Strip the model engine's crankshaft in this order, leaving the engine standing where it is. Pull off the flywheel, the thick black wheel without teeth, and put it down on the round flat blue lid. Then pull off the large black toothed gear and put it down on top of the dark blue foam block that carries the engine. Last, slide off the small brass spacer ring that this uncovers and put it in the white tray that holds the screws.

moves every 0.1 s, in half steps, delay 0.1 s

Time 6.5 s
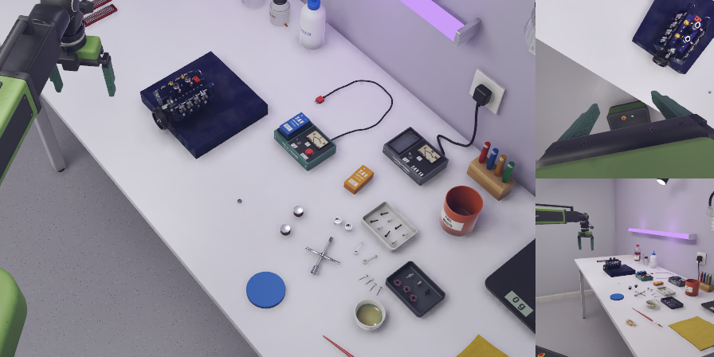C556 R392839536500600500599500488110e387772512

hold
R506500502504504499500
R513500506511510497493
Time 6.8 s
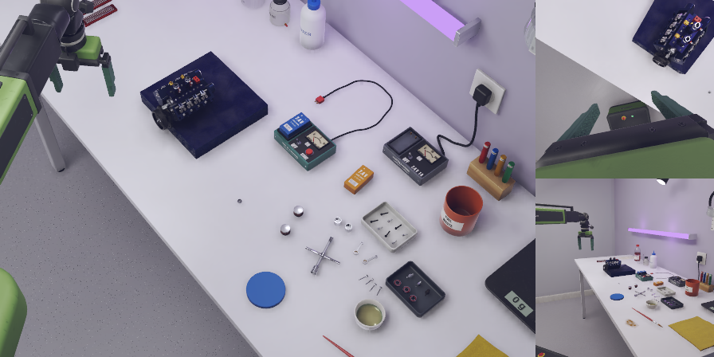C556 R392839536500600500599500488110e387772512

R526496510521518491500
R538492513528528483495
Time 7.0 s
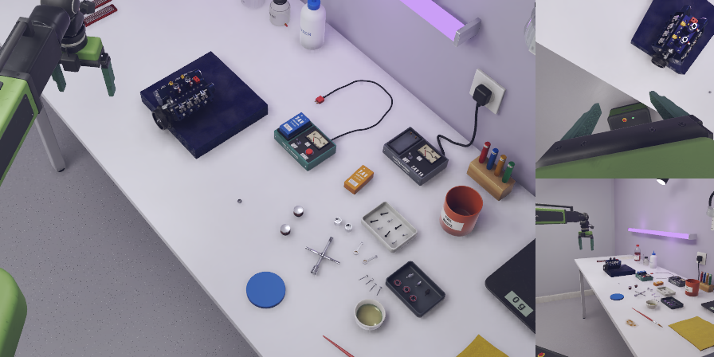C556 R394839537501600503599499485103e387772511

R552486515536536477500
R560476515539542474494
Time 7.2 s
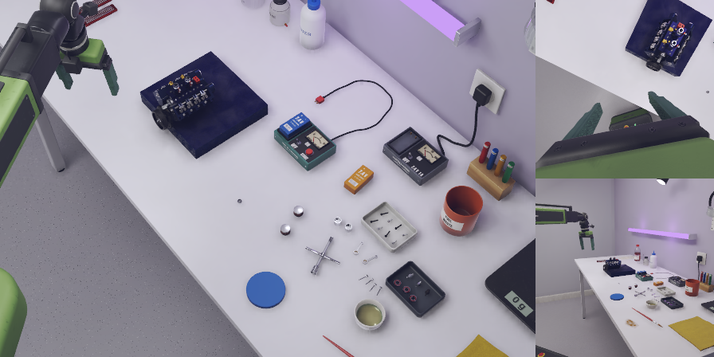C556 R397838538507599511597496477098e387772507

R568468517543544473500
R570458516545546473495
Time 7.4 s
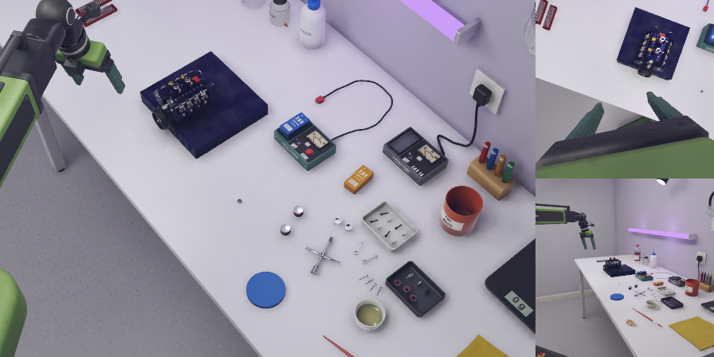C556 R402837539516597520593492464092e386772502

R570450516547548474500
R569442513547548474500
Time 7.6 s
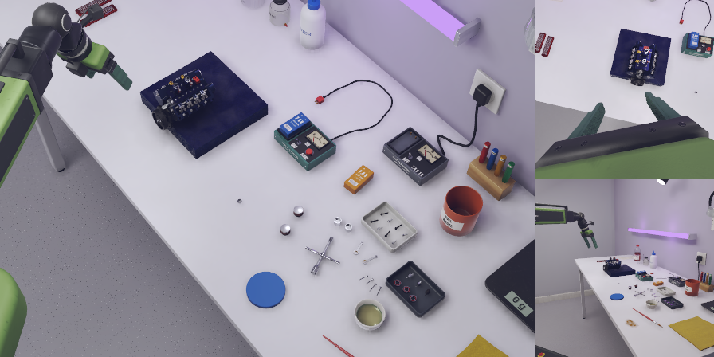C556 R408834541526592530587491451087e385772498

R568438511544546475500
R564438510541542478500
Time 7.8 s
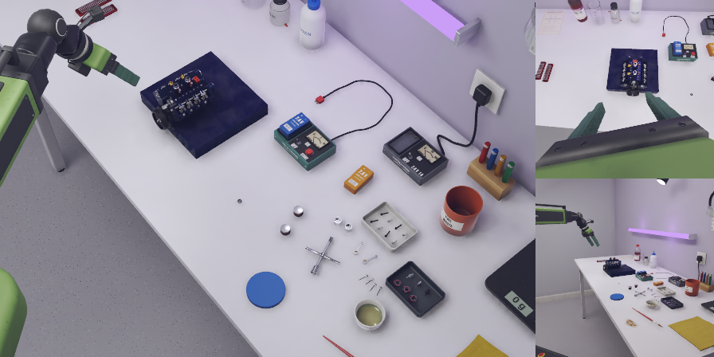C556 R414829542538585537578492438087e383772493

R554446507536534483500
R540456505529526487500
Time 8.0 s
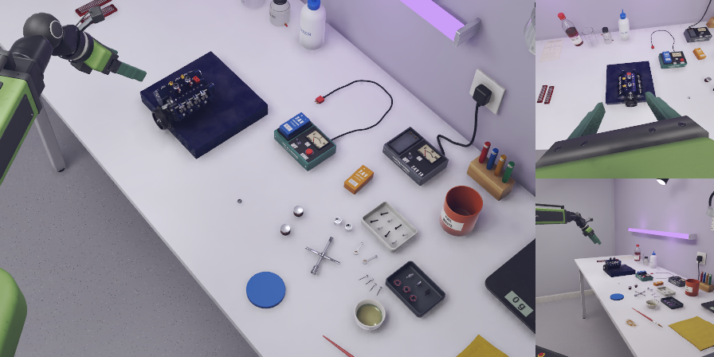C556 R419824542547578541570496429087e382772491

R526470503519516491500
hold
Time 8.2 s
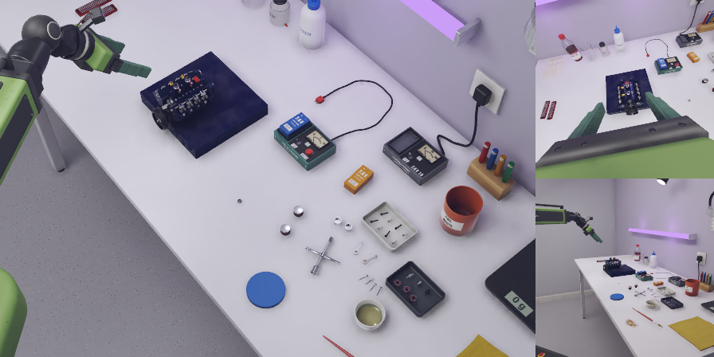C556 R422821543553573544565499424087e381772489

hold
R502496501
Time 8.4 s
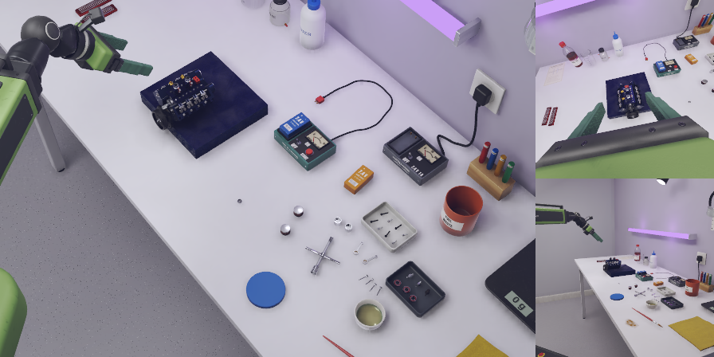C556 R423820543554571545563500422087e381772489

hold
hold
R500500500
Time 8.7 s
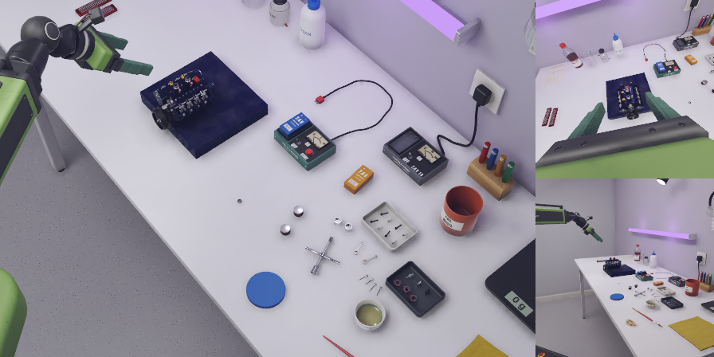C556 R423819543555571545563500422087e381772488

R500506500
R500514500e499514502
R500528500e499528502
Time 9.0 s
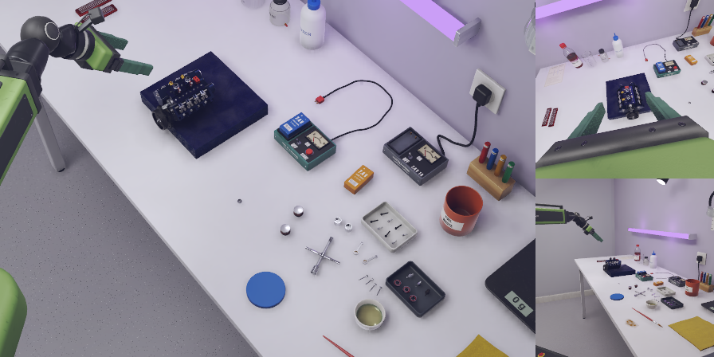C556 R423819543555571545563500422087e381772488

R500540500e499540502
R500552500e499550502
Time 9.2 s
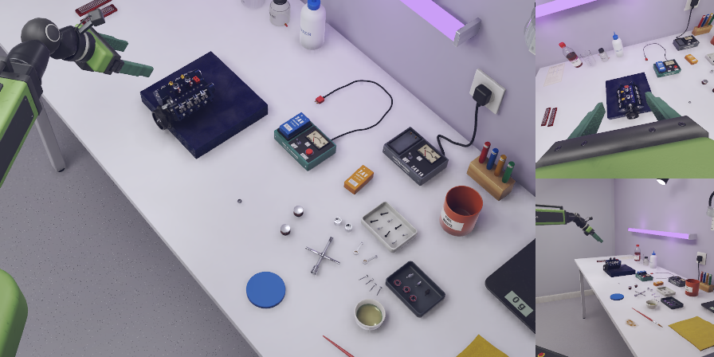C556 R423821543555571545563500422087e381774488

R500562500e501556504
R500570500e505558505
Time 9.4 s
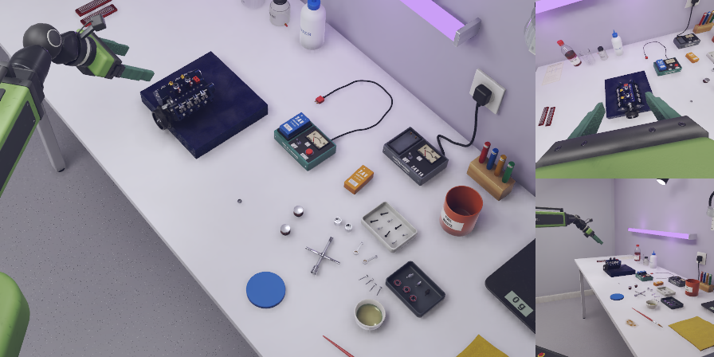C556 R423825543555571545563500422087e381778488

R500570500e505558505
R500570500e503558505
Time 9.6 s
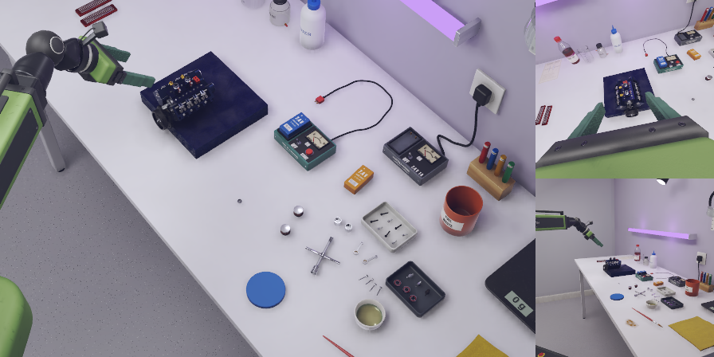C556 R423831543554571544563500422087e381783489

R500566500e501558502
R500564500e499558502
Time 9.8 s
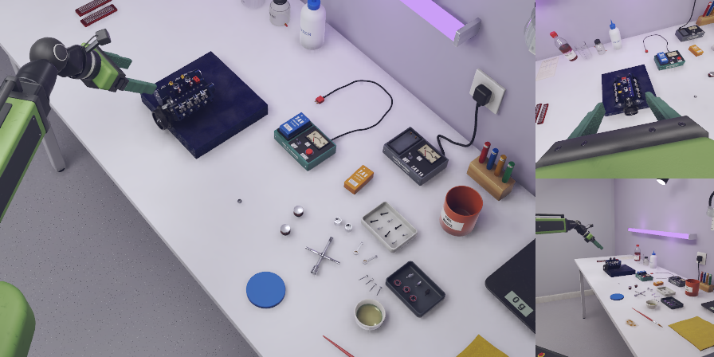C556 R423836543554572544563500422087e381788489

R500566500e501558502
R500566500e501558502
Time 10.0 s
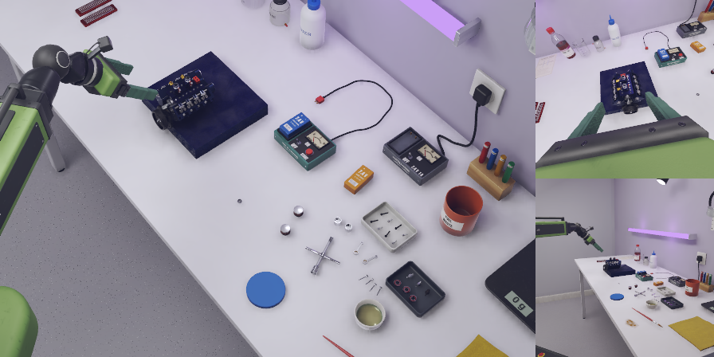C556 R423841543554572544563500422087e381793489

R500566500e501558502
R500564500e499558502
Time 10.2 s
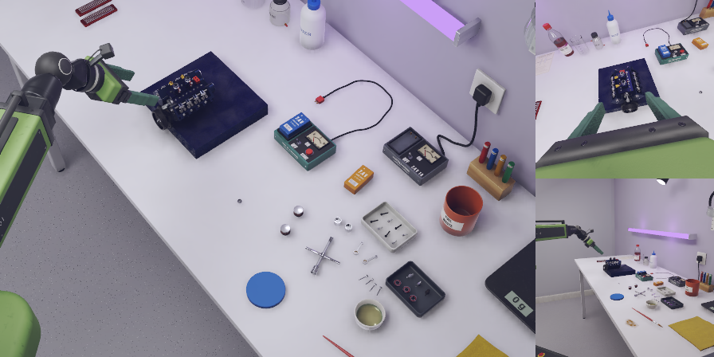C556 R423846543554572544563500422087e382798489

R500564500e499558502
R500566500e499558504
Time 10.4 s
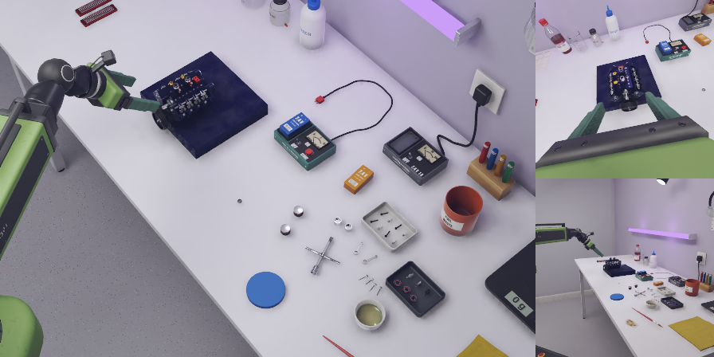C556 R423851543554572544563500422087e382803489

R500564500e499558502
R500564500e499558502
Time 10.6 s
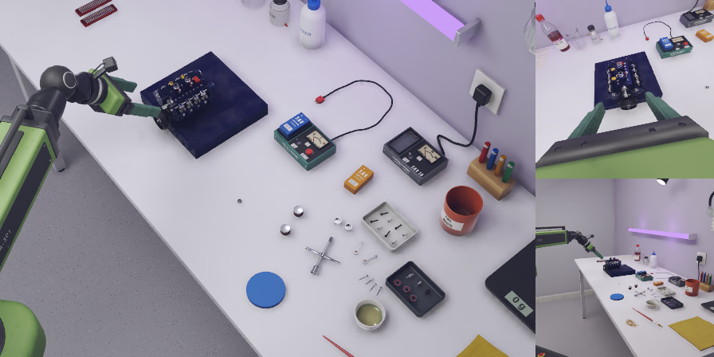C556 R423856543554572544563500422087e382808489

R500564500e499558502
R500566500e501558504
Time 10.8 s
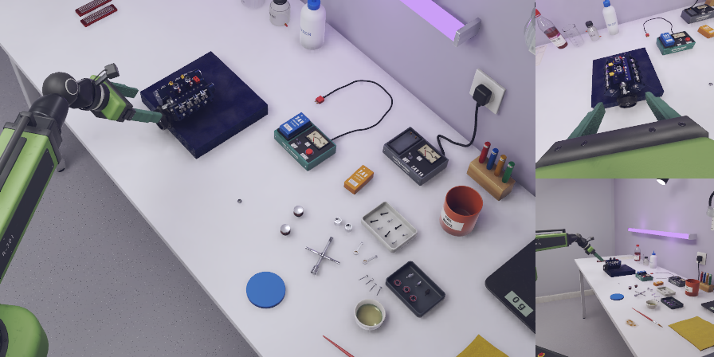C556 R423861543554572544563500422087e382813489

R500564500e499558504
R500564500e499558502
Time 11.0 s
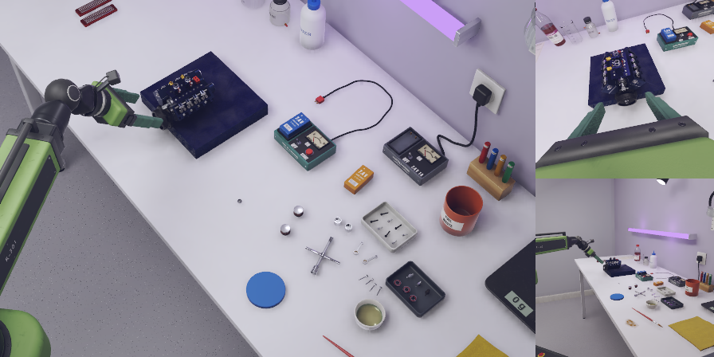C556 R423866543554572544563500422087e381818489

R500560500e498558501
R499554502e496558499
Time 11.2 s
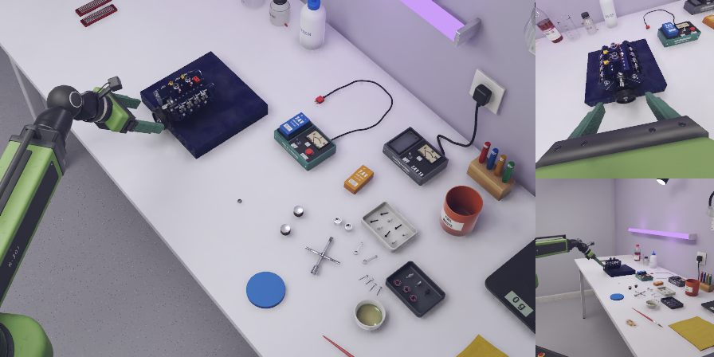C556 R423871543554572544563500422087e381823489

R499546502e494552498
R500532500e496536499
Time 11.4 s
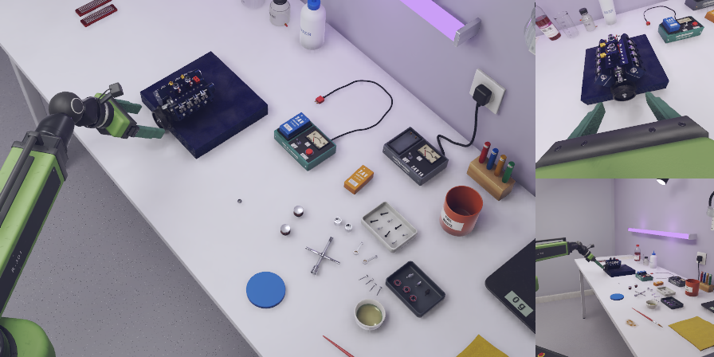C556 R423876543554571544563500422087e381828489

R500518500e498520499
hold
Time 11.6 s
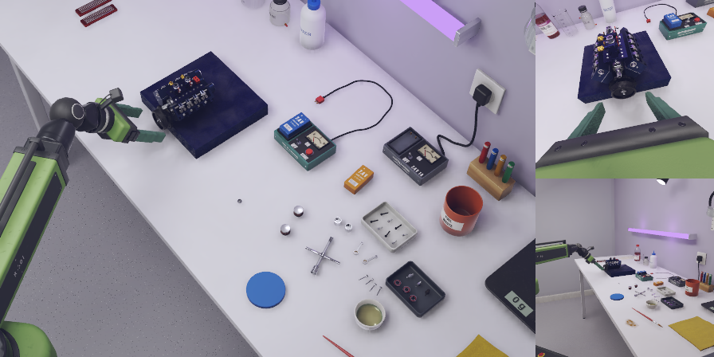C556 R423879543555571545563500422087e381832489

hold
hold
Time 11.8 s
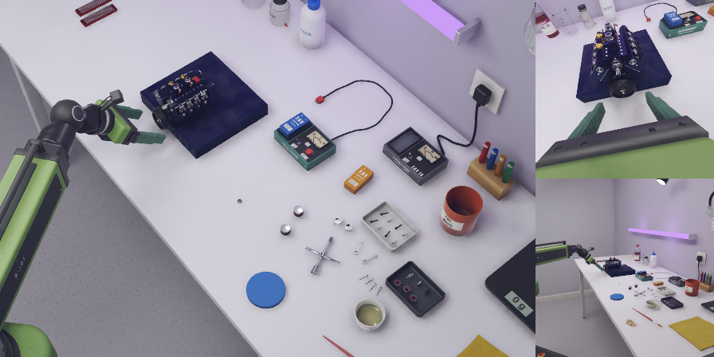C556 R423880543555571545563500422087e381833488

R511500505500502500489
R520500512
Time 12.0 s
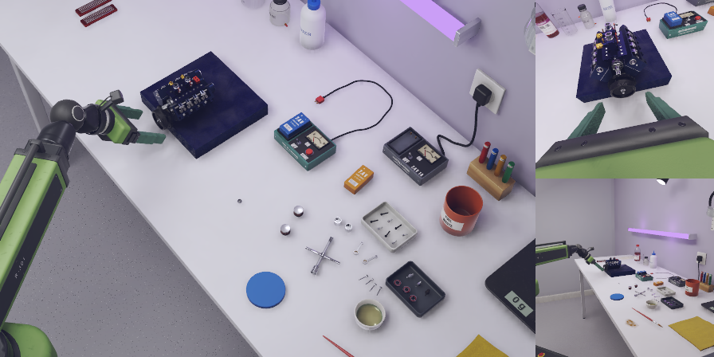C556 R423880543555571545563500422087e381833488

R526500518498504499500
R524500517
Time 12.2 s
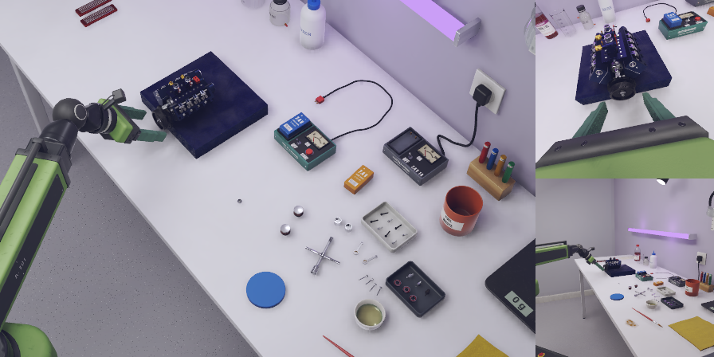C556 R425880544555571544562500422076e382833489

R517500513
R509500507500500500500
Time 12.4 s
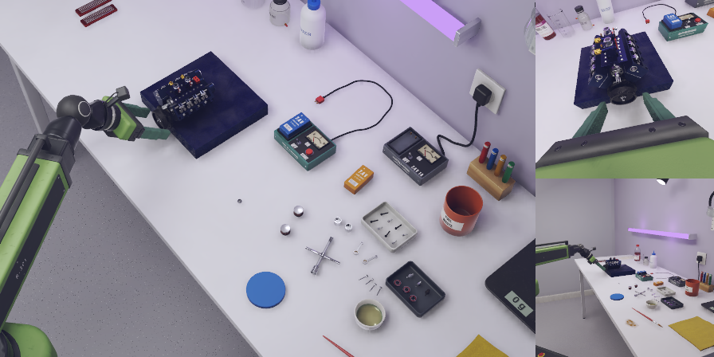C556 R427880545556571543561500421076e383833492

hold
hold
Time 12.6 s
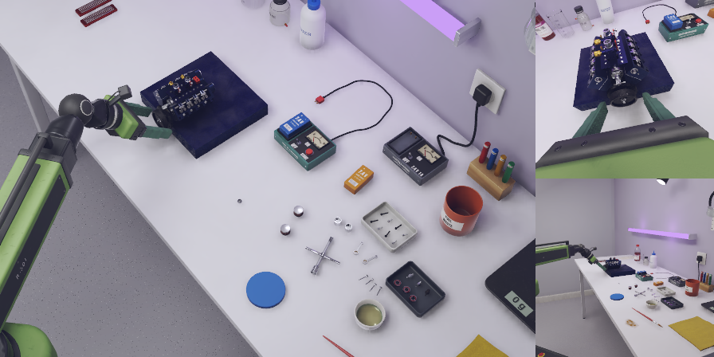C556 R428880546556571543561500421076e384833493

R500498500500500500468
hold
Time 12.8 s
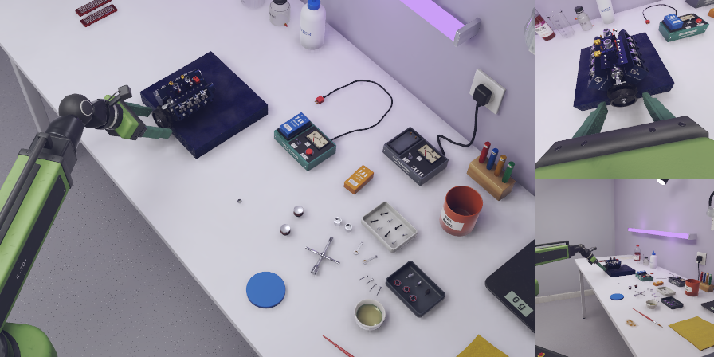C556 R428880546556571543562500421076e384833493

hold
hold
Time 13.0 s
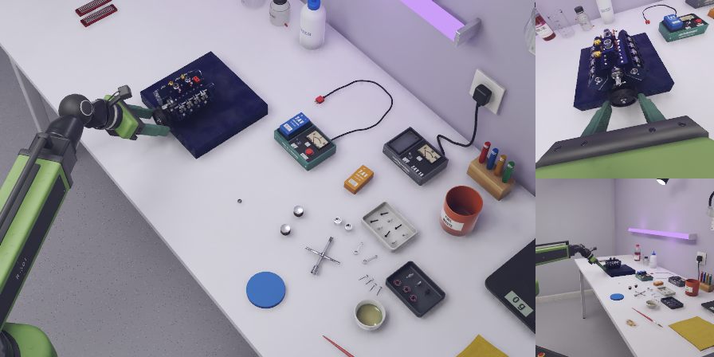C556 R428880546556571543562500421058e384833493

hold
hold
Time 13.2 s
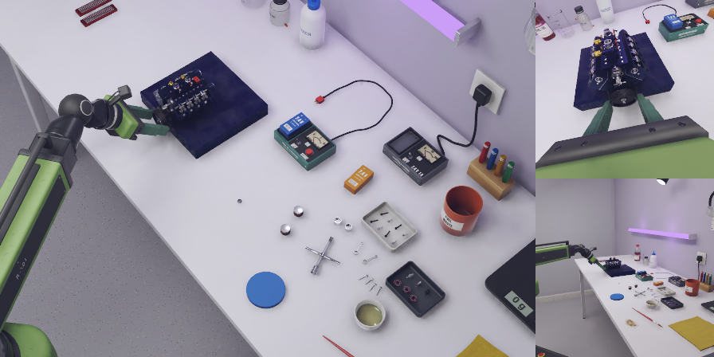C556 R428880546556571543561499421053e384833493

R498500499
R490500491
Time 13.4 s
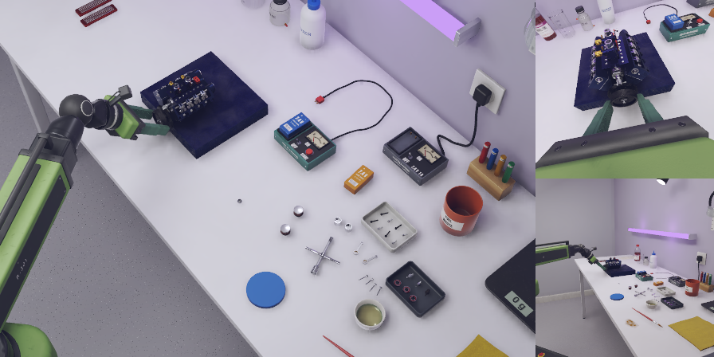C556 R428880546555571544562500422053e384833492

R480498484
R471500479
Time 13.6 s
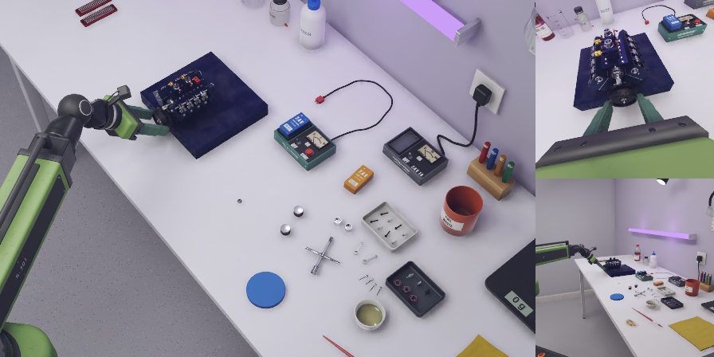C556 R428880546556571543561499421053e384833492

R471500479
R481500486
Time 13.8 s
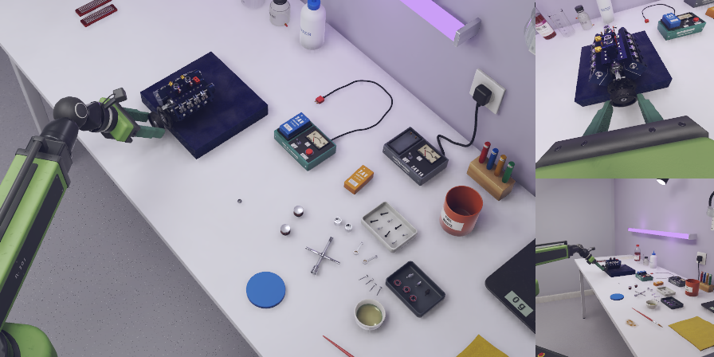C556 R425880544556571543561500421053e382833491

hold
hold
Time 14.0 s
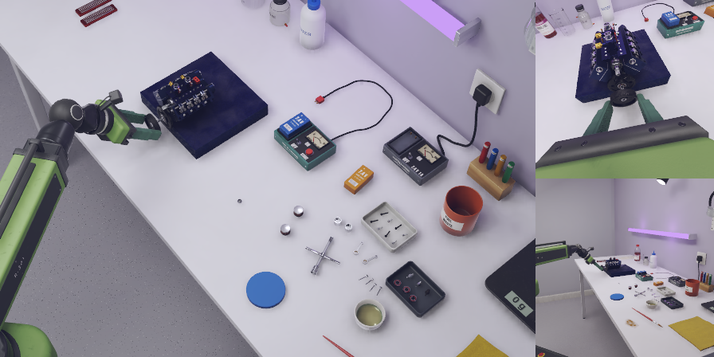C556 R423880542556571543562500421053e380833489

hold
R497496487492498492500
R500492471482496482500
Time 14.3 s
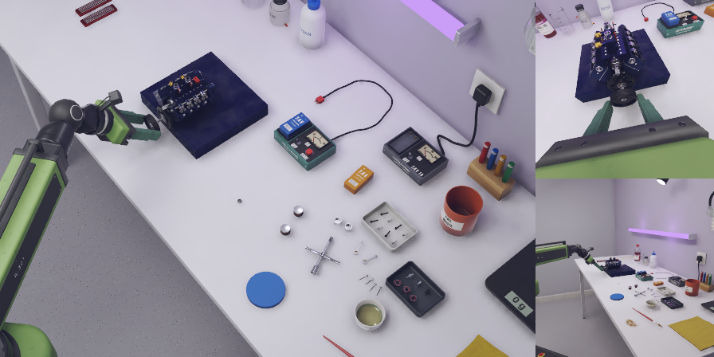C556 R423880542556571543562500421053e380833489

R511486447466496467500
R528476429449496459500
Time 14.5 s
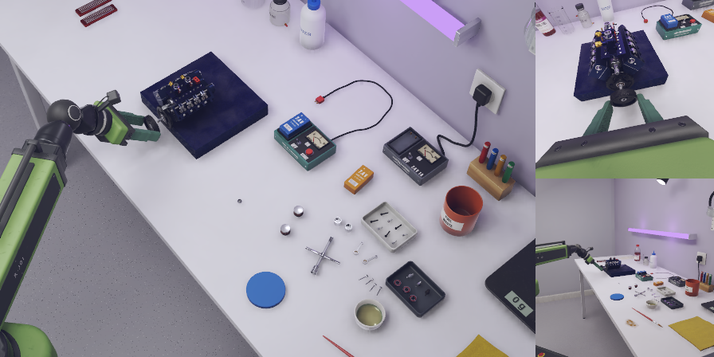C556 R423880541557570542562497422053e379833488

R555468409436496453500
R577464397428496455500
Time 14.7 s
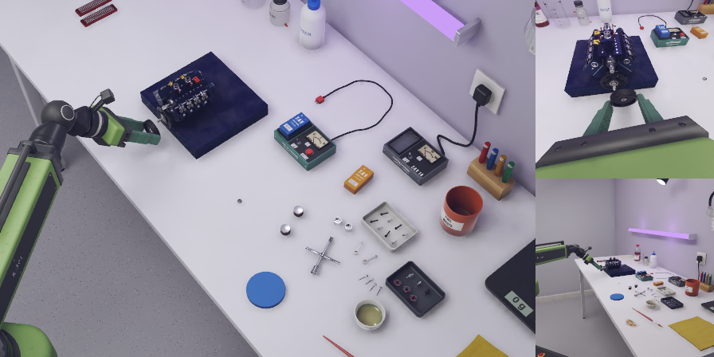C556 R424878535565568534562478425053e376833488

R591464391424496462500
R596466388421496469500
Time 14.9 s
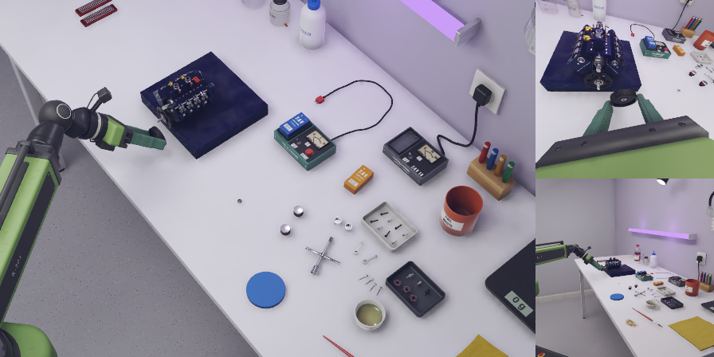C556 R430876527574564522559456432053e376833488

R597472386422496480500
R597476386422494488500
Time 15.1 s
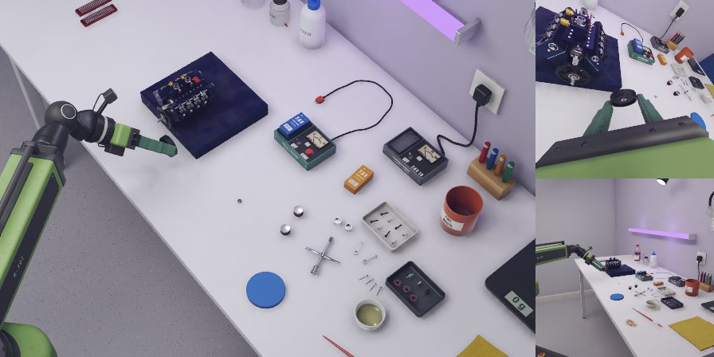C556 R438873518579560509554437445053e379833487

R593482385422494497500
R591486384422494503500
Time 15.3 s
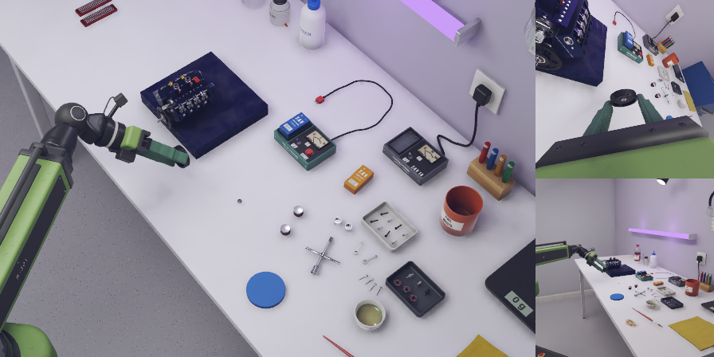C556 R444872511581558500552427457053e384833486

R586492381424492510500
R584498380426490519500
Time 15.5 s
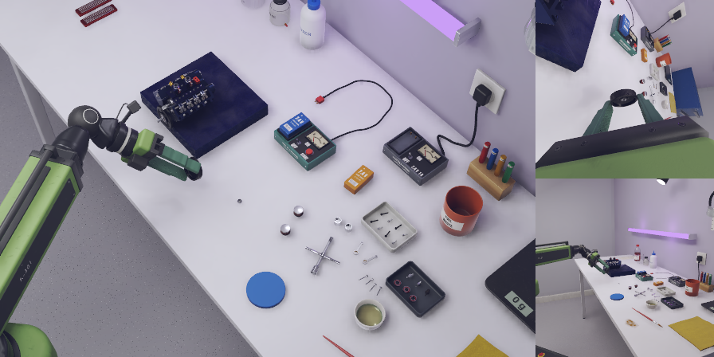C556 R453870499582556487553418480053e390833484

R580502379429490524500
R578504379432490529500
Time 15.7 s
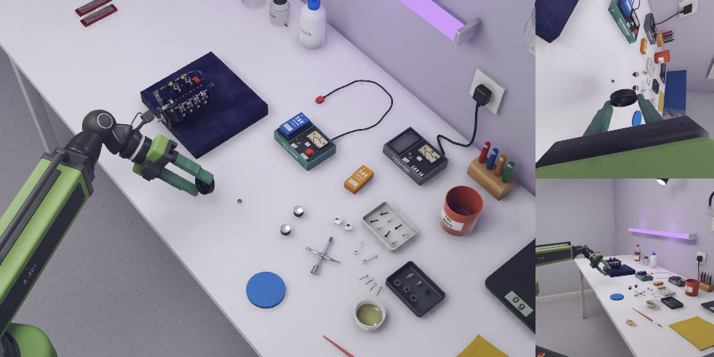C556 R460870489580556477557418499053e397833481

R576508378434488533500
R576510378437486538500
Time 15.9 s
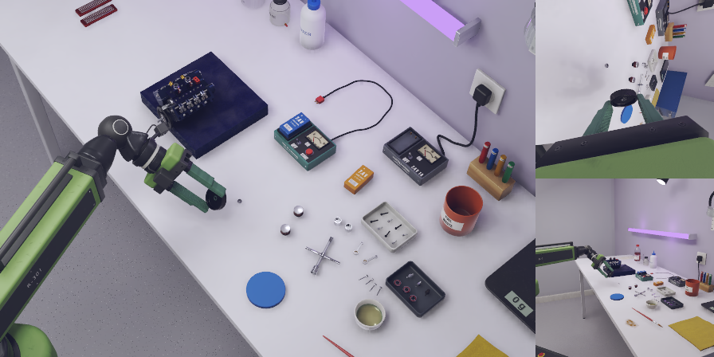C556 R467870479576556468563424517053e404833478

R575512380442486542500
R575514380446486545500
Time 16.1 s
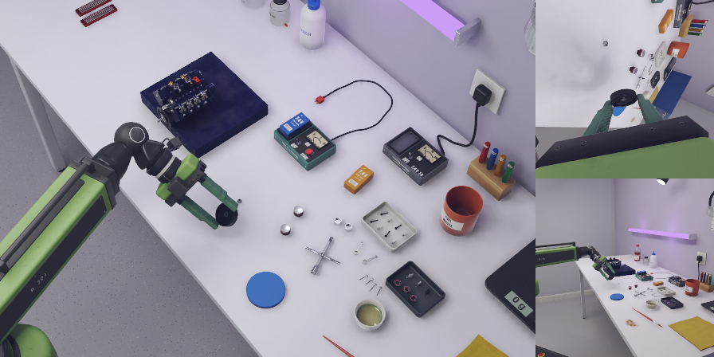C556 R471871472573557462568432529053e412833474

R573520381451486549500
R572524385456484552500
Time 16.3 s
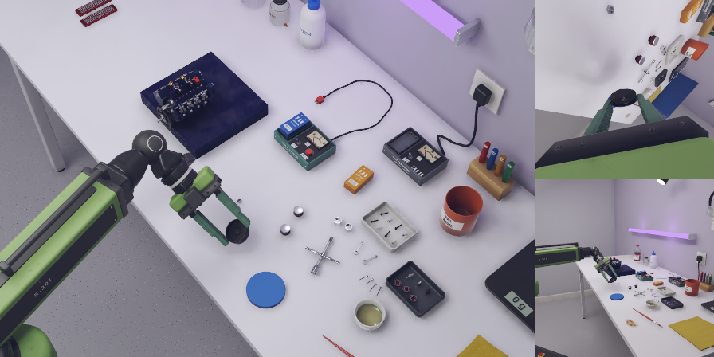C556 R479872459566559454575451544053e420833470

R566528392466484553500
R558530404473486551500
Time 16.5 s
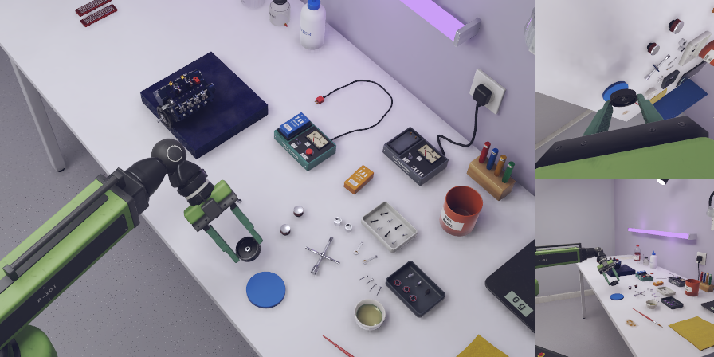C556 R485874450559562449579469553053e429833465

R544528425484488543500
R532522447489490532500
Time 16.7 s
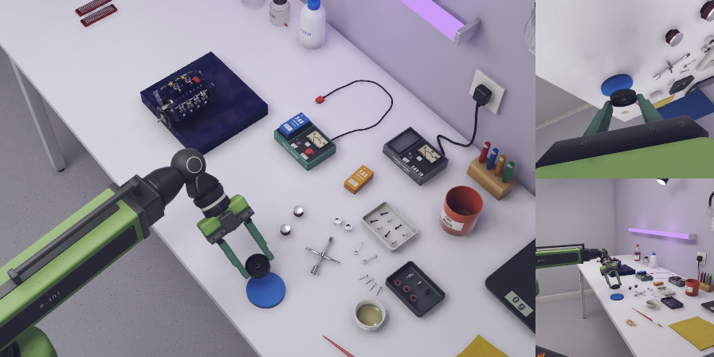C556 R490877441552566446580486558053e438833460

R519512470495494519500
hold
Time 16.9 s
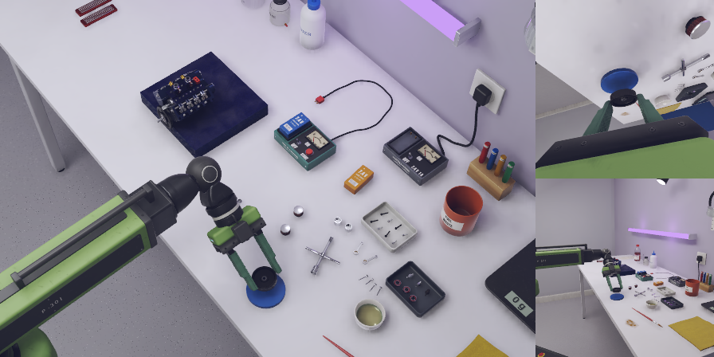C556 R493879436546569444579497561053e444833457

R503502497
R500500500
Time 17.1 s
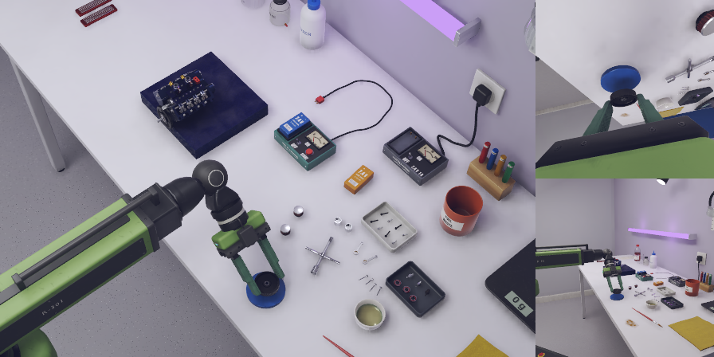C556 R495880434544570444579500562053e446833456

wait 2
R500504500
R500516500e498516499
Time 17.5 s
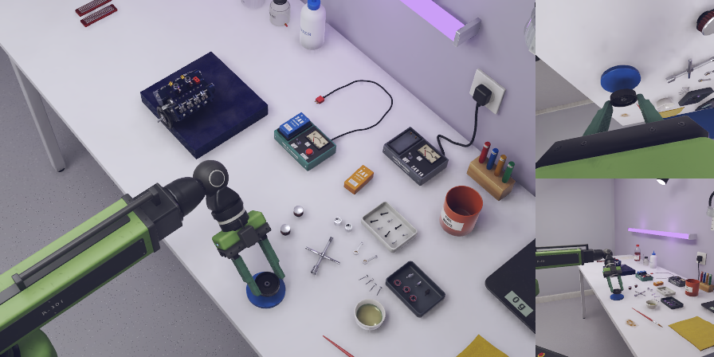C556 R495880434544571444579500562053e446833456

R500532500e498532499
R500540500e498540499
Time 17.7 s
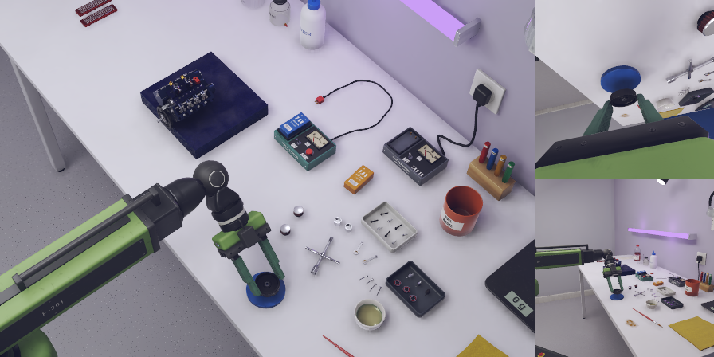C556 R495880434544571444579500562053e446833456

R500536500e498536499
hold
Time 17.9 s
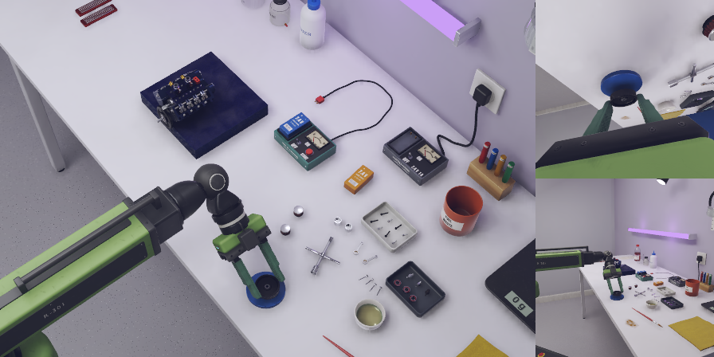C556 R495884434544571444579500562053e446837456

hold
hold
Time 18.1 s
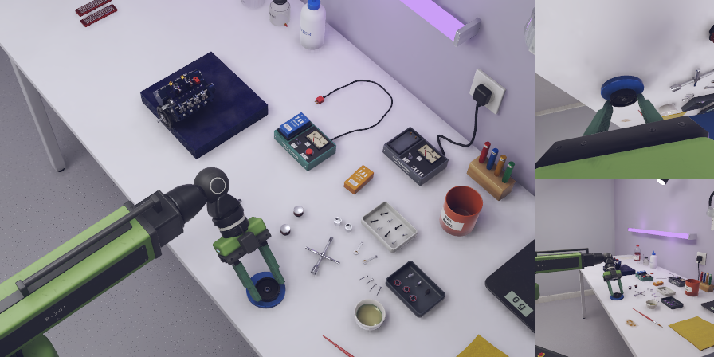C556 R495886434544571444579500562053e446839456

hold
R500500500500500500519
hold
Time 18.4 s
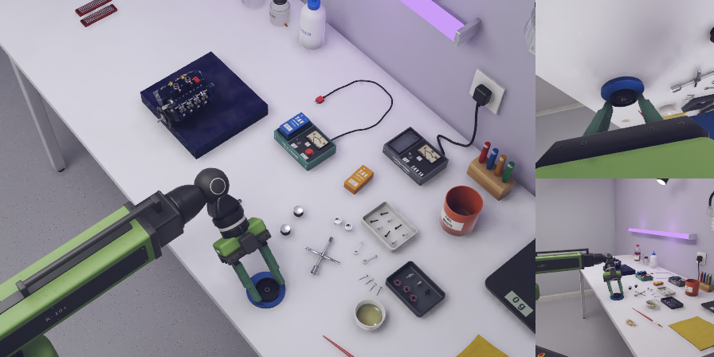C556 R495887434544571444579500562053e446839456

hold
hold
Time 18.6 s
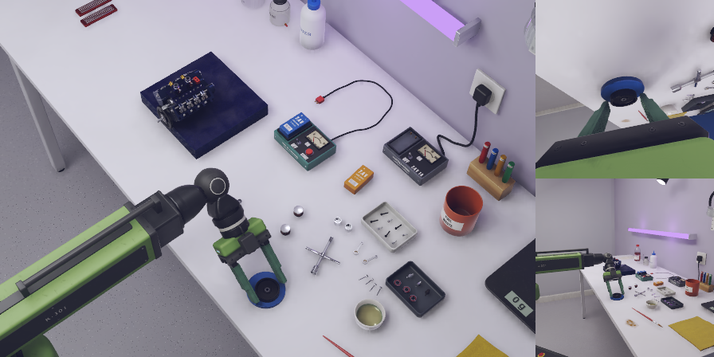C556 R495887434544571444579500562071e446839456

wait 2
R499496502
R499486502e498486499
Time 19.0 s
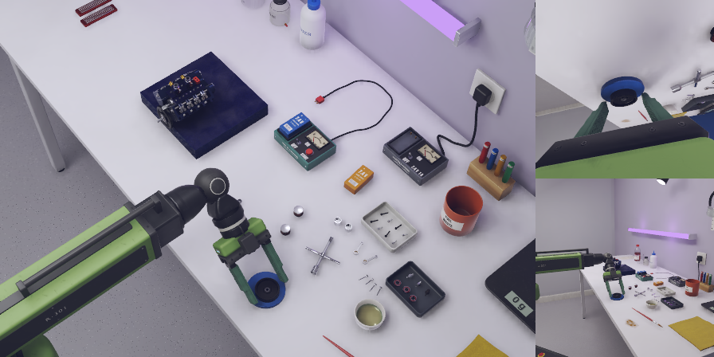C556 R495887434544571444579500562072e446839456

R500470500e498470499
R500460500e501460498
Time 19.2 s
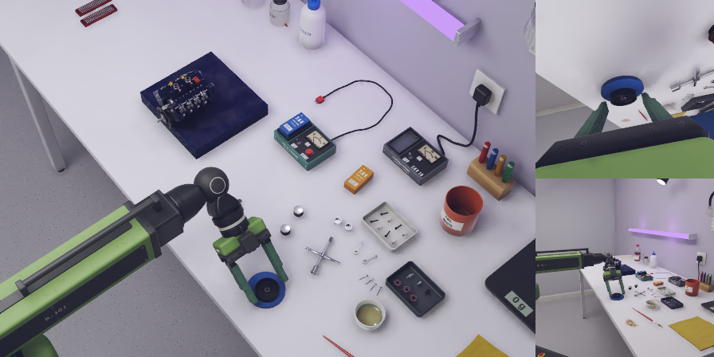C556 R495885434544571444579500562072e446839456

R500462500e501462498
R500476500e500476500
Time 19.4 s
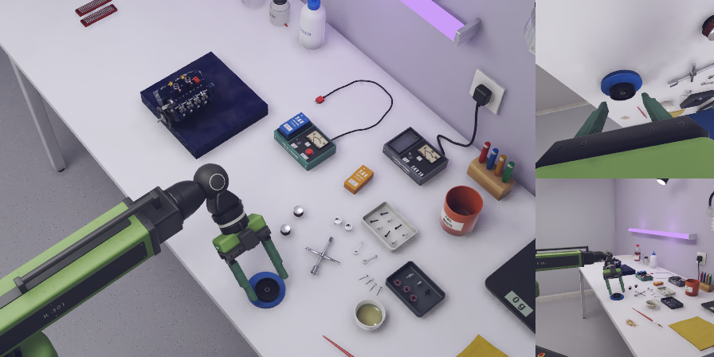C556 R495882434544571444579500562072e446836456

hold
hold
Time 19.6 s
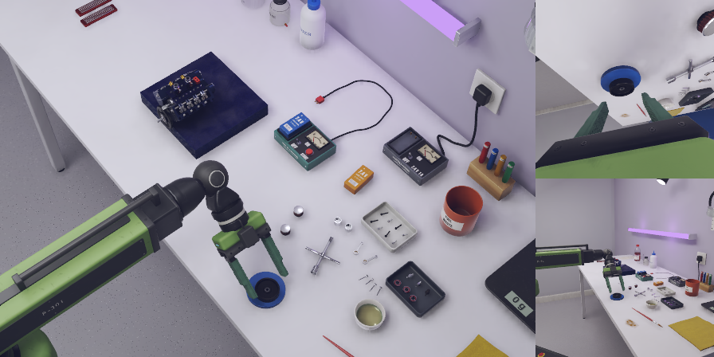C556 R495880434544571444579500562072e446833456

hold
R492496514499496498500
R481490530497490495500
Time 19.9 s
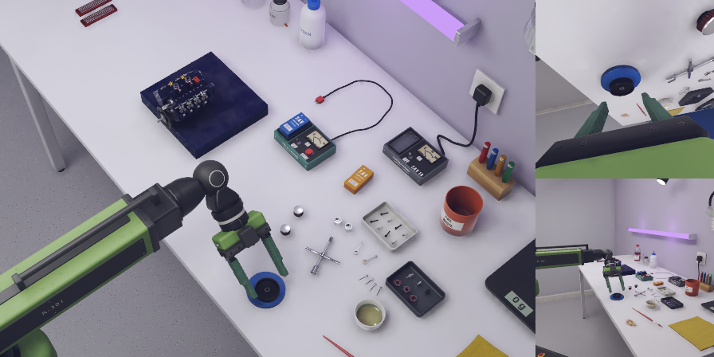C556 R495880434544571444579500562072e446833456

R464484552493482494500
R453480572492474492500
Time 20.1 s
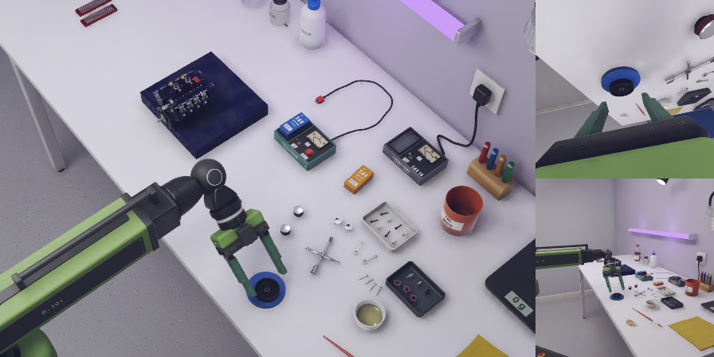C556 R494880435545570445578500563072e444833457

R441478589490468493500
R433480604491466493500
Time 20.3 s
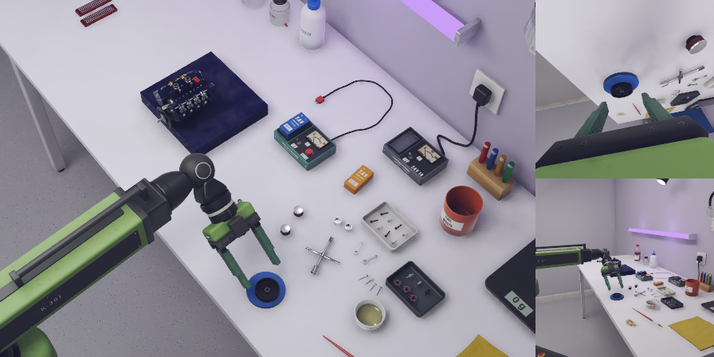C556 R490878441551568446573500568072e438833460

R427484610491464495500
R427488612492464498503
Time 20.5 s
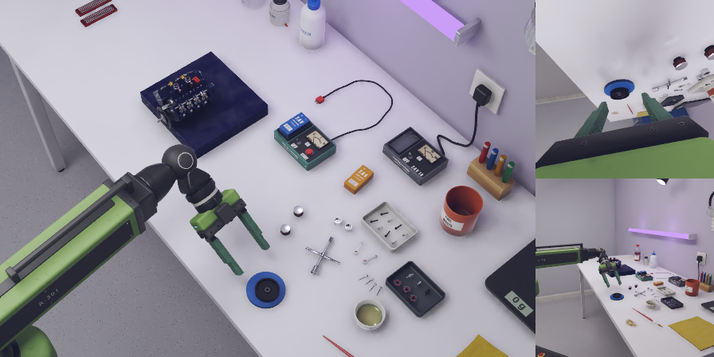C556 R485876450557565450566500575072e430833465

R424490614494462498500
R422494613494462500505
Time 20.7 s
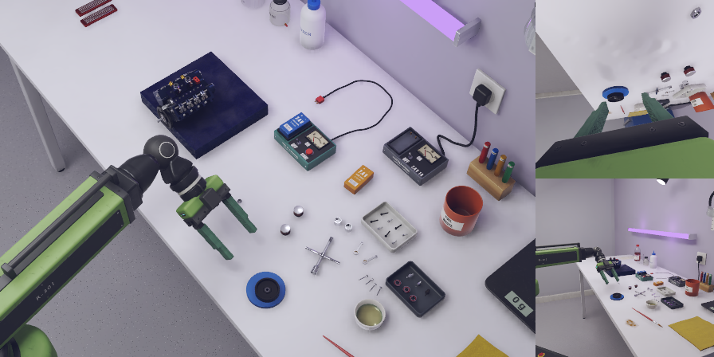C556 R478875459563563454558502582072e421833469

R420496613496462501500
R420496613496462501500
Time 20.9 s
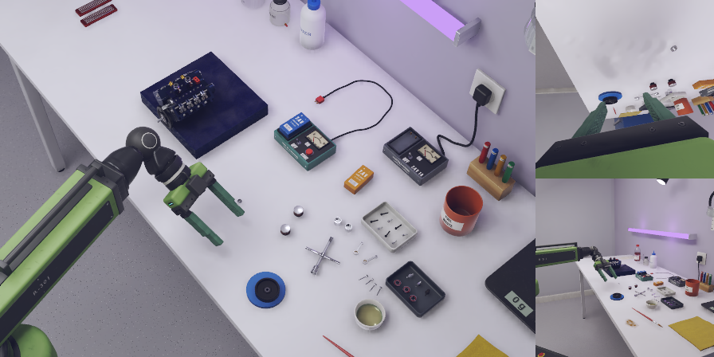C556 R472874468568562460549503587077e413833474

R418498612496460501500
R417498612496460501503
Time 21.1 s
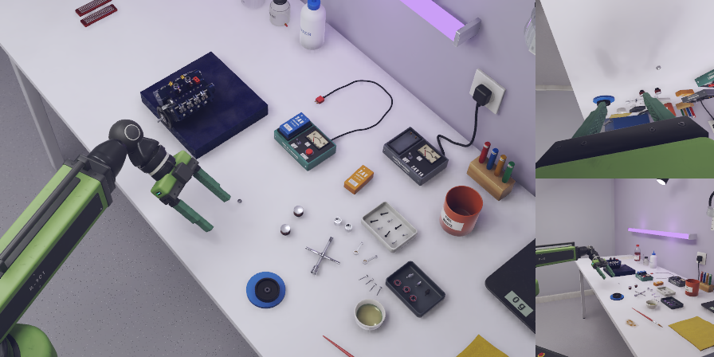C556 R465874478572561467539504592077e406833478

R415500611496458501500
R413500610498458501500
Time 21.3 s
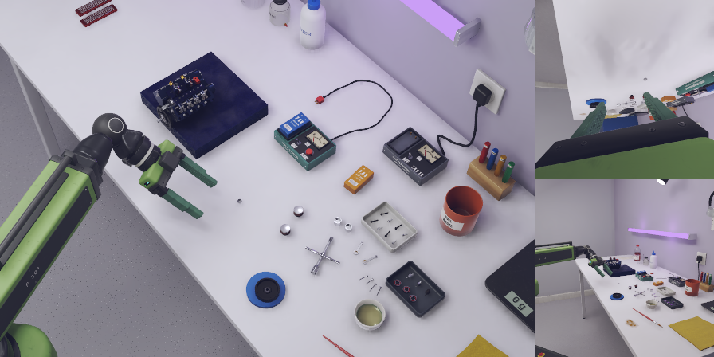C556 R458873487575561474528506596080e398833481

R412500612498456501500
R412500612498454501500
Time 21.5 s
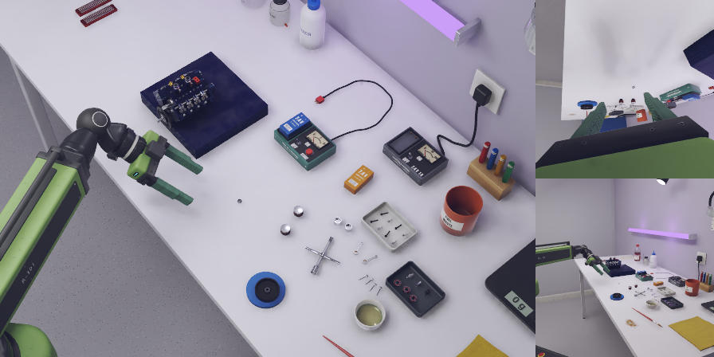C556 R451873496578560483516507598080e391833484

R412502614499450502500
R413506617501446504500
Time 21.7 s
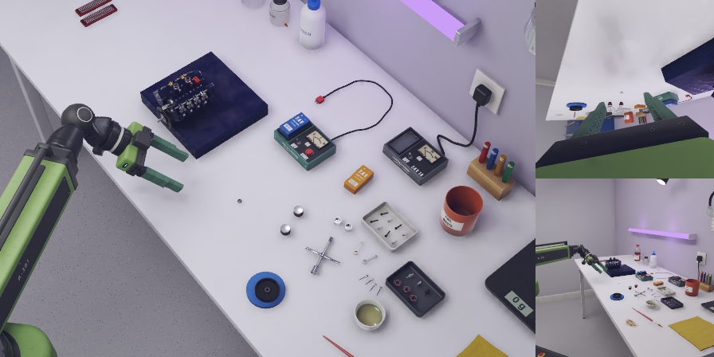C556 R444873505579560492504508600080e384833486

R416512622502440507500
R422516623504436509500
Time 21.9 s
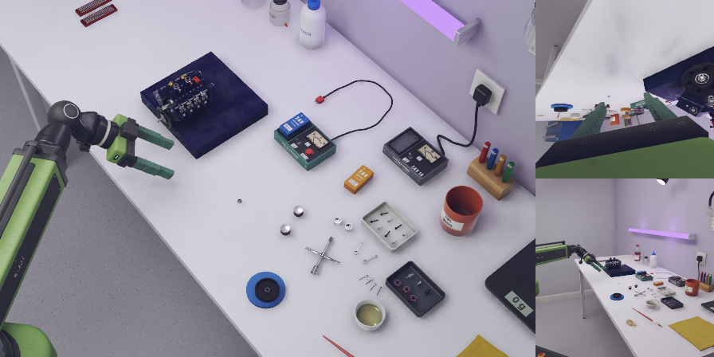C556 R437873515579561504489508599080e378833488

R437524619504434516500
R454528612505436520500
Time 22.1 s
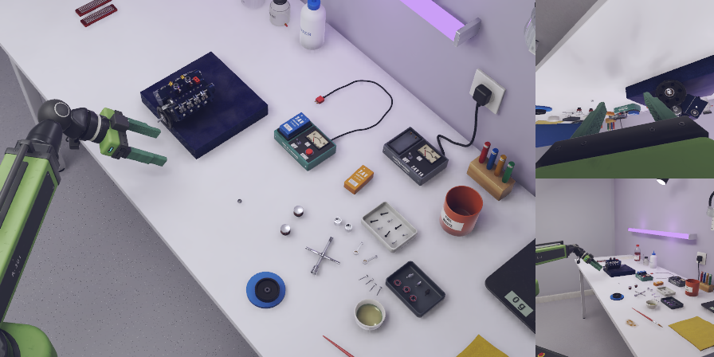C556 R430874525576562517472508596080e375833489

R475528589505446520500
R488522565503458518500
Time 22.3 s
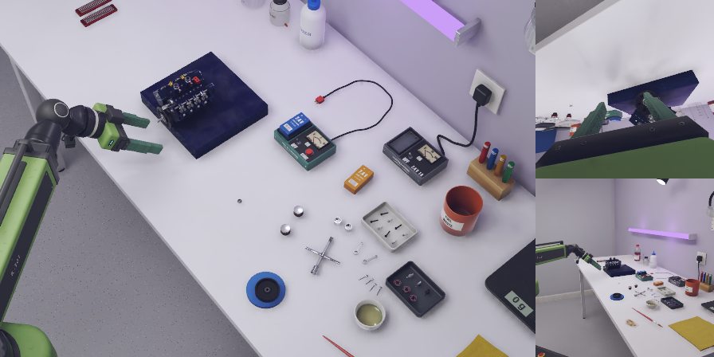C556 R426876532571565528458506591080e375833489

R495514538501474511500
hold
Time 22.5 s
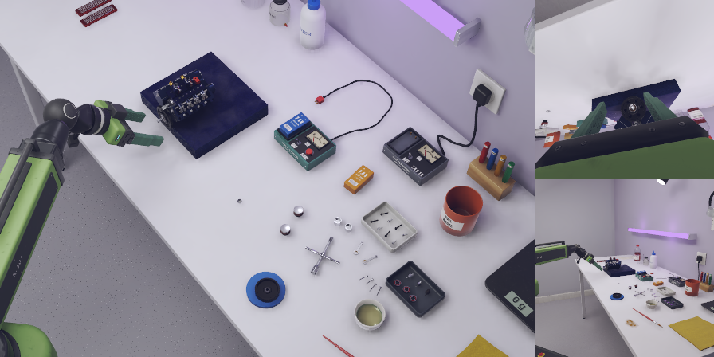C556 R424879541560569540443502582080e378833489

hold
R502500501501498502500
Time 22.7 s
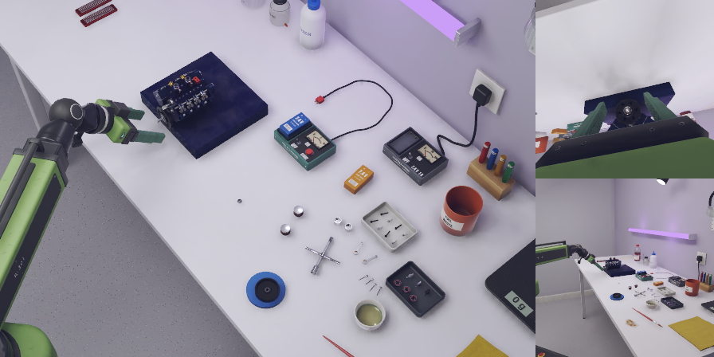C556 R424880543557570543439501579080e380833489

hold
R500500500
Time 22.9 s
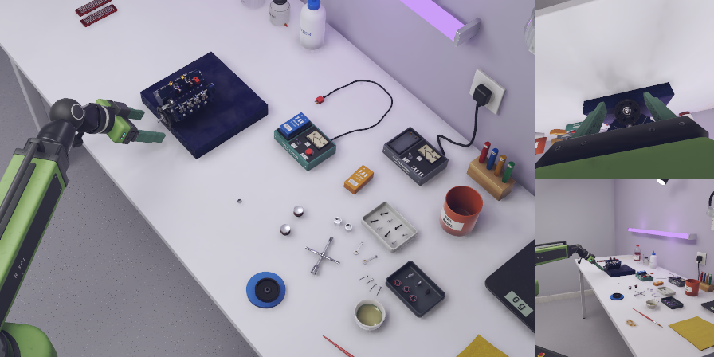C556 R424880543556570544438500579080e381833489

hold
hold
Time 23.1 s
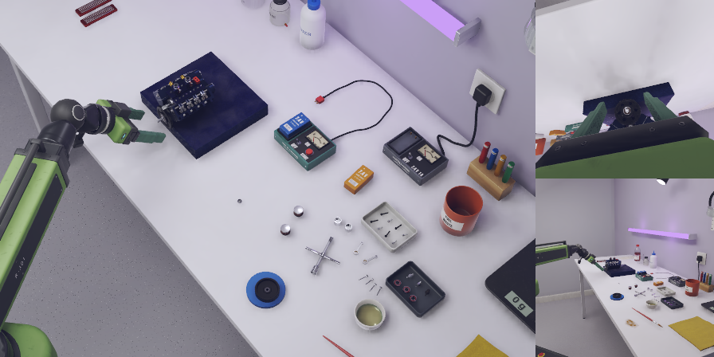C556 R424880543555570544438500578080e381833489

R510500507
R519500514500502500497
R526500520
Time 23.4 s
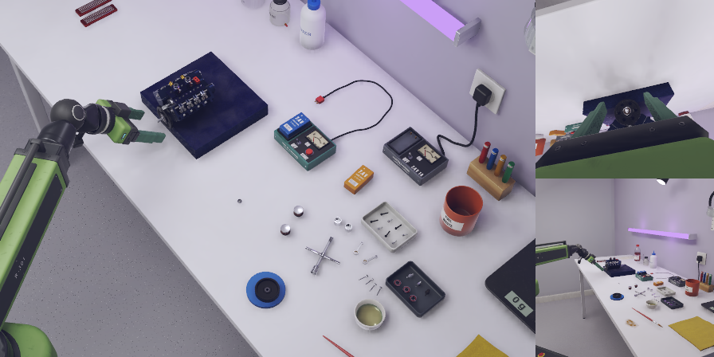C556 R424880543555570544438500578080e381833489

R528500520
R526500520
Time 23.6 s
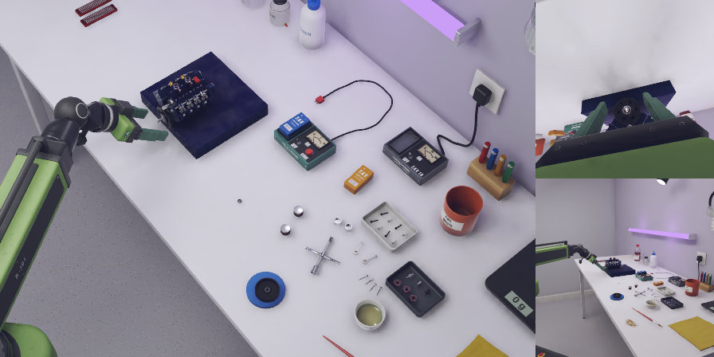C556 R426880545556571544438500579077e383833491

R522500517
hold
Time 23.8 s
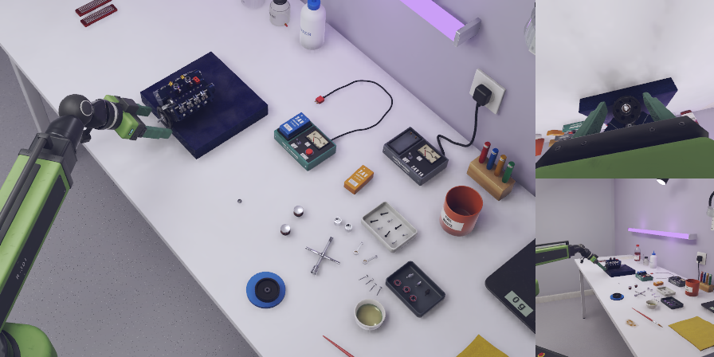C556 R428880546556571544439500579077e385833493

hold
hold
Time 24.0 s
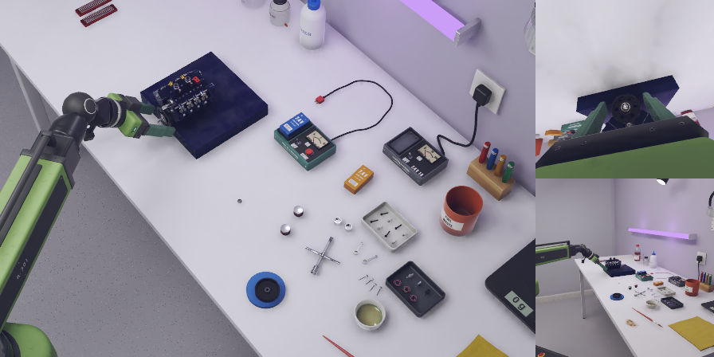C556 R430880548556571544439500579077e386833494

hold
R500500500500500500475
hold
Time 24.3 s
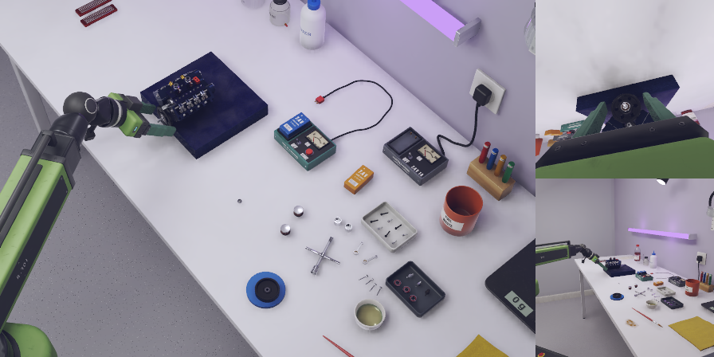C556 R430880548556571544439500579077e386833494

hold
hold
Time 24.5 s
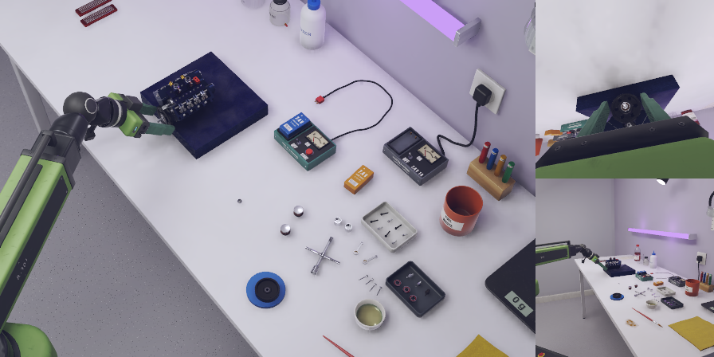C556 R430880548556571544439500579061e386833494

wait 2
R497500497
R490500491
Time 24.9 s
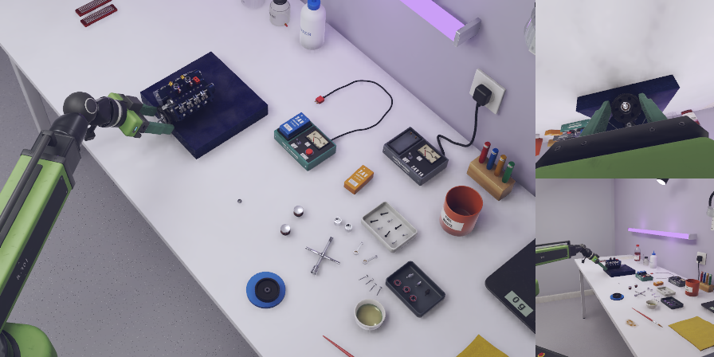C556 R430880548556571544439500579061e386833494

R480500484
R474500480
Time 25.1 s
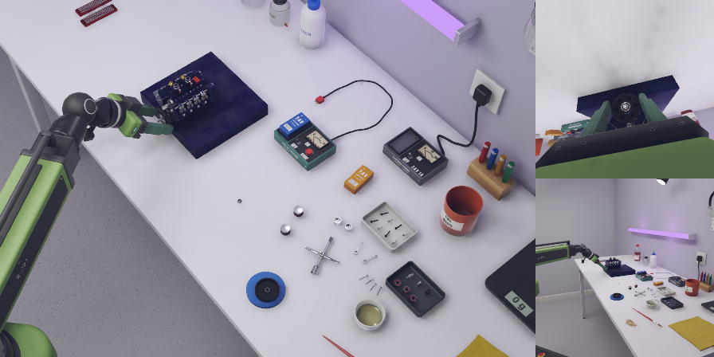C556 R429880547556571544439500579061e386833494

R474500480
R474500480
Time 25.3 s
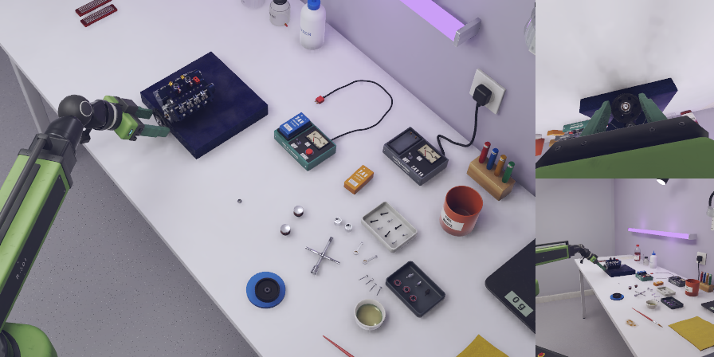C556 R427880545556571544439500579061e384833492

R480500484
hold
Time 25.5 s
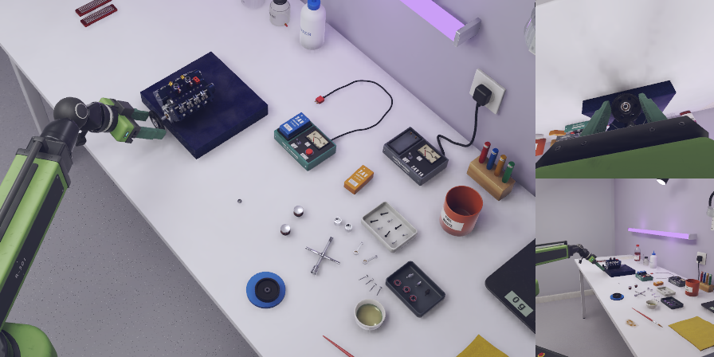C556 R425880543556571544439500579061e382833490

hold
hold
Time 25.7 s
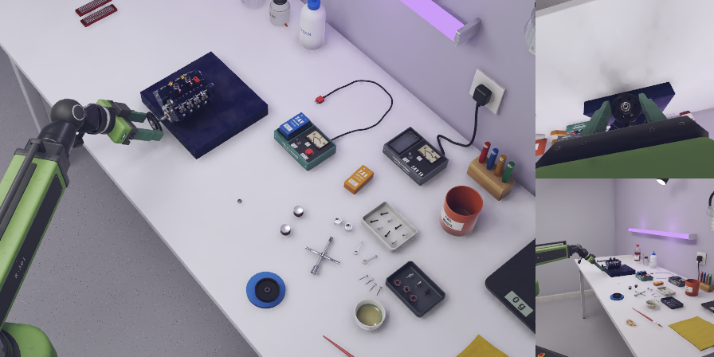C556 R424880543556571544439500579061e381833489

hold
R504502507506494508500
R508506515514488518500
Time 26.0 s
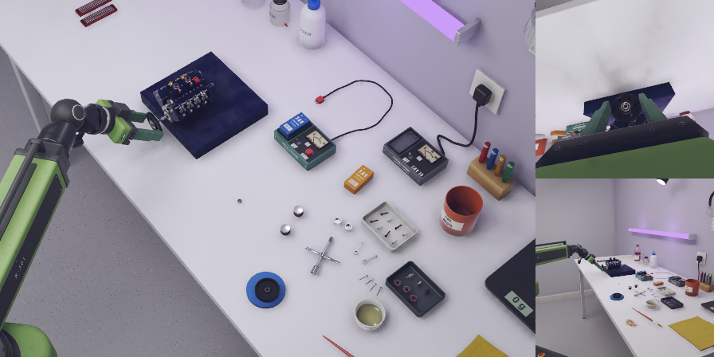C556 R424880543556571544438500579061e381833489

R509510519525480536500
R507510521531474552500
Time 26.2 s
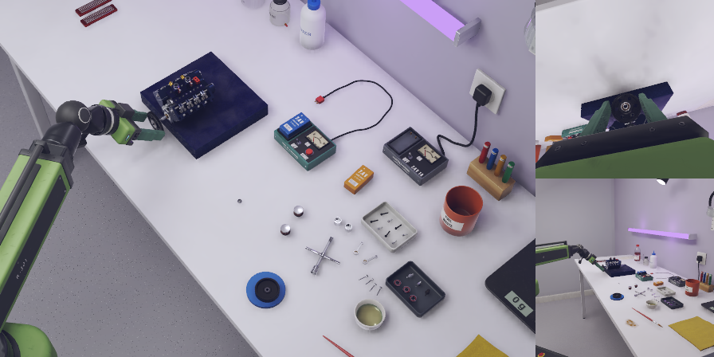C556 R424880544552571547437495577061e383833488

R502504509535472568500
R497492495533474580500
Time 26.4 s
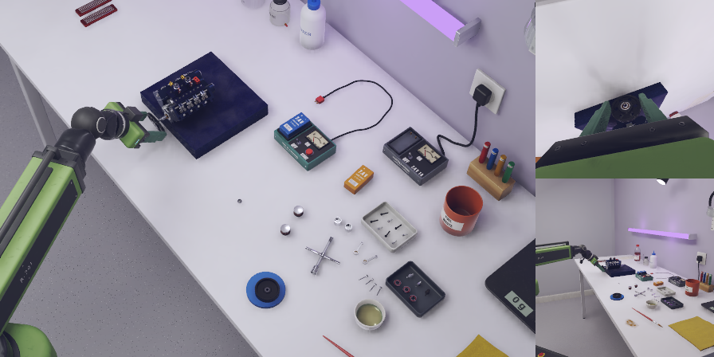C556 R424882545539574556433481572061e391833484

R495480467529484589500
R497468443521494595500
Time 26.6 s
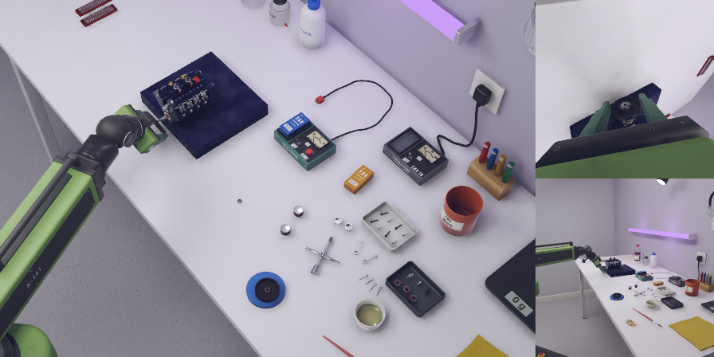C556 R424882544512574566436454562061e402833479

R512464427512508597500
R531462419502522596500
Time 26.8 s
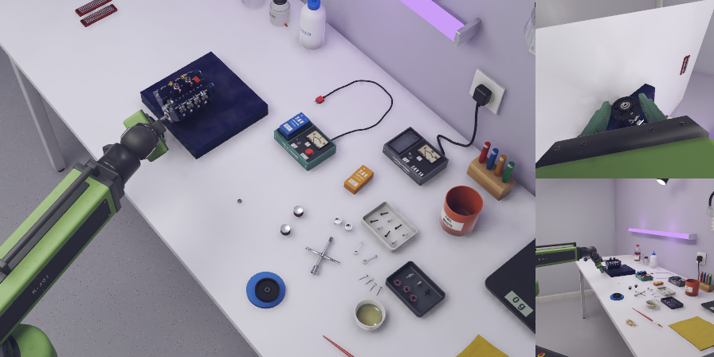C556 R424880539492570571451435559061e413833473

R550466425492532593500
R564470437485540591500
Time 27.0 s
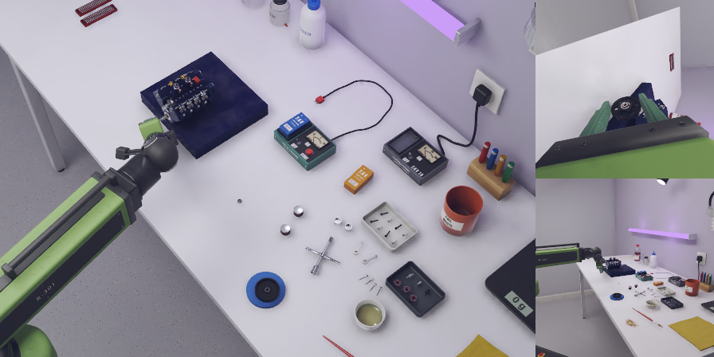C556 R427877533478566572474425561061e423833467

R577478457477544587500
R581484477472548584500
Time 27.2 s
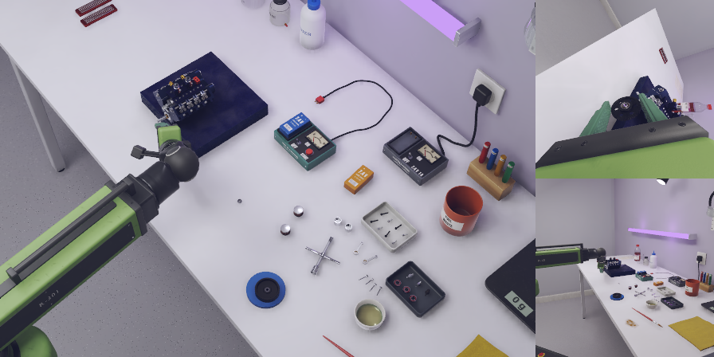C556 R432874528470562572502424565061e433833462

R583492501465550580500
R579500522460550576500
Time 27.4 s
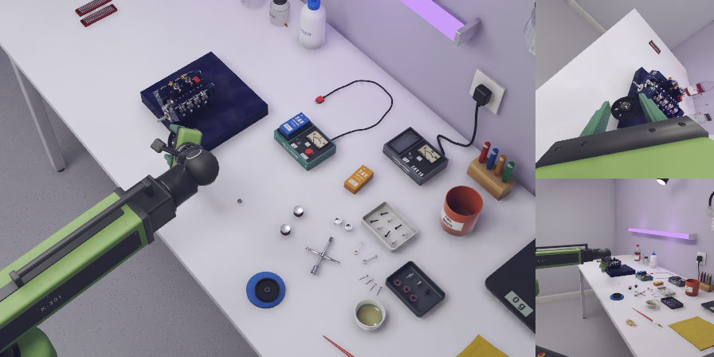C556 R439873526465560572528434569061e442833461

R568508546454548574500
R555514563449546569500
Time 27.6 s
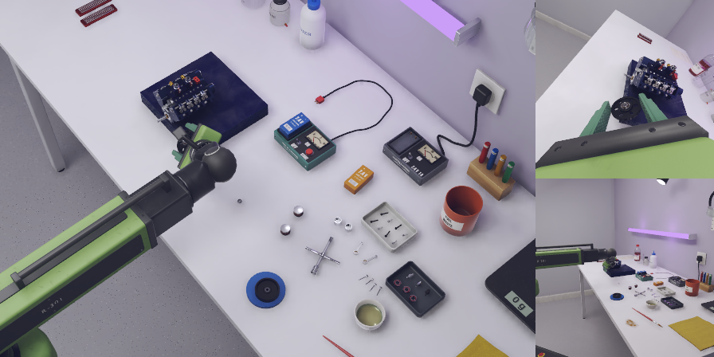C556 R446873528462560570551451570061e450833464

R536520572450540559500
R518524569452532545500
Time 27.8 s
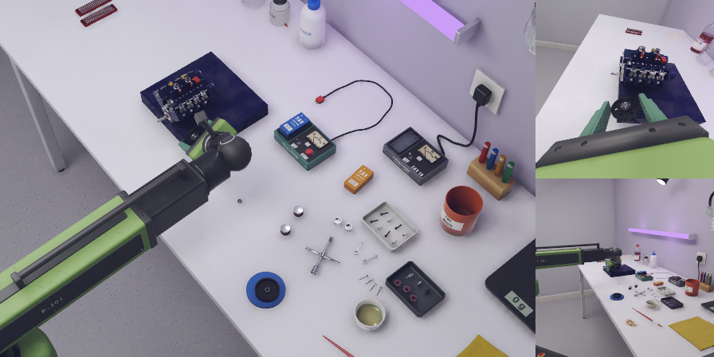C556 R450874533458562566568473568061e458833470

R506528552461522526500
R500530531470514510500
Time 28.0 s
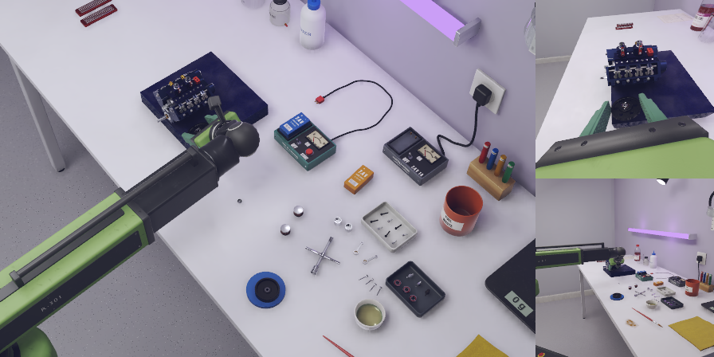C556 R452876539455565561576492565061e463833479

R501522513
R499514504490502497500
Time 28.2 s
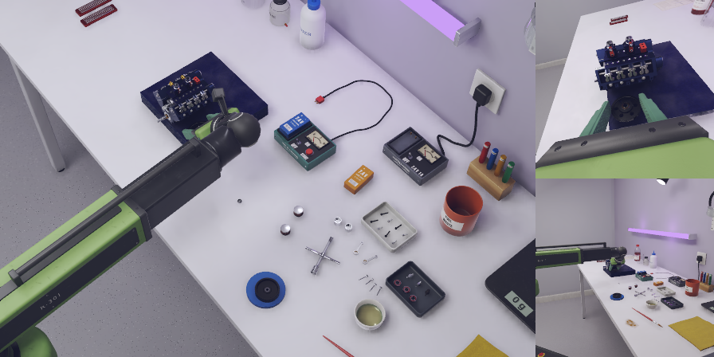C556 R452879541456569557578499562061e464833485

hold
hold
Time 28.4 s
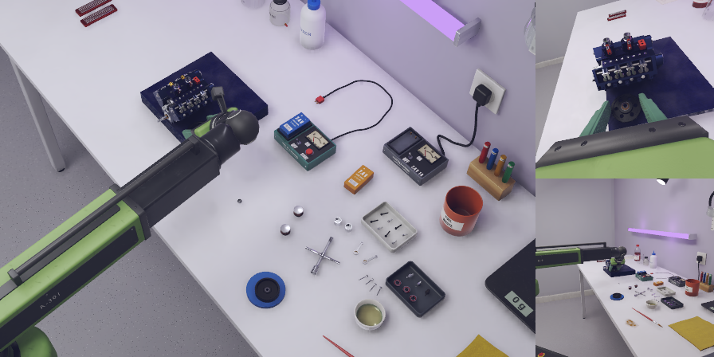C556 R452880542456570556579500562061e463833487

hold
hold
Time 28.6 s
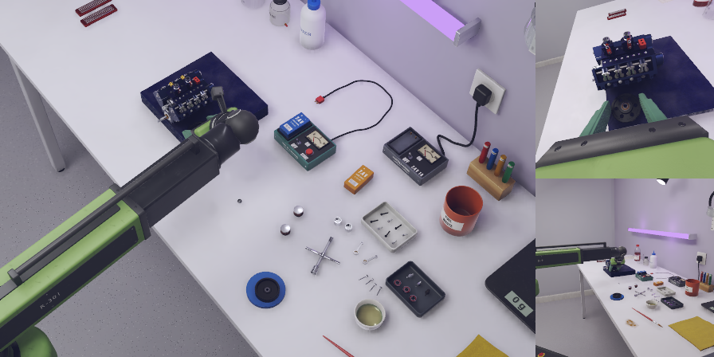C556 R452880542456571556579500562061e463833487

R499498502500500500515
hold
hold
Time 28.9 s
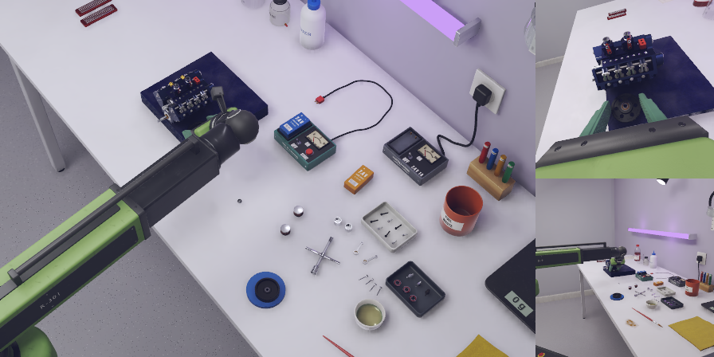C556 R452880542456571556579500562063e463833487

R500500500
R502492494504504499500
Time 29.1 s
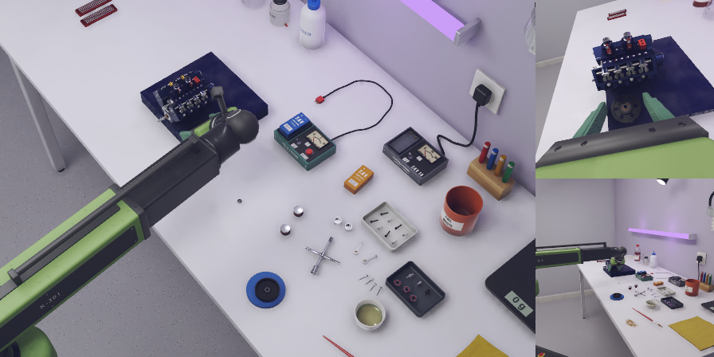C556 R452880542456570556579500562076e463833487

R504480485515508500500
R506470473527518491500
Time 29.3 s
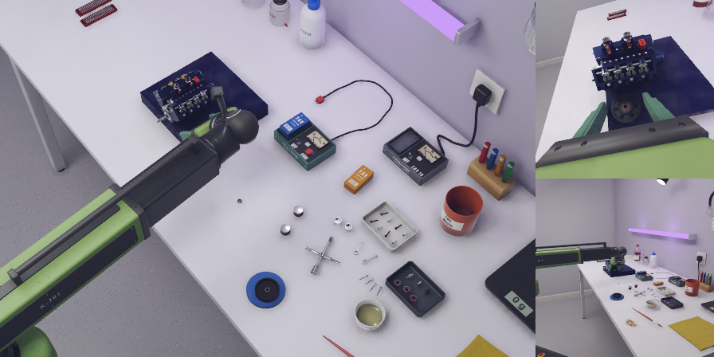C556 R452880542457570556579500561076e463833487

R505464462536526475500
R495476465533538457503
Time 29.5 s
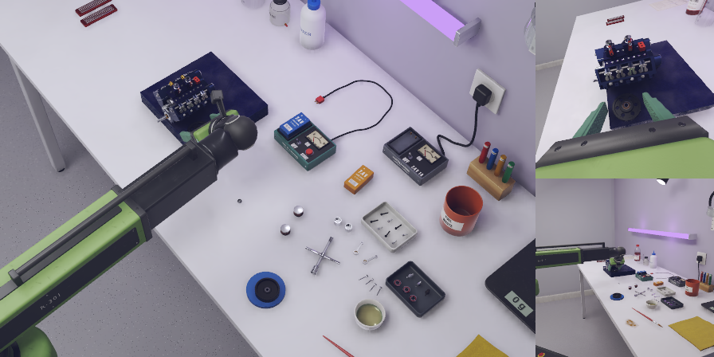C556 R452878541458568560580497559076e461833481

R486496484515552446500
R472516504496566449505
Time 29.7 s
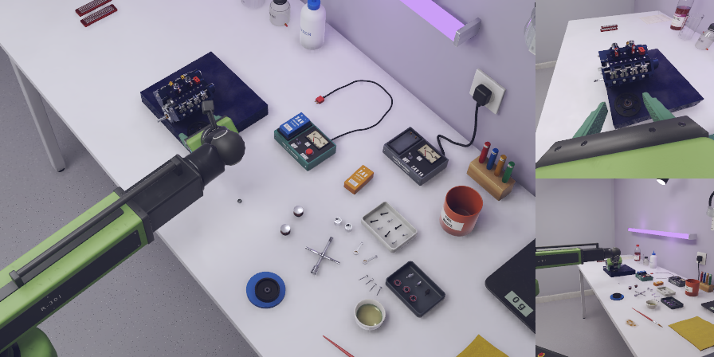C556 R452875538468564570584485552076e452833471

R457526521484580462500
R447524525481588478500
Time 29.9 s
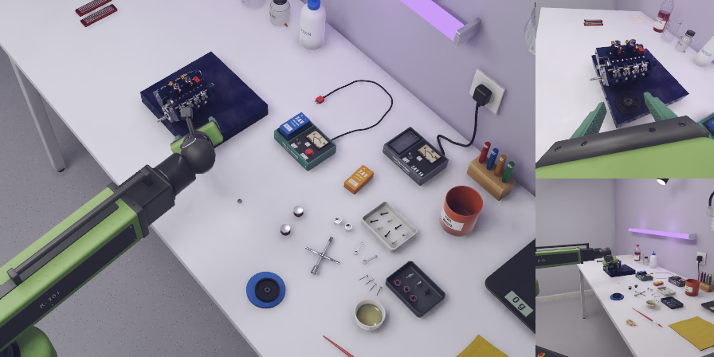C556 R450876536495565576588467534081e436833468

R437520524485592494500
R432512518494594507500
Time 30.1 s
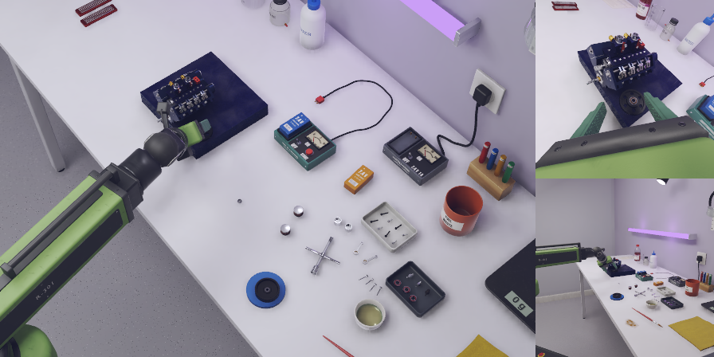C556 R446879538518569570591462514081e419833471

R431506510504596514500
R430500499515596519500
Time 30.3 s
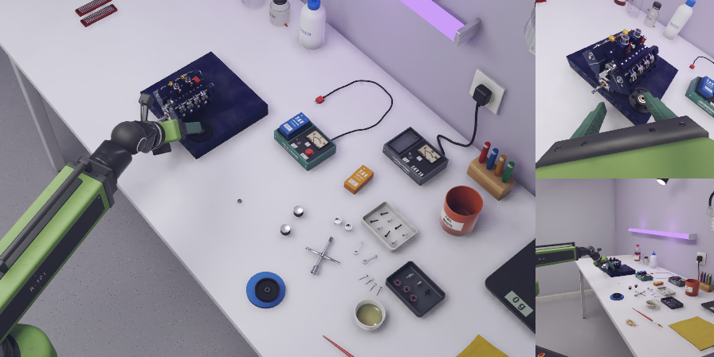C556 R441881540535572560592462490081e405833477

R430496491525594522500
R434494490531586523500
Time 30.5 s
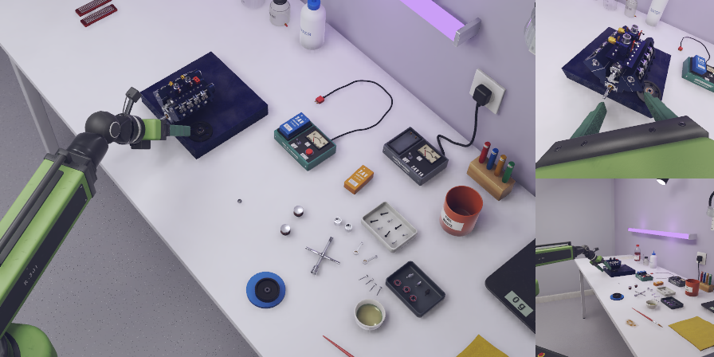C556 R435881540547572551588467464081e394833483

R443492496537574525500
R459494511535554522500
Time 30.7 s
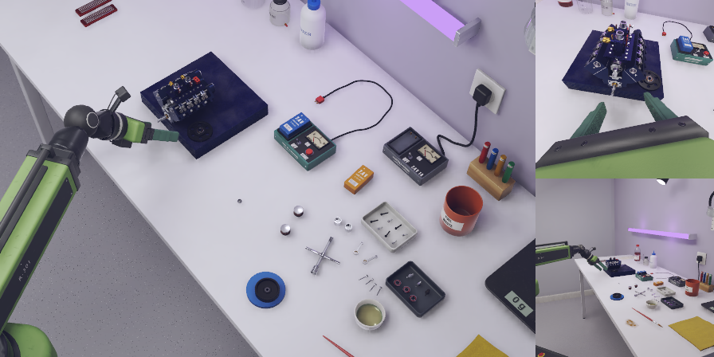C556 R429880539555571543577477440081e385833486

R478498525529530521500
R494502529520512516500
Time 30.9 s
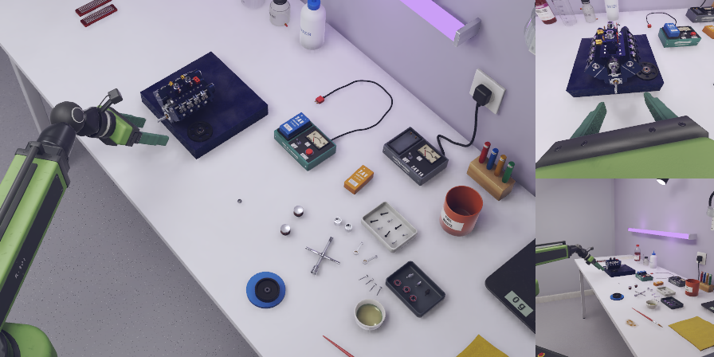C556 R425880539558570541566489425081e380833488

hold
hold
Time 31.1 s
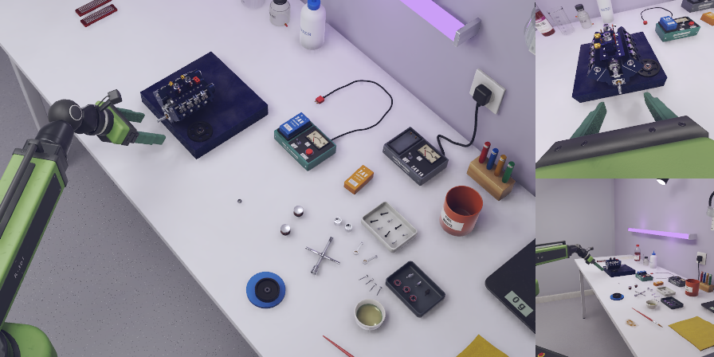C556 R424880542557570542562497421081e380833489

R499500502
R499500502500500500500
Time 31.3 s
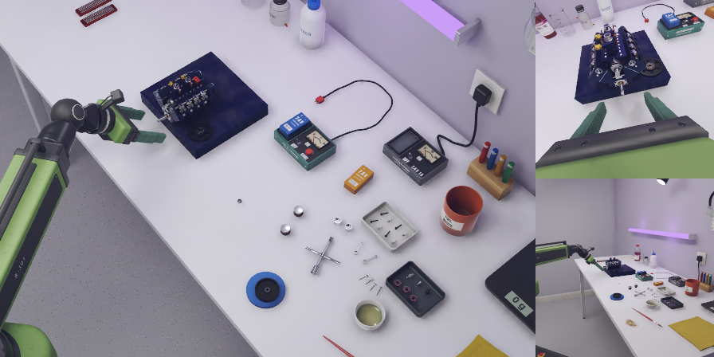C556 R424880543556571544562500421081e381833489

hold
hold
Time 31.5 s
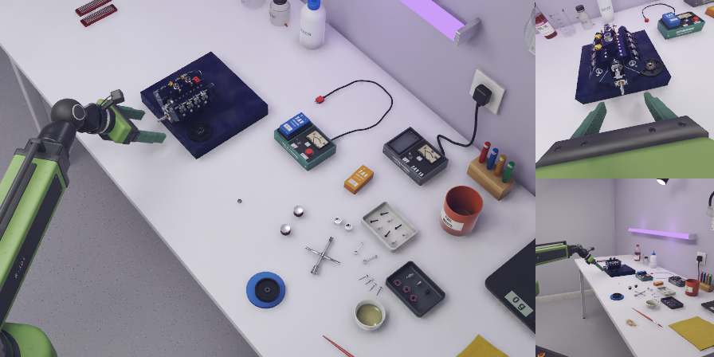C556 R424880543556571544562500421081e381833489

hold
R510500507500500500460
R521500514500500500460
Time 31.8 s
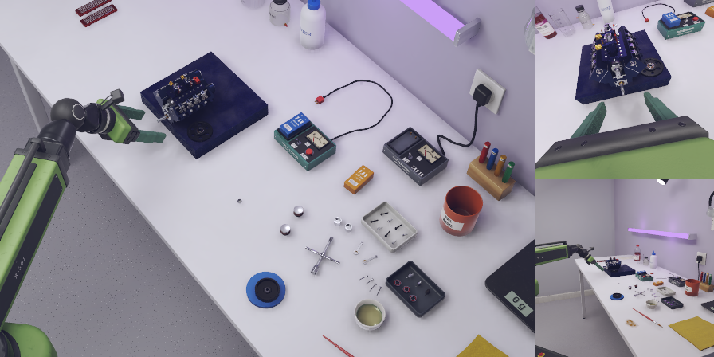C556 R424880543556571544562500421081e381833489

R529500521500500500460
R530500525500500500465
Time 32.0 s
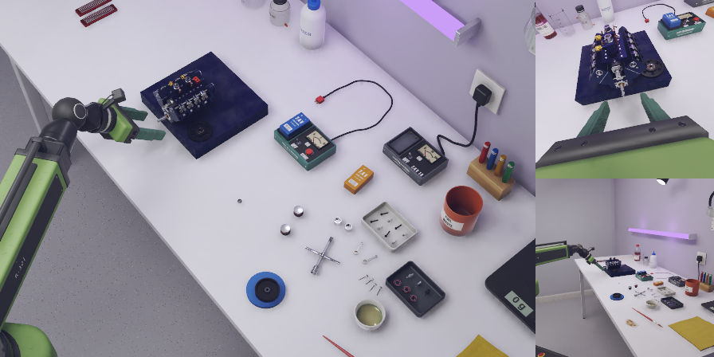C556 R425880544556571544562500421059e382833490

R529500523
R524500519
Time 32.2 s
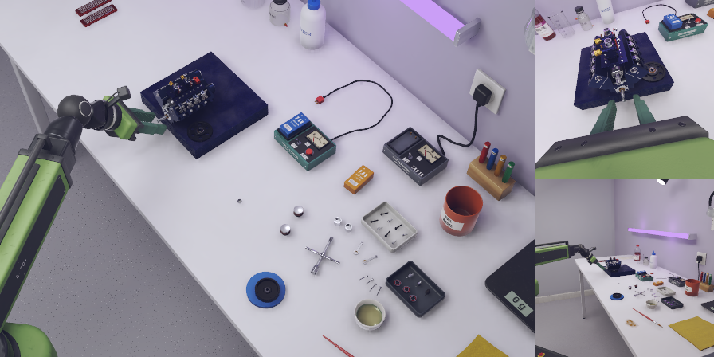C556 R428880546556571543562500421031e384833492

R517500513
hold
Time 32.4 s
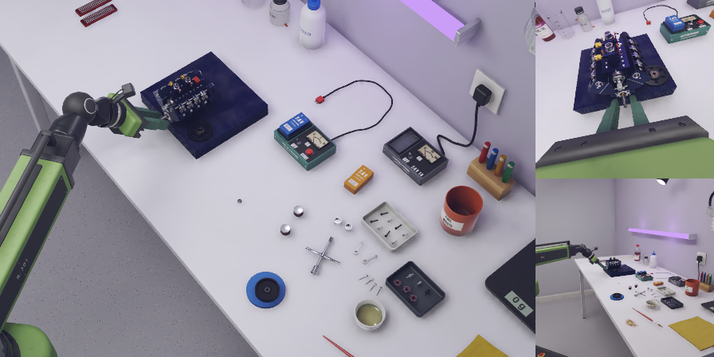C556 R430880548556571543562500421024e386833494

hold
hold
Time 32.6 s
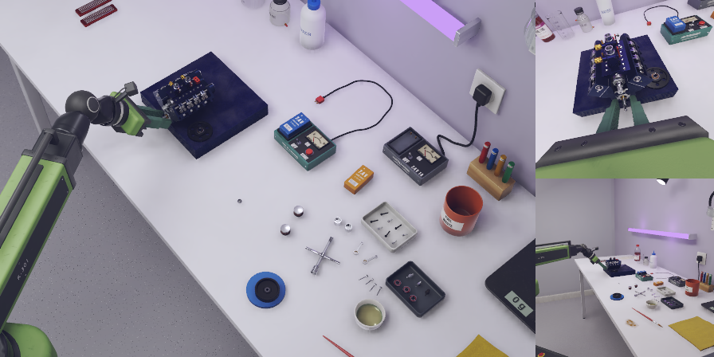C556 R431880548556571543562500421024e387833495

R502500501500500500483
hold
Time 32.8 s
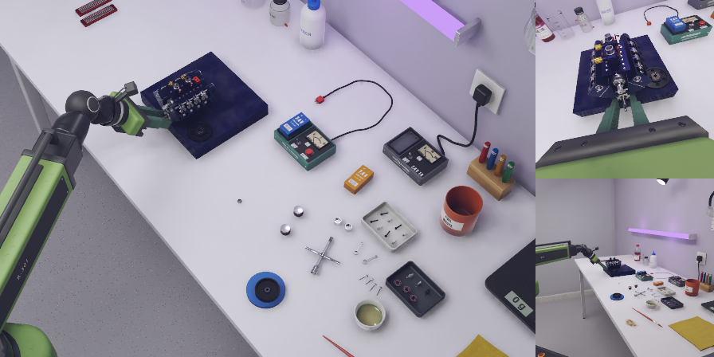C556 R431880548556571543562500421024e387833495

hold
hold
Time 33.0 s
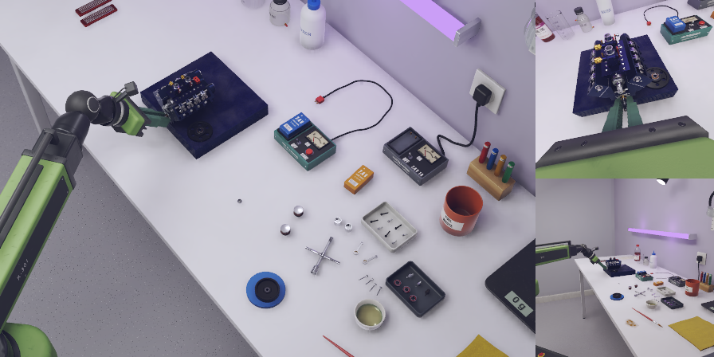C556 R431880548556571543562500421011e387833495

R497500497
R488500490500500500496
R478500483
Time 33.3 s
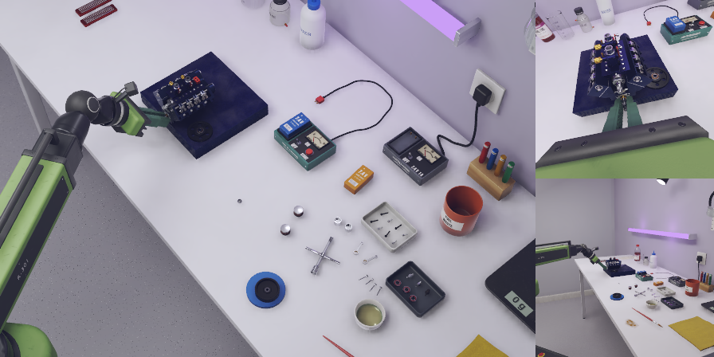C556 R431880548556571543562500421011e387833495

R471500477
R471500477
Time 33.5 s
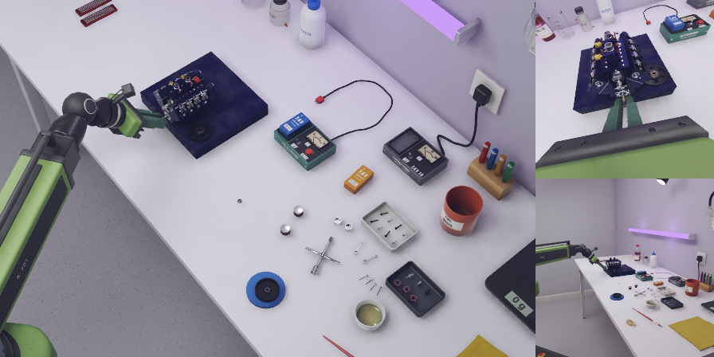C556 R429880547556571543562500421011e386833494

R471500477
R478500483
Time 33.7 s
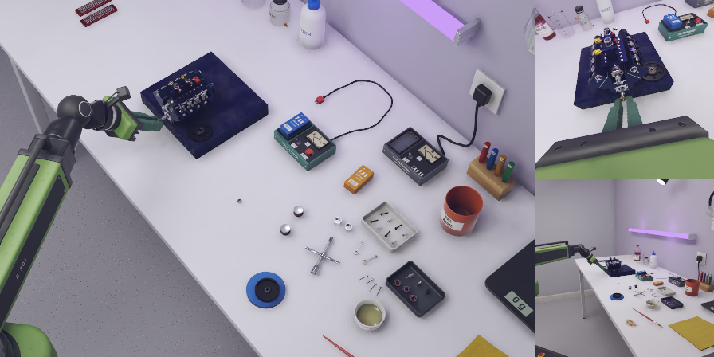C556 R427880545556571543562500421011e384833492

R486500490
hold
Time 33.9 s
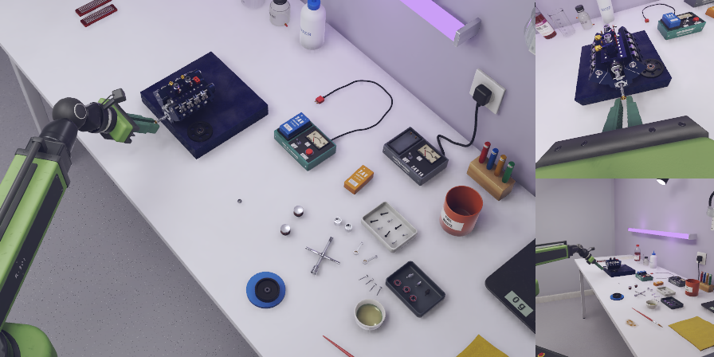C556 R425880543556571543562500421011e382833490

hold
hold
R506496485492498492500
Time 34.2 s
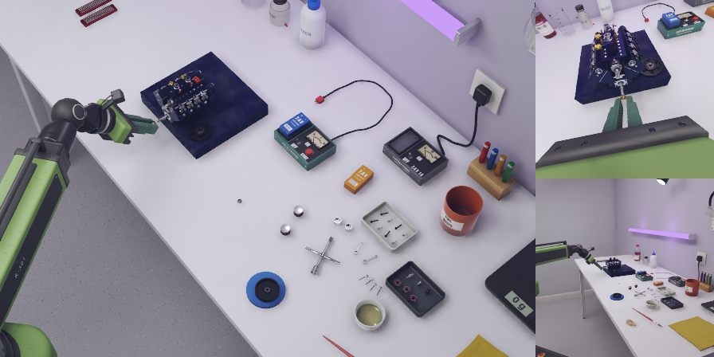C556 R424880543556571543562500421011e381833489

R515490469483496481500
R536482446467492468500
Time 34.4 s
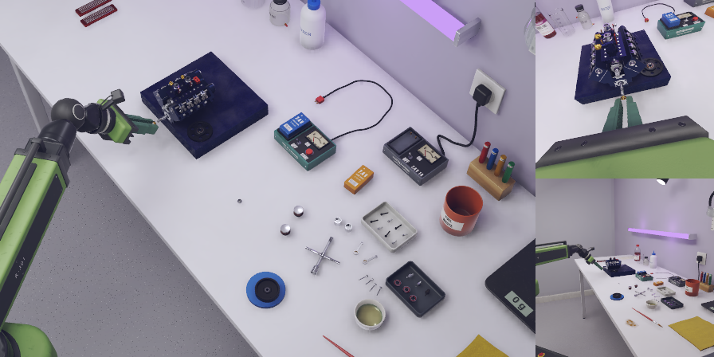C556 R424880543556571543562498421011e381833489

R560476434454490458500
R590476430442484456500
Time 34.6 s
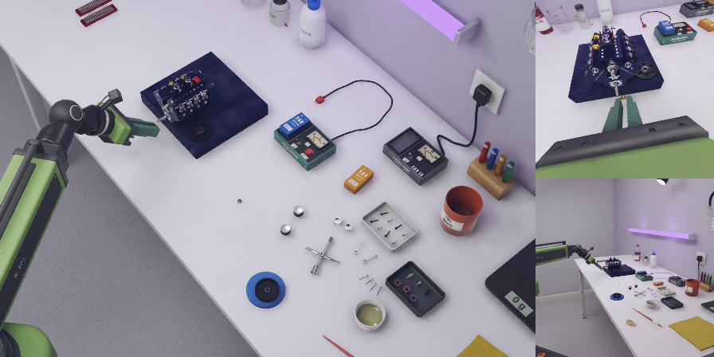C556 R426879539561569539563488423011e380833488

R613476432435482459500
R626480438431478464500
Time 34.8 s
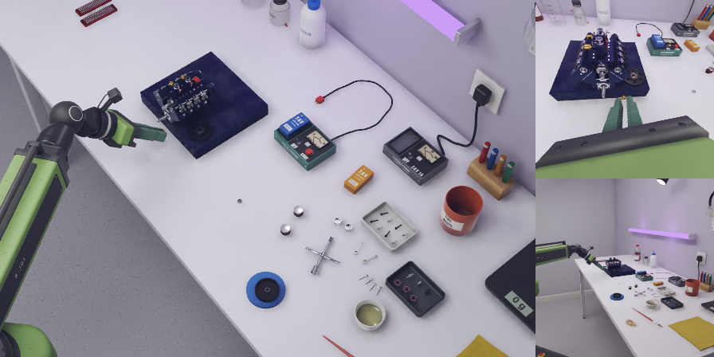C556 R433877533568566532563468429011e381833487

R630484443432476470500
R634488446430476476500
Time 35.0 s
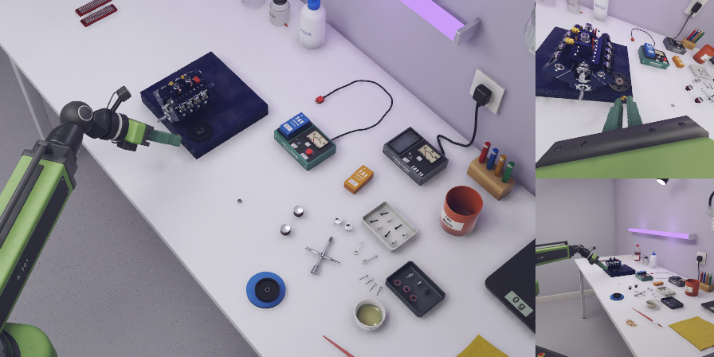C556 R443875527573564523563449441011e387833488

R635492449430476482500
R633494448431476487500
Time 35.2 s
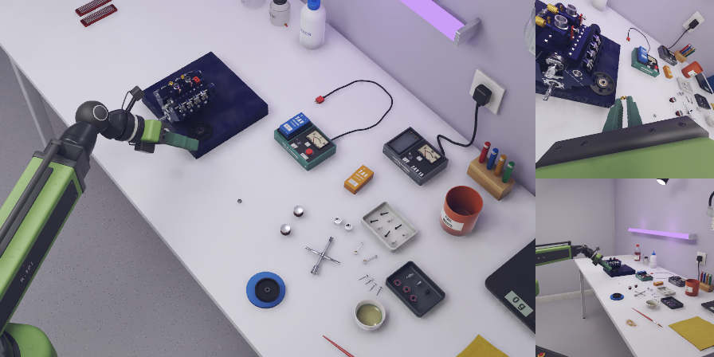C556 R454874523577562516562434457011e394833488

R631496448430476491500
R632498446429474494500
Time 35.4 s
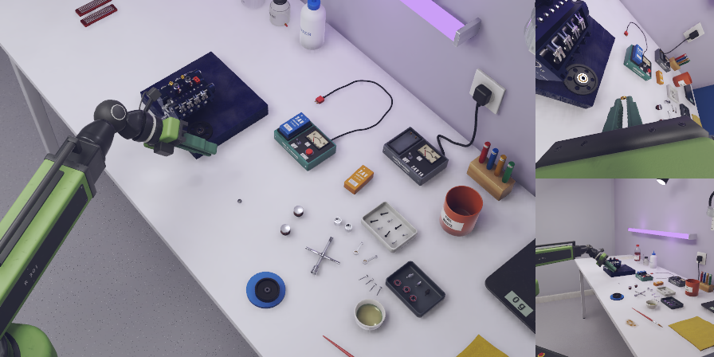C556 R465874519578562509562425476011e403833489

R632500446428474498500
R630500443429474503500
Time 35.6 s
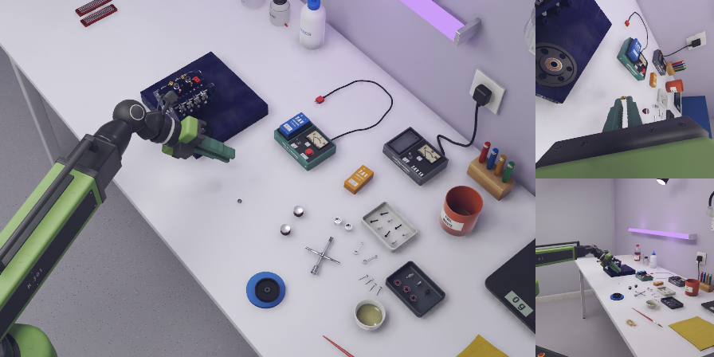C556 R476874514579562502562421496011e411833490

R628500443427474507500
R628500443427474508500
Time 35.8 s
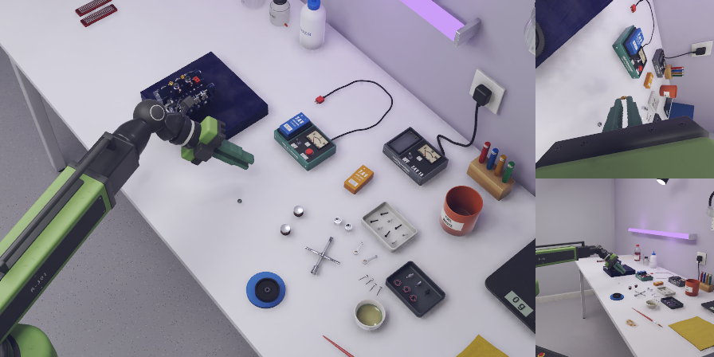C556 R487874510578562496562423517011e421833491

R628500445428474513500
R628500445429474515500
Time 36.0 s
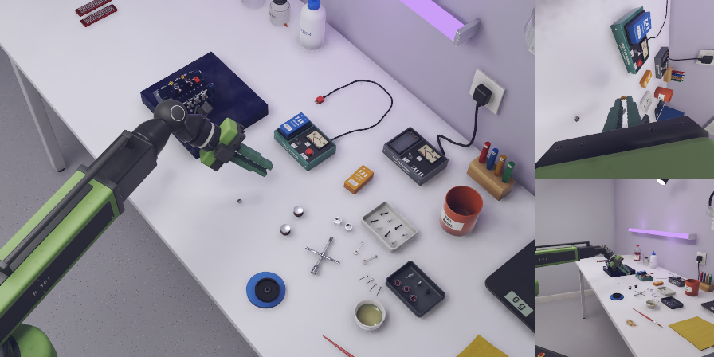C556 R497874505578562489561430537011e431833492

R630498445431474518500
R629498447432472520500
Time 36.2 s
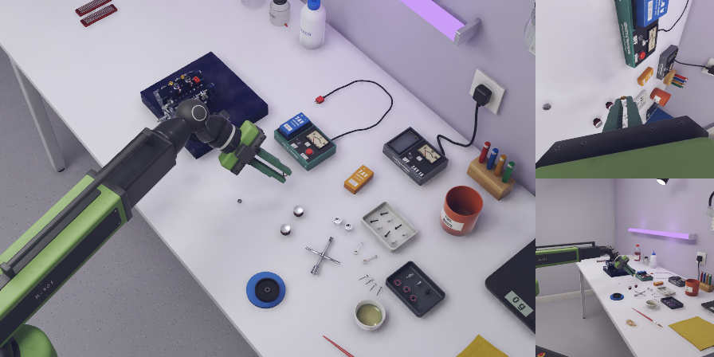C556 R508874500576562481561442555011e441833493

R627498449433474523500
R619500453439474524500
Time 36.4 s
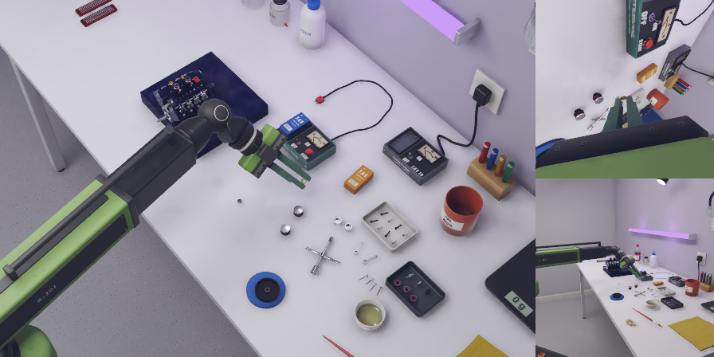C556 R518874495574562475559458569011e452833493

R606500457445478524500
R583500465459482522500
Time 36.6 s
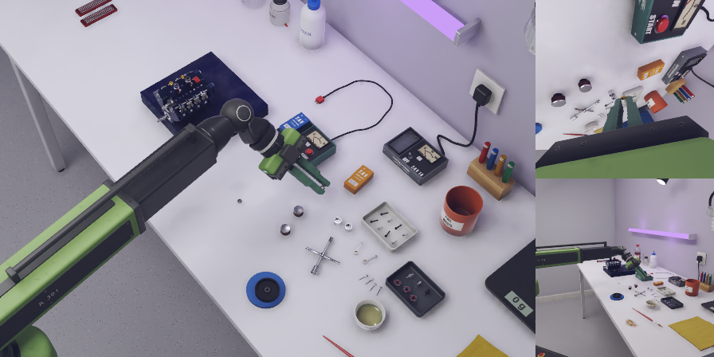C556 R529874491572562469556476580011e463833494

R559500475470488517500
R533498485483492510500
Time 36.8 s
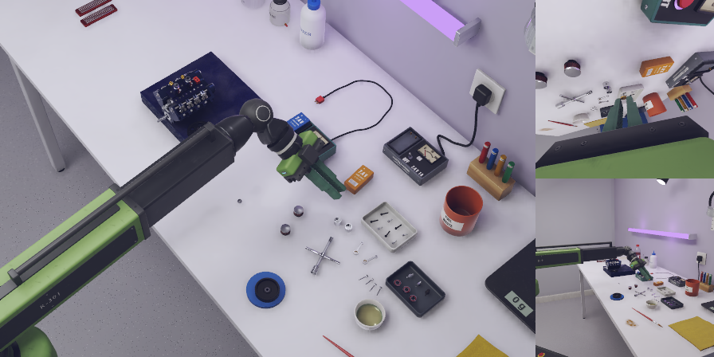C556 R537875488569563464552491585011e472833495

R516498494
hold
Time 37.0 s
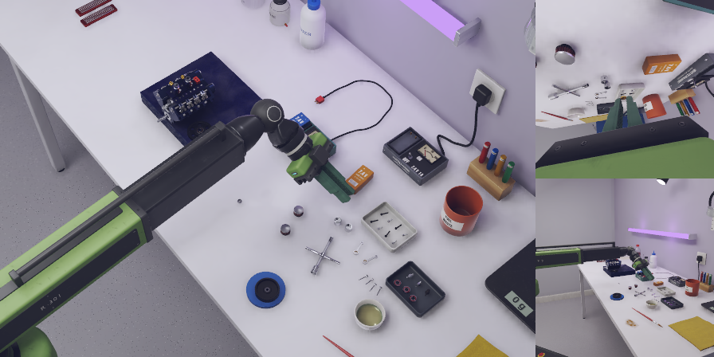C556 R540875486568563462550499587011e477833495

hold
hold
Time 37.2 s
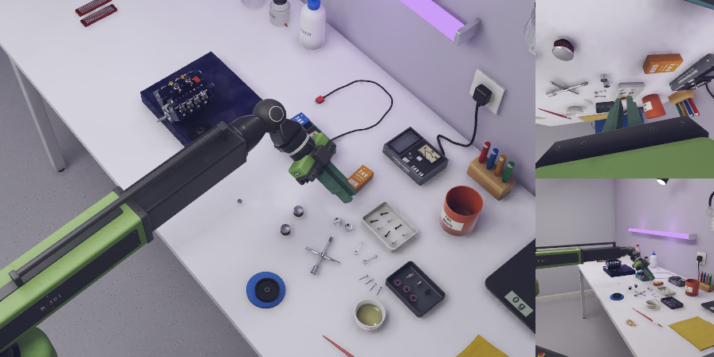C556 R541875486568563462549500587011e477833495

R512502493501508502500
R529508487503516503500
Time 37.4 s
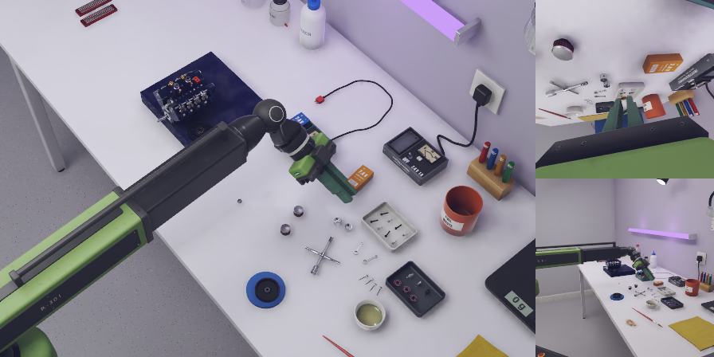C556 R541875486568563462549500587011e477833495

R550514477505526505500
R565518468506534508500
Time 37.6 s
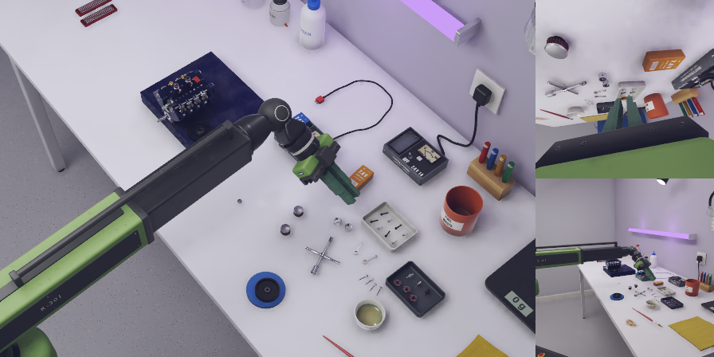C556 R544875485565564459554500584011e480832495

R577520464507542510500
R584522461509544511500
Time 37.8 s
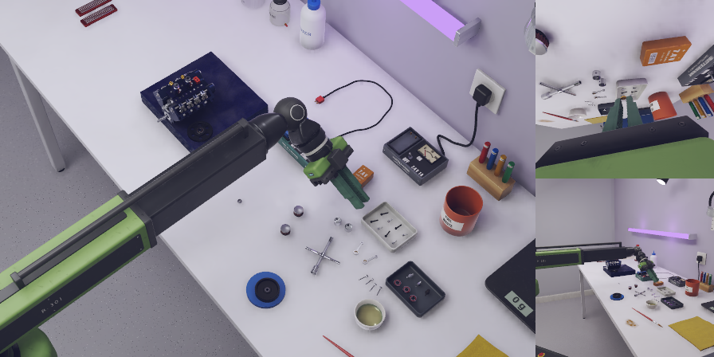C556 R549877482559566454562500579011e488833497

R581526463511544512500
R572532464515538513500
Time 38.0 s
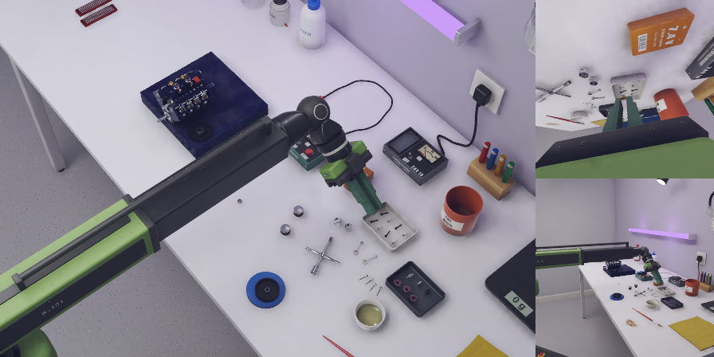C556 R556879479551569448572500570011e500832498

R550540477518526516500
R529546485524514519500
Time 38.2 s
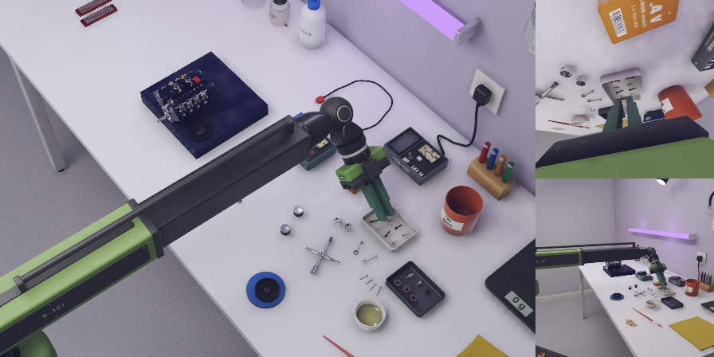C556 R562881476542573446579500561011e511832498

R512544495524506517500
R503536497521502514500
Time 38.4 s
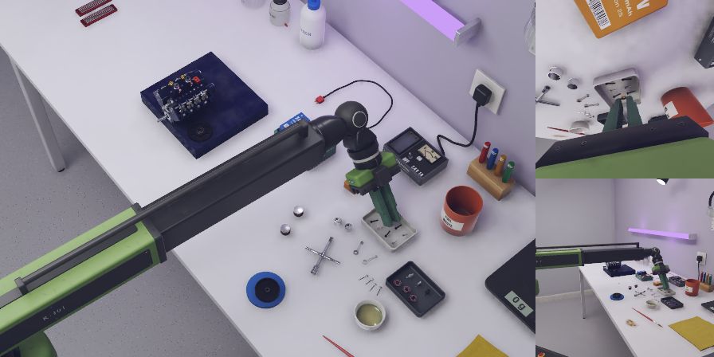C556 R564884475537577448581500559011e519832495

R500522500
hold
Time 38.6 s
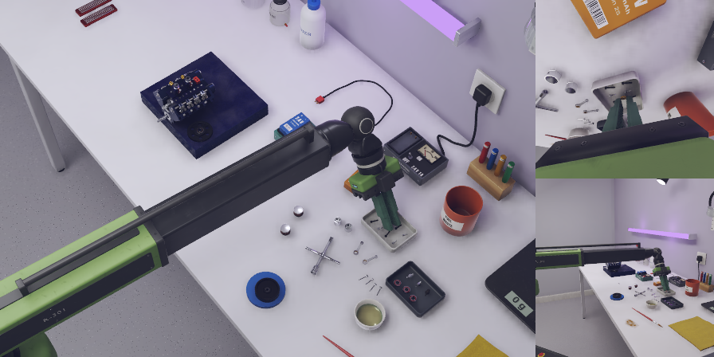C556 R565888475533583454581500558011e522832492

hold
hold
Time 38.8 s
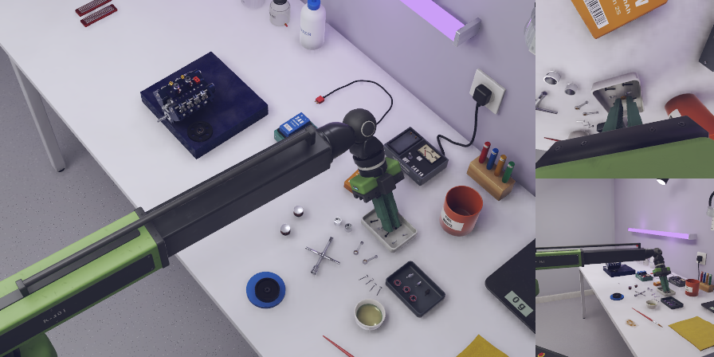C556 R565889475532584456581500558011e522833491

hold
R500500500500500500510
hold
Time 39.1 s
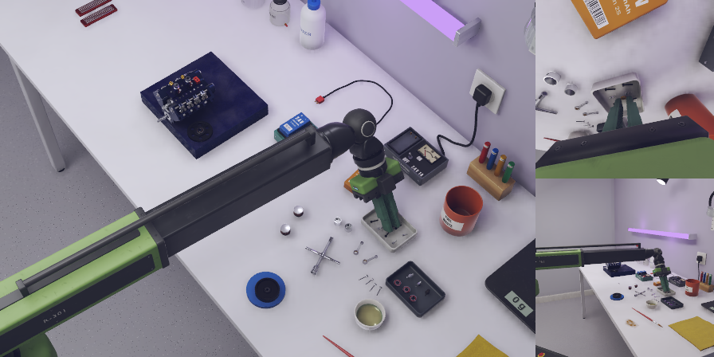C556 R565889475532584456581500558011e522833491

hold
hold
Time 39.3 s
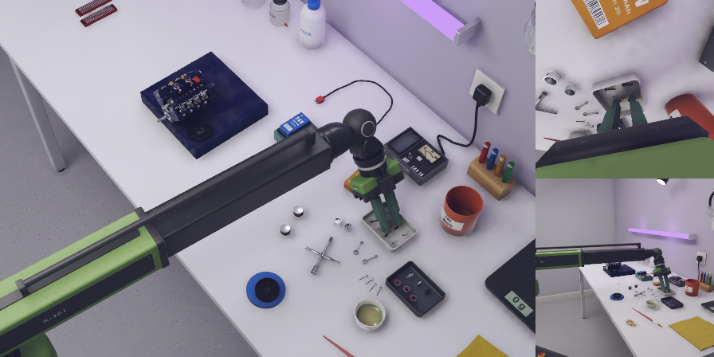C556 R565889475532584456581500558021e522833491

R500494500497500497500
R500480500488500492500
R499460504477500485509
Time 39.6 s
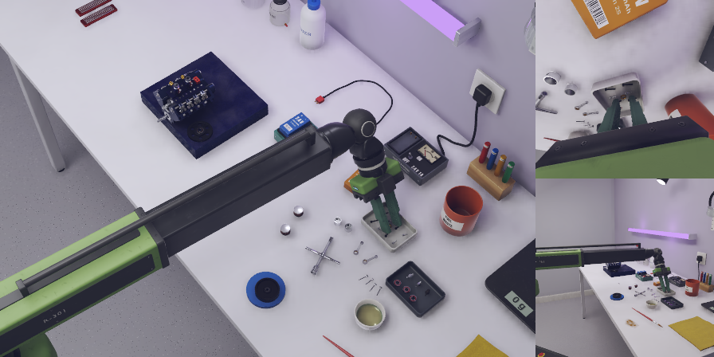C556 R565889475532584455581500558021e522833491

R493438509467500476500
R489422516460500472514
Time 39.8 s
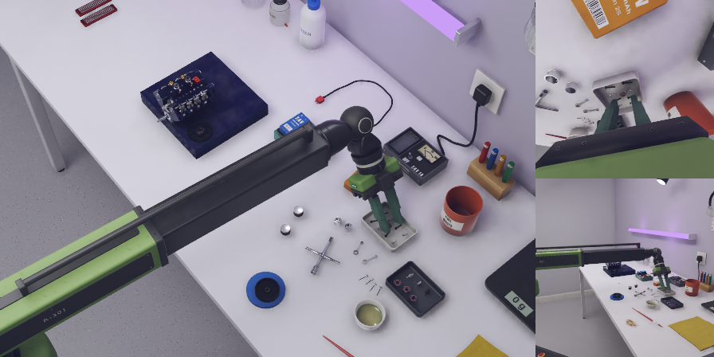C556 R565886475535580451581500558030e520833494

R483414522461500470500
R485420523463500475506
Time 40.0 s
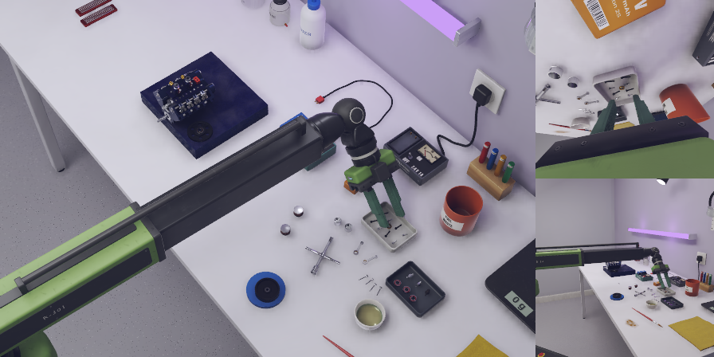C556 R564882475539574445581500558037e516833499

R486434519472500480500
R490454514481500486500
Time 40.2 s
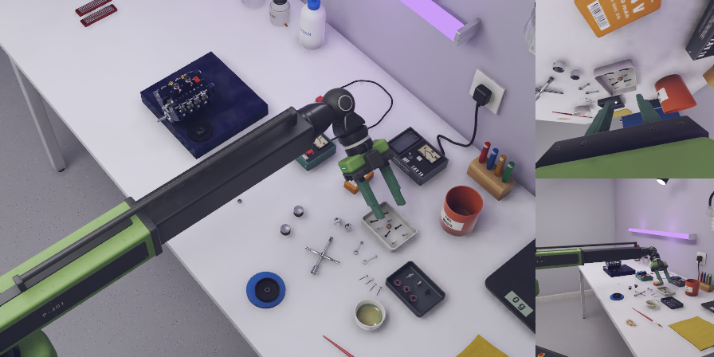C556 R563874478546562436581500558050e512833505

hold
R497486503
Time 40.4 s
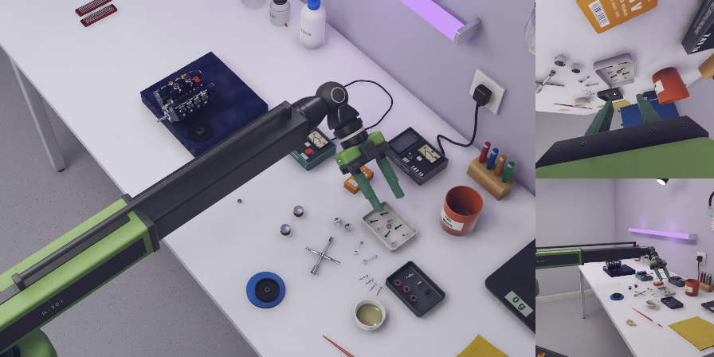C556 R562870479549555432581500558050e510833509

hold
hold
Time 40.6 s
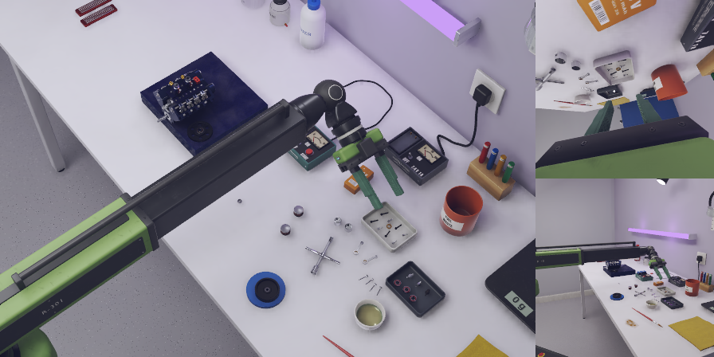C556 R561868479549553431581500558050e509833509

R500500500
hold
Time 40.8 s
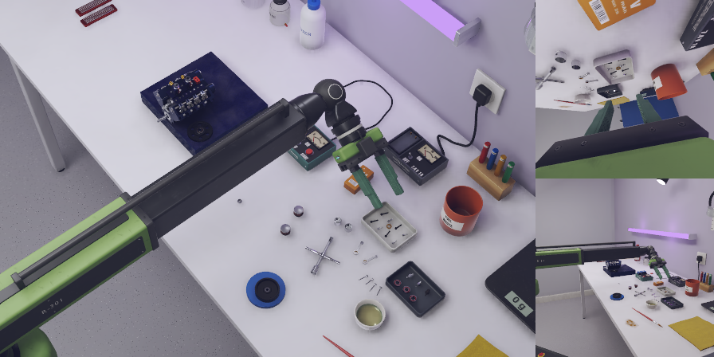C556 R561868480549553431581500558050e509832510

hold
hold
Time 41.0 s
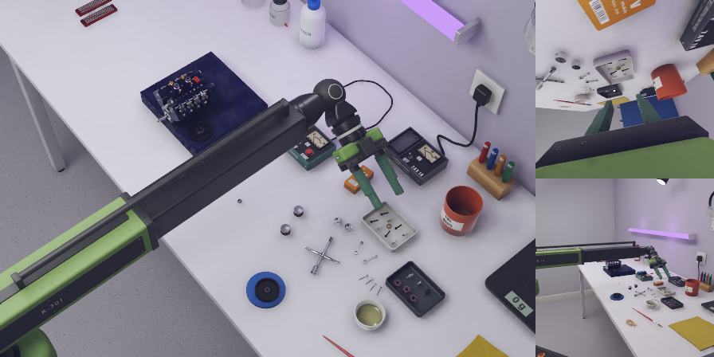C556 R561868480549553431581500558050e509832509

hold
hold
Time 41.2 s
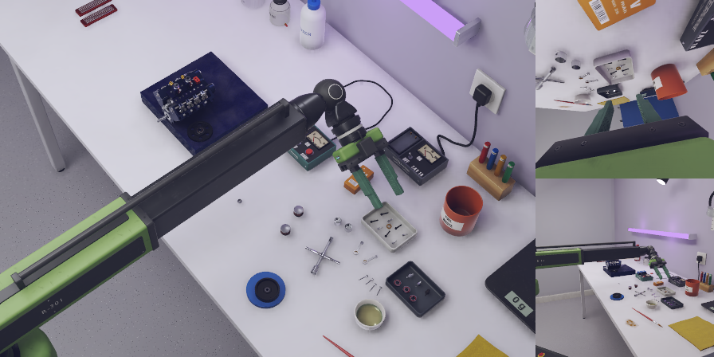C556 R561868479549553431581500558050e509832509

hold
hold
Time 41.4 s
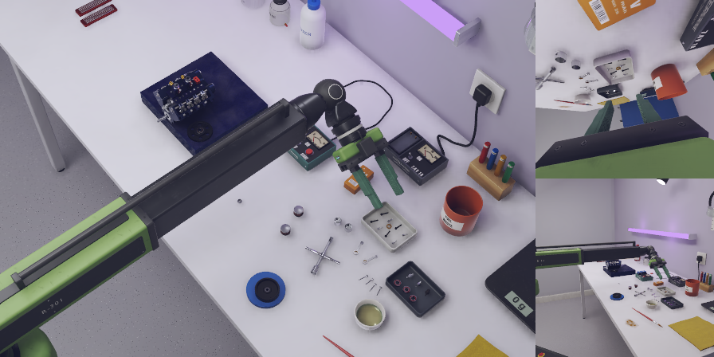C556 R561868479549553431581500558050e509832509

done
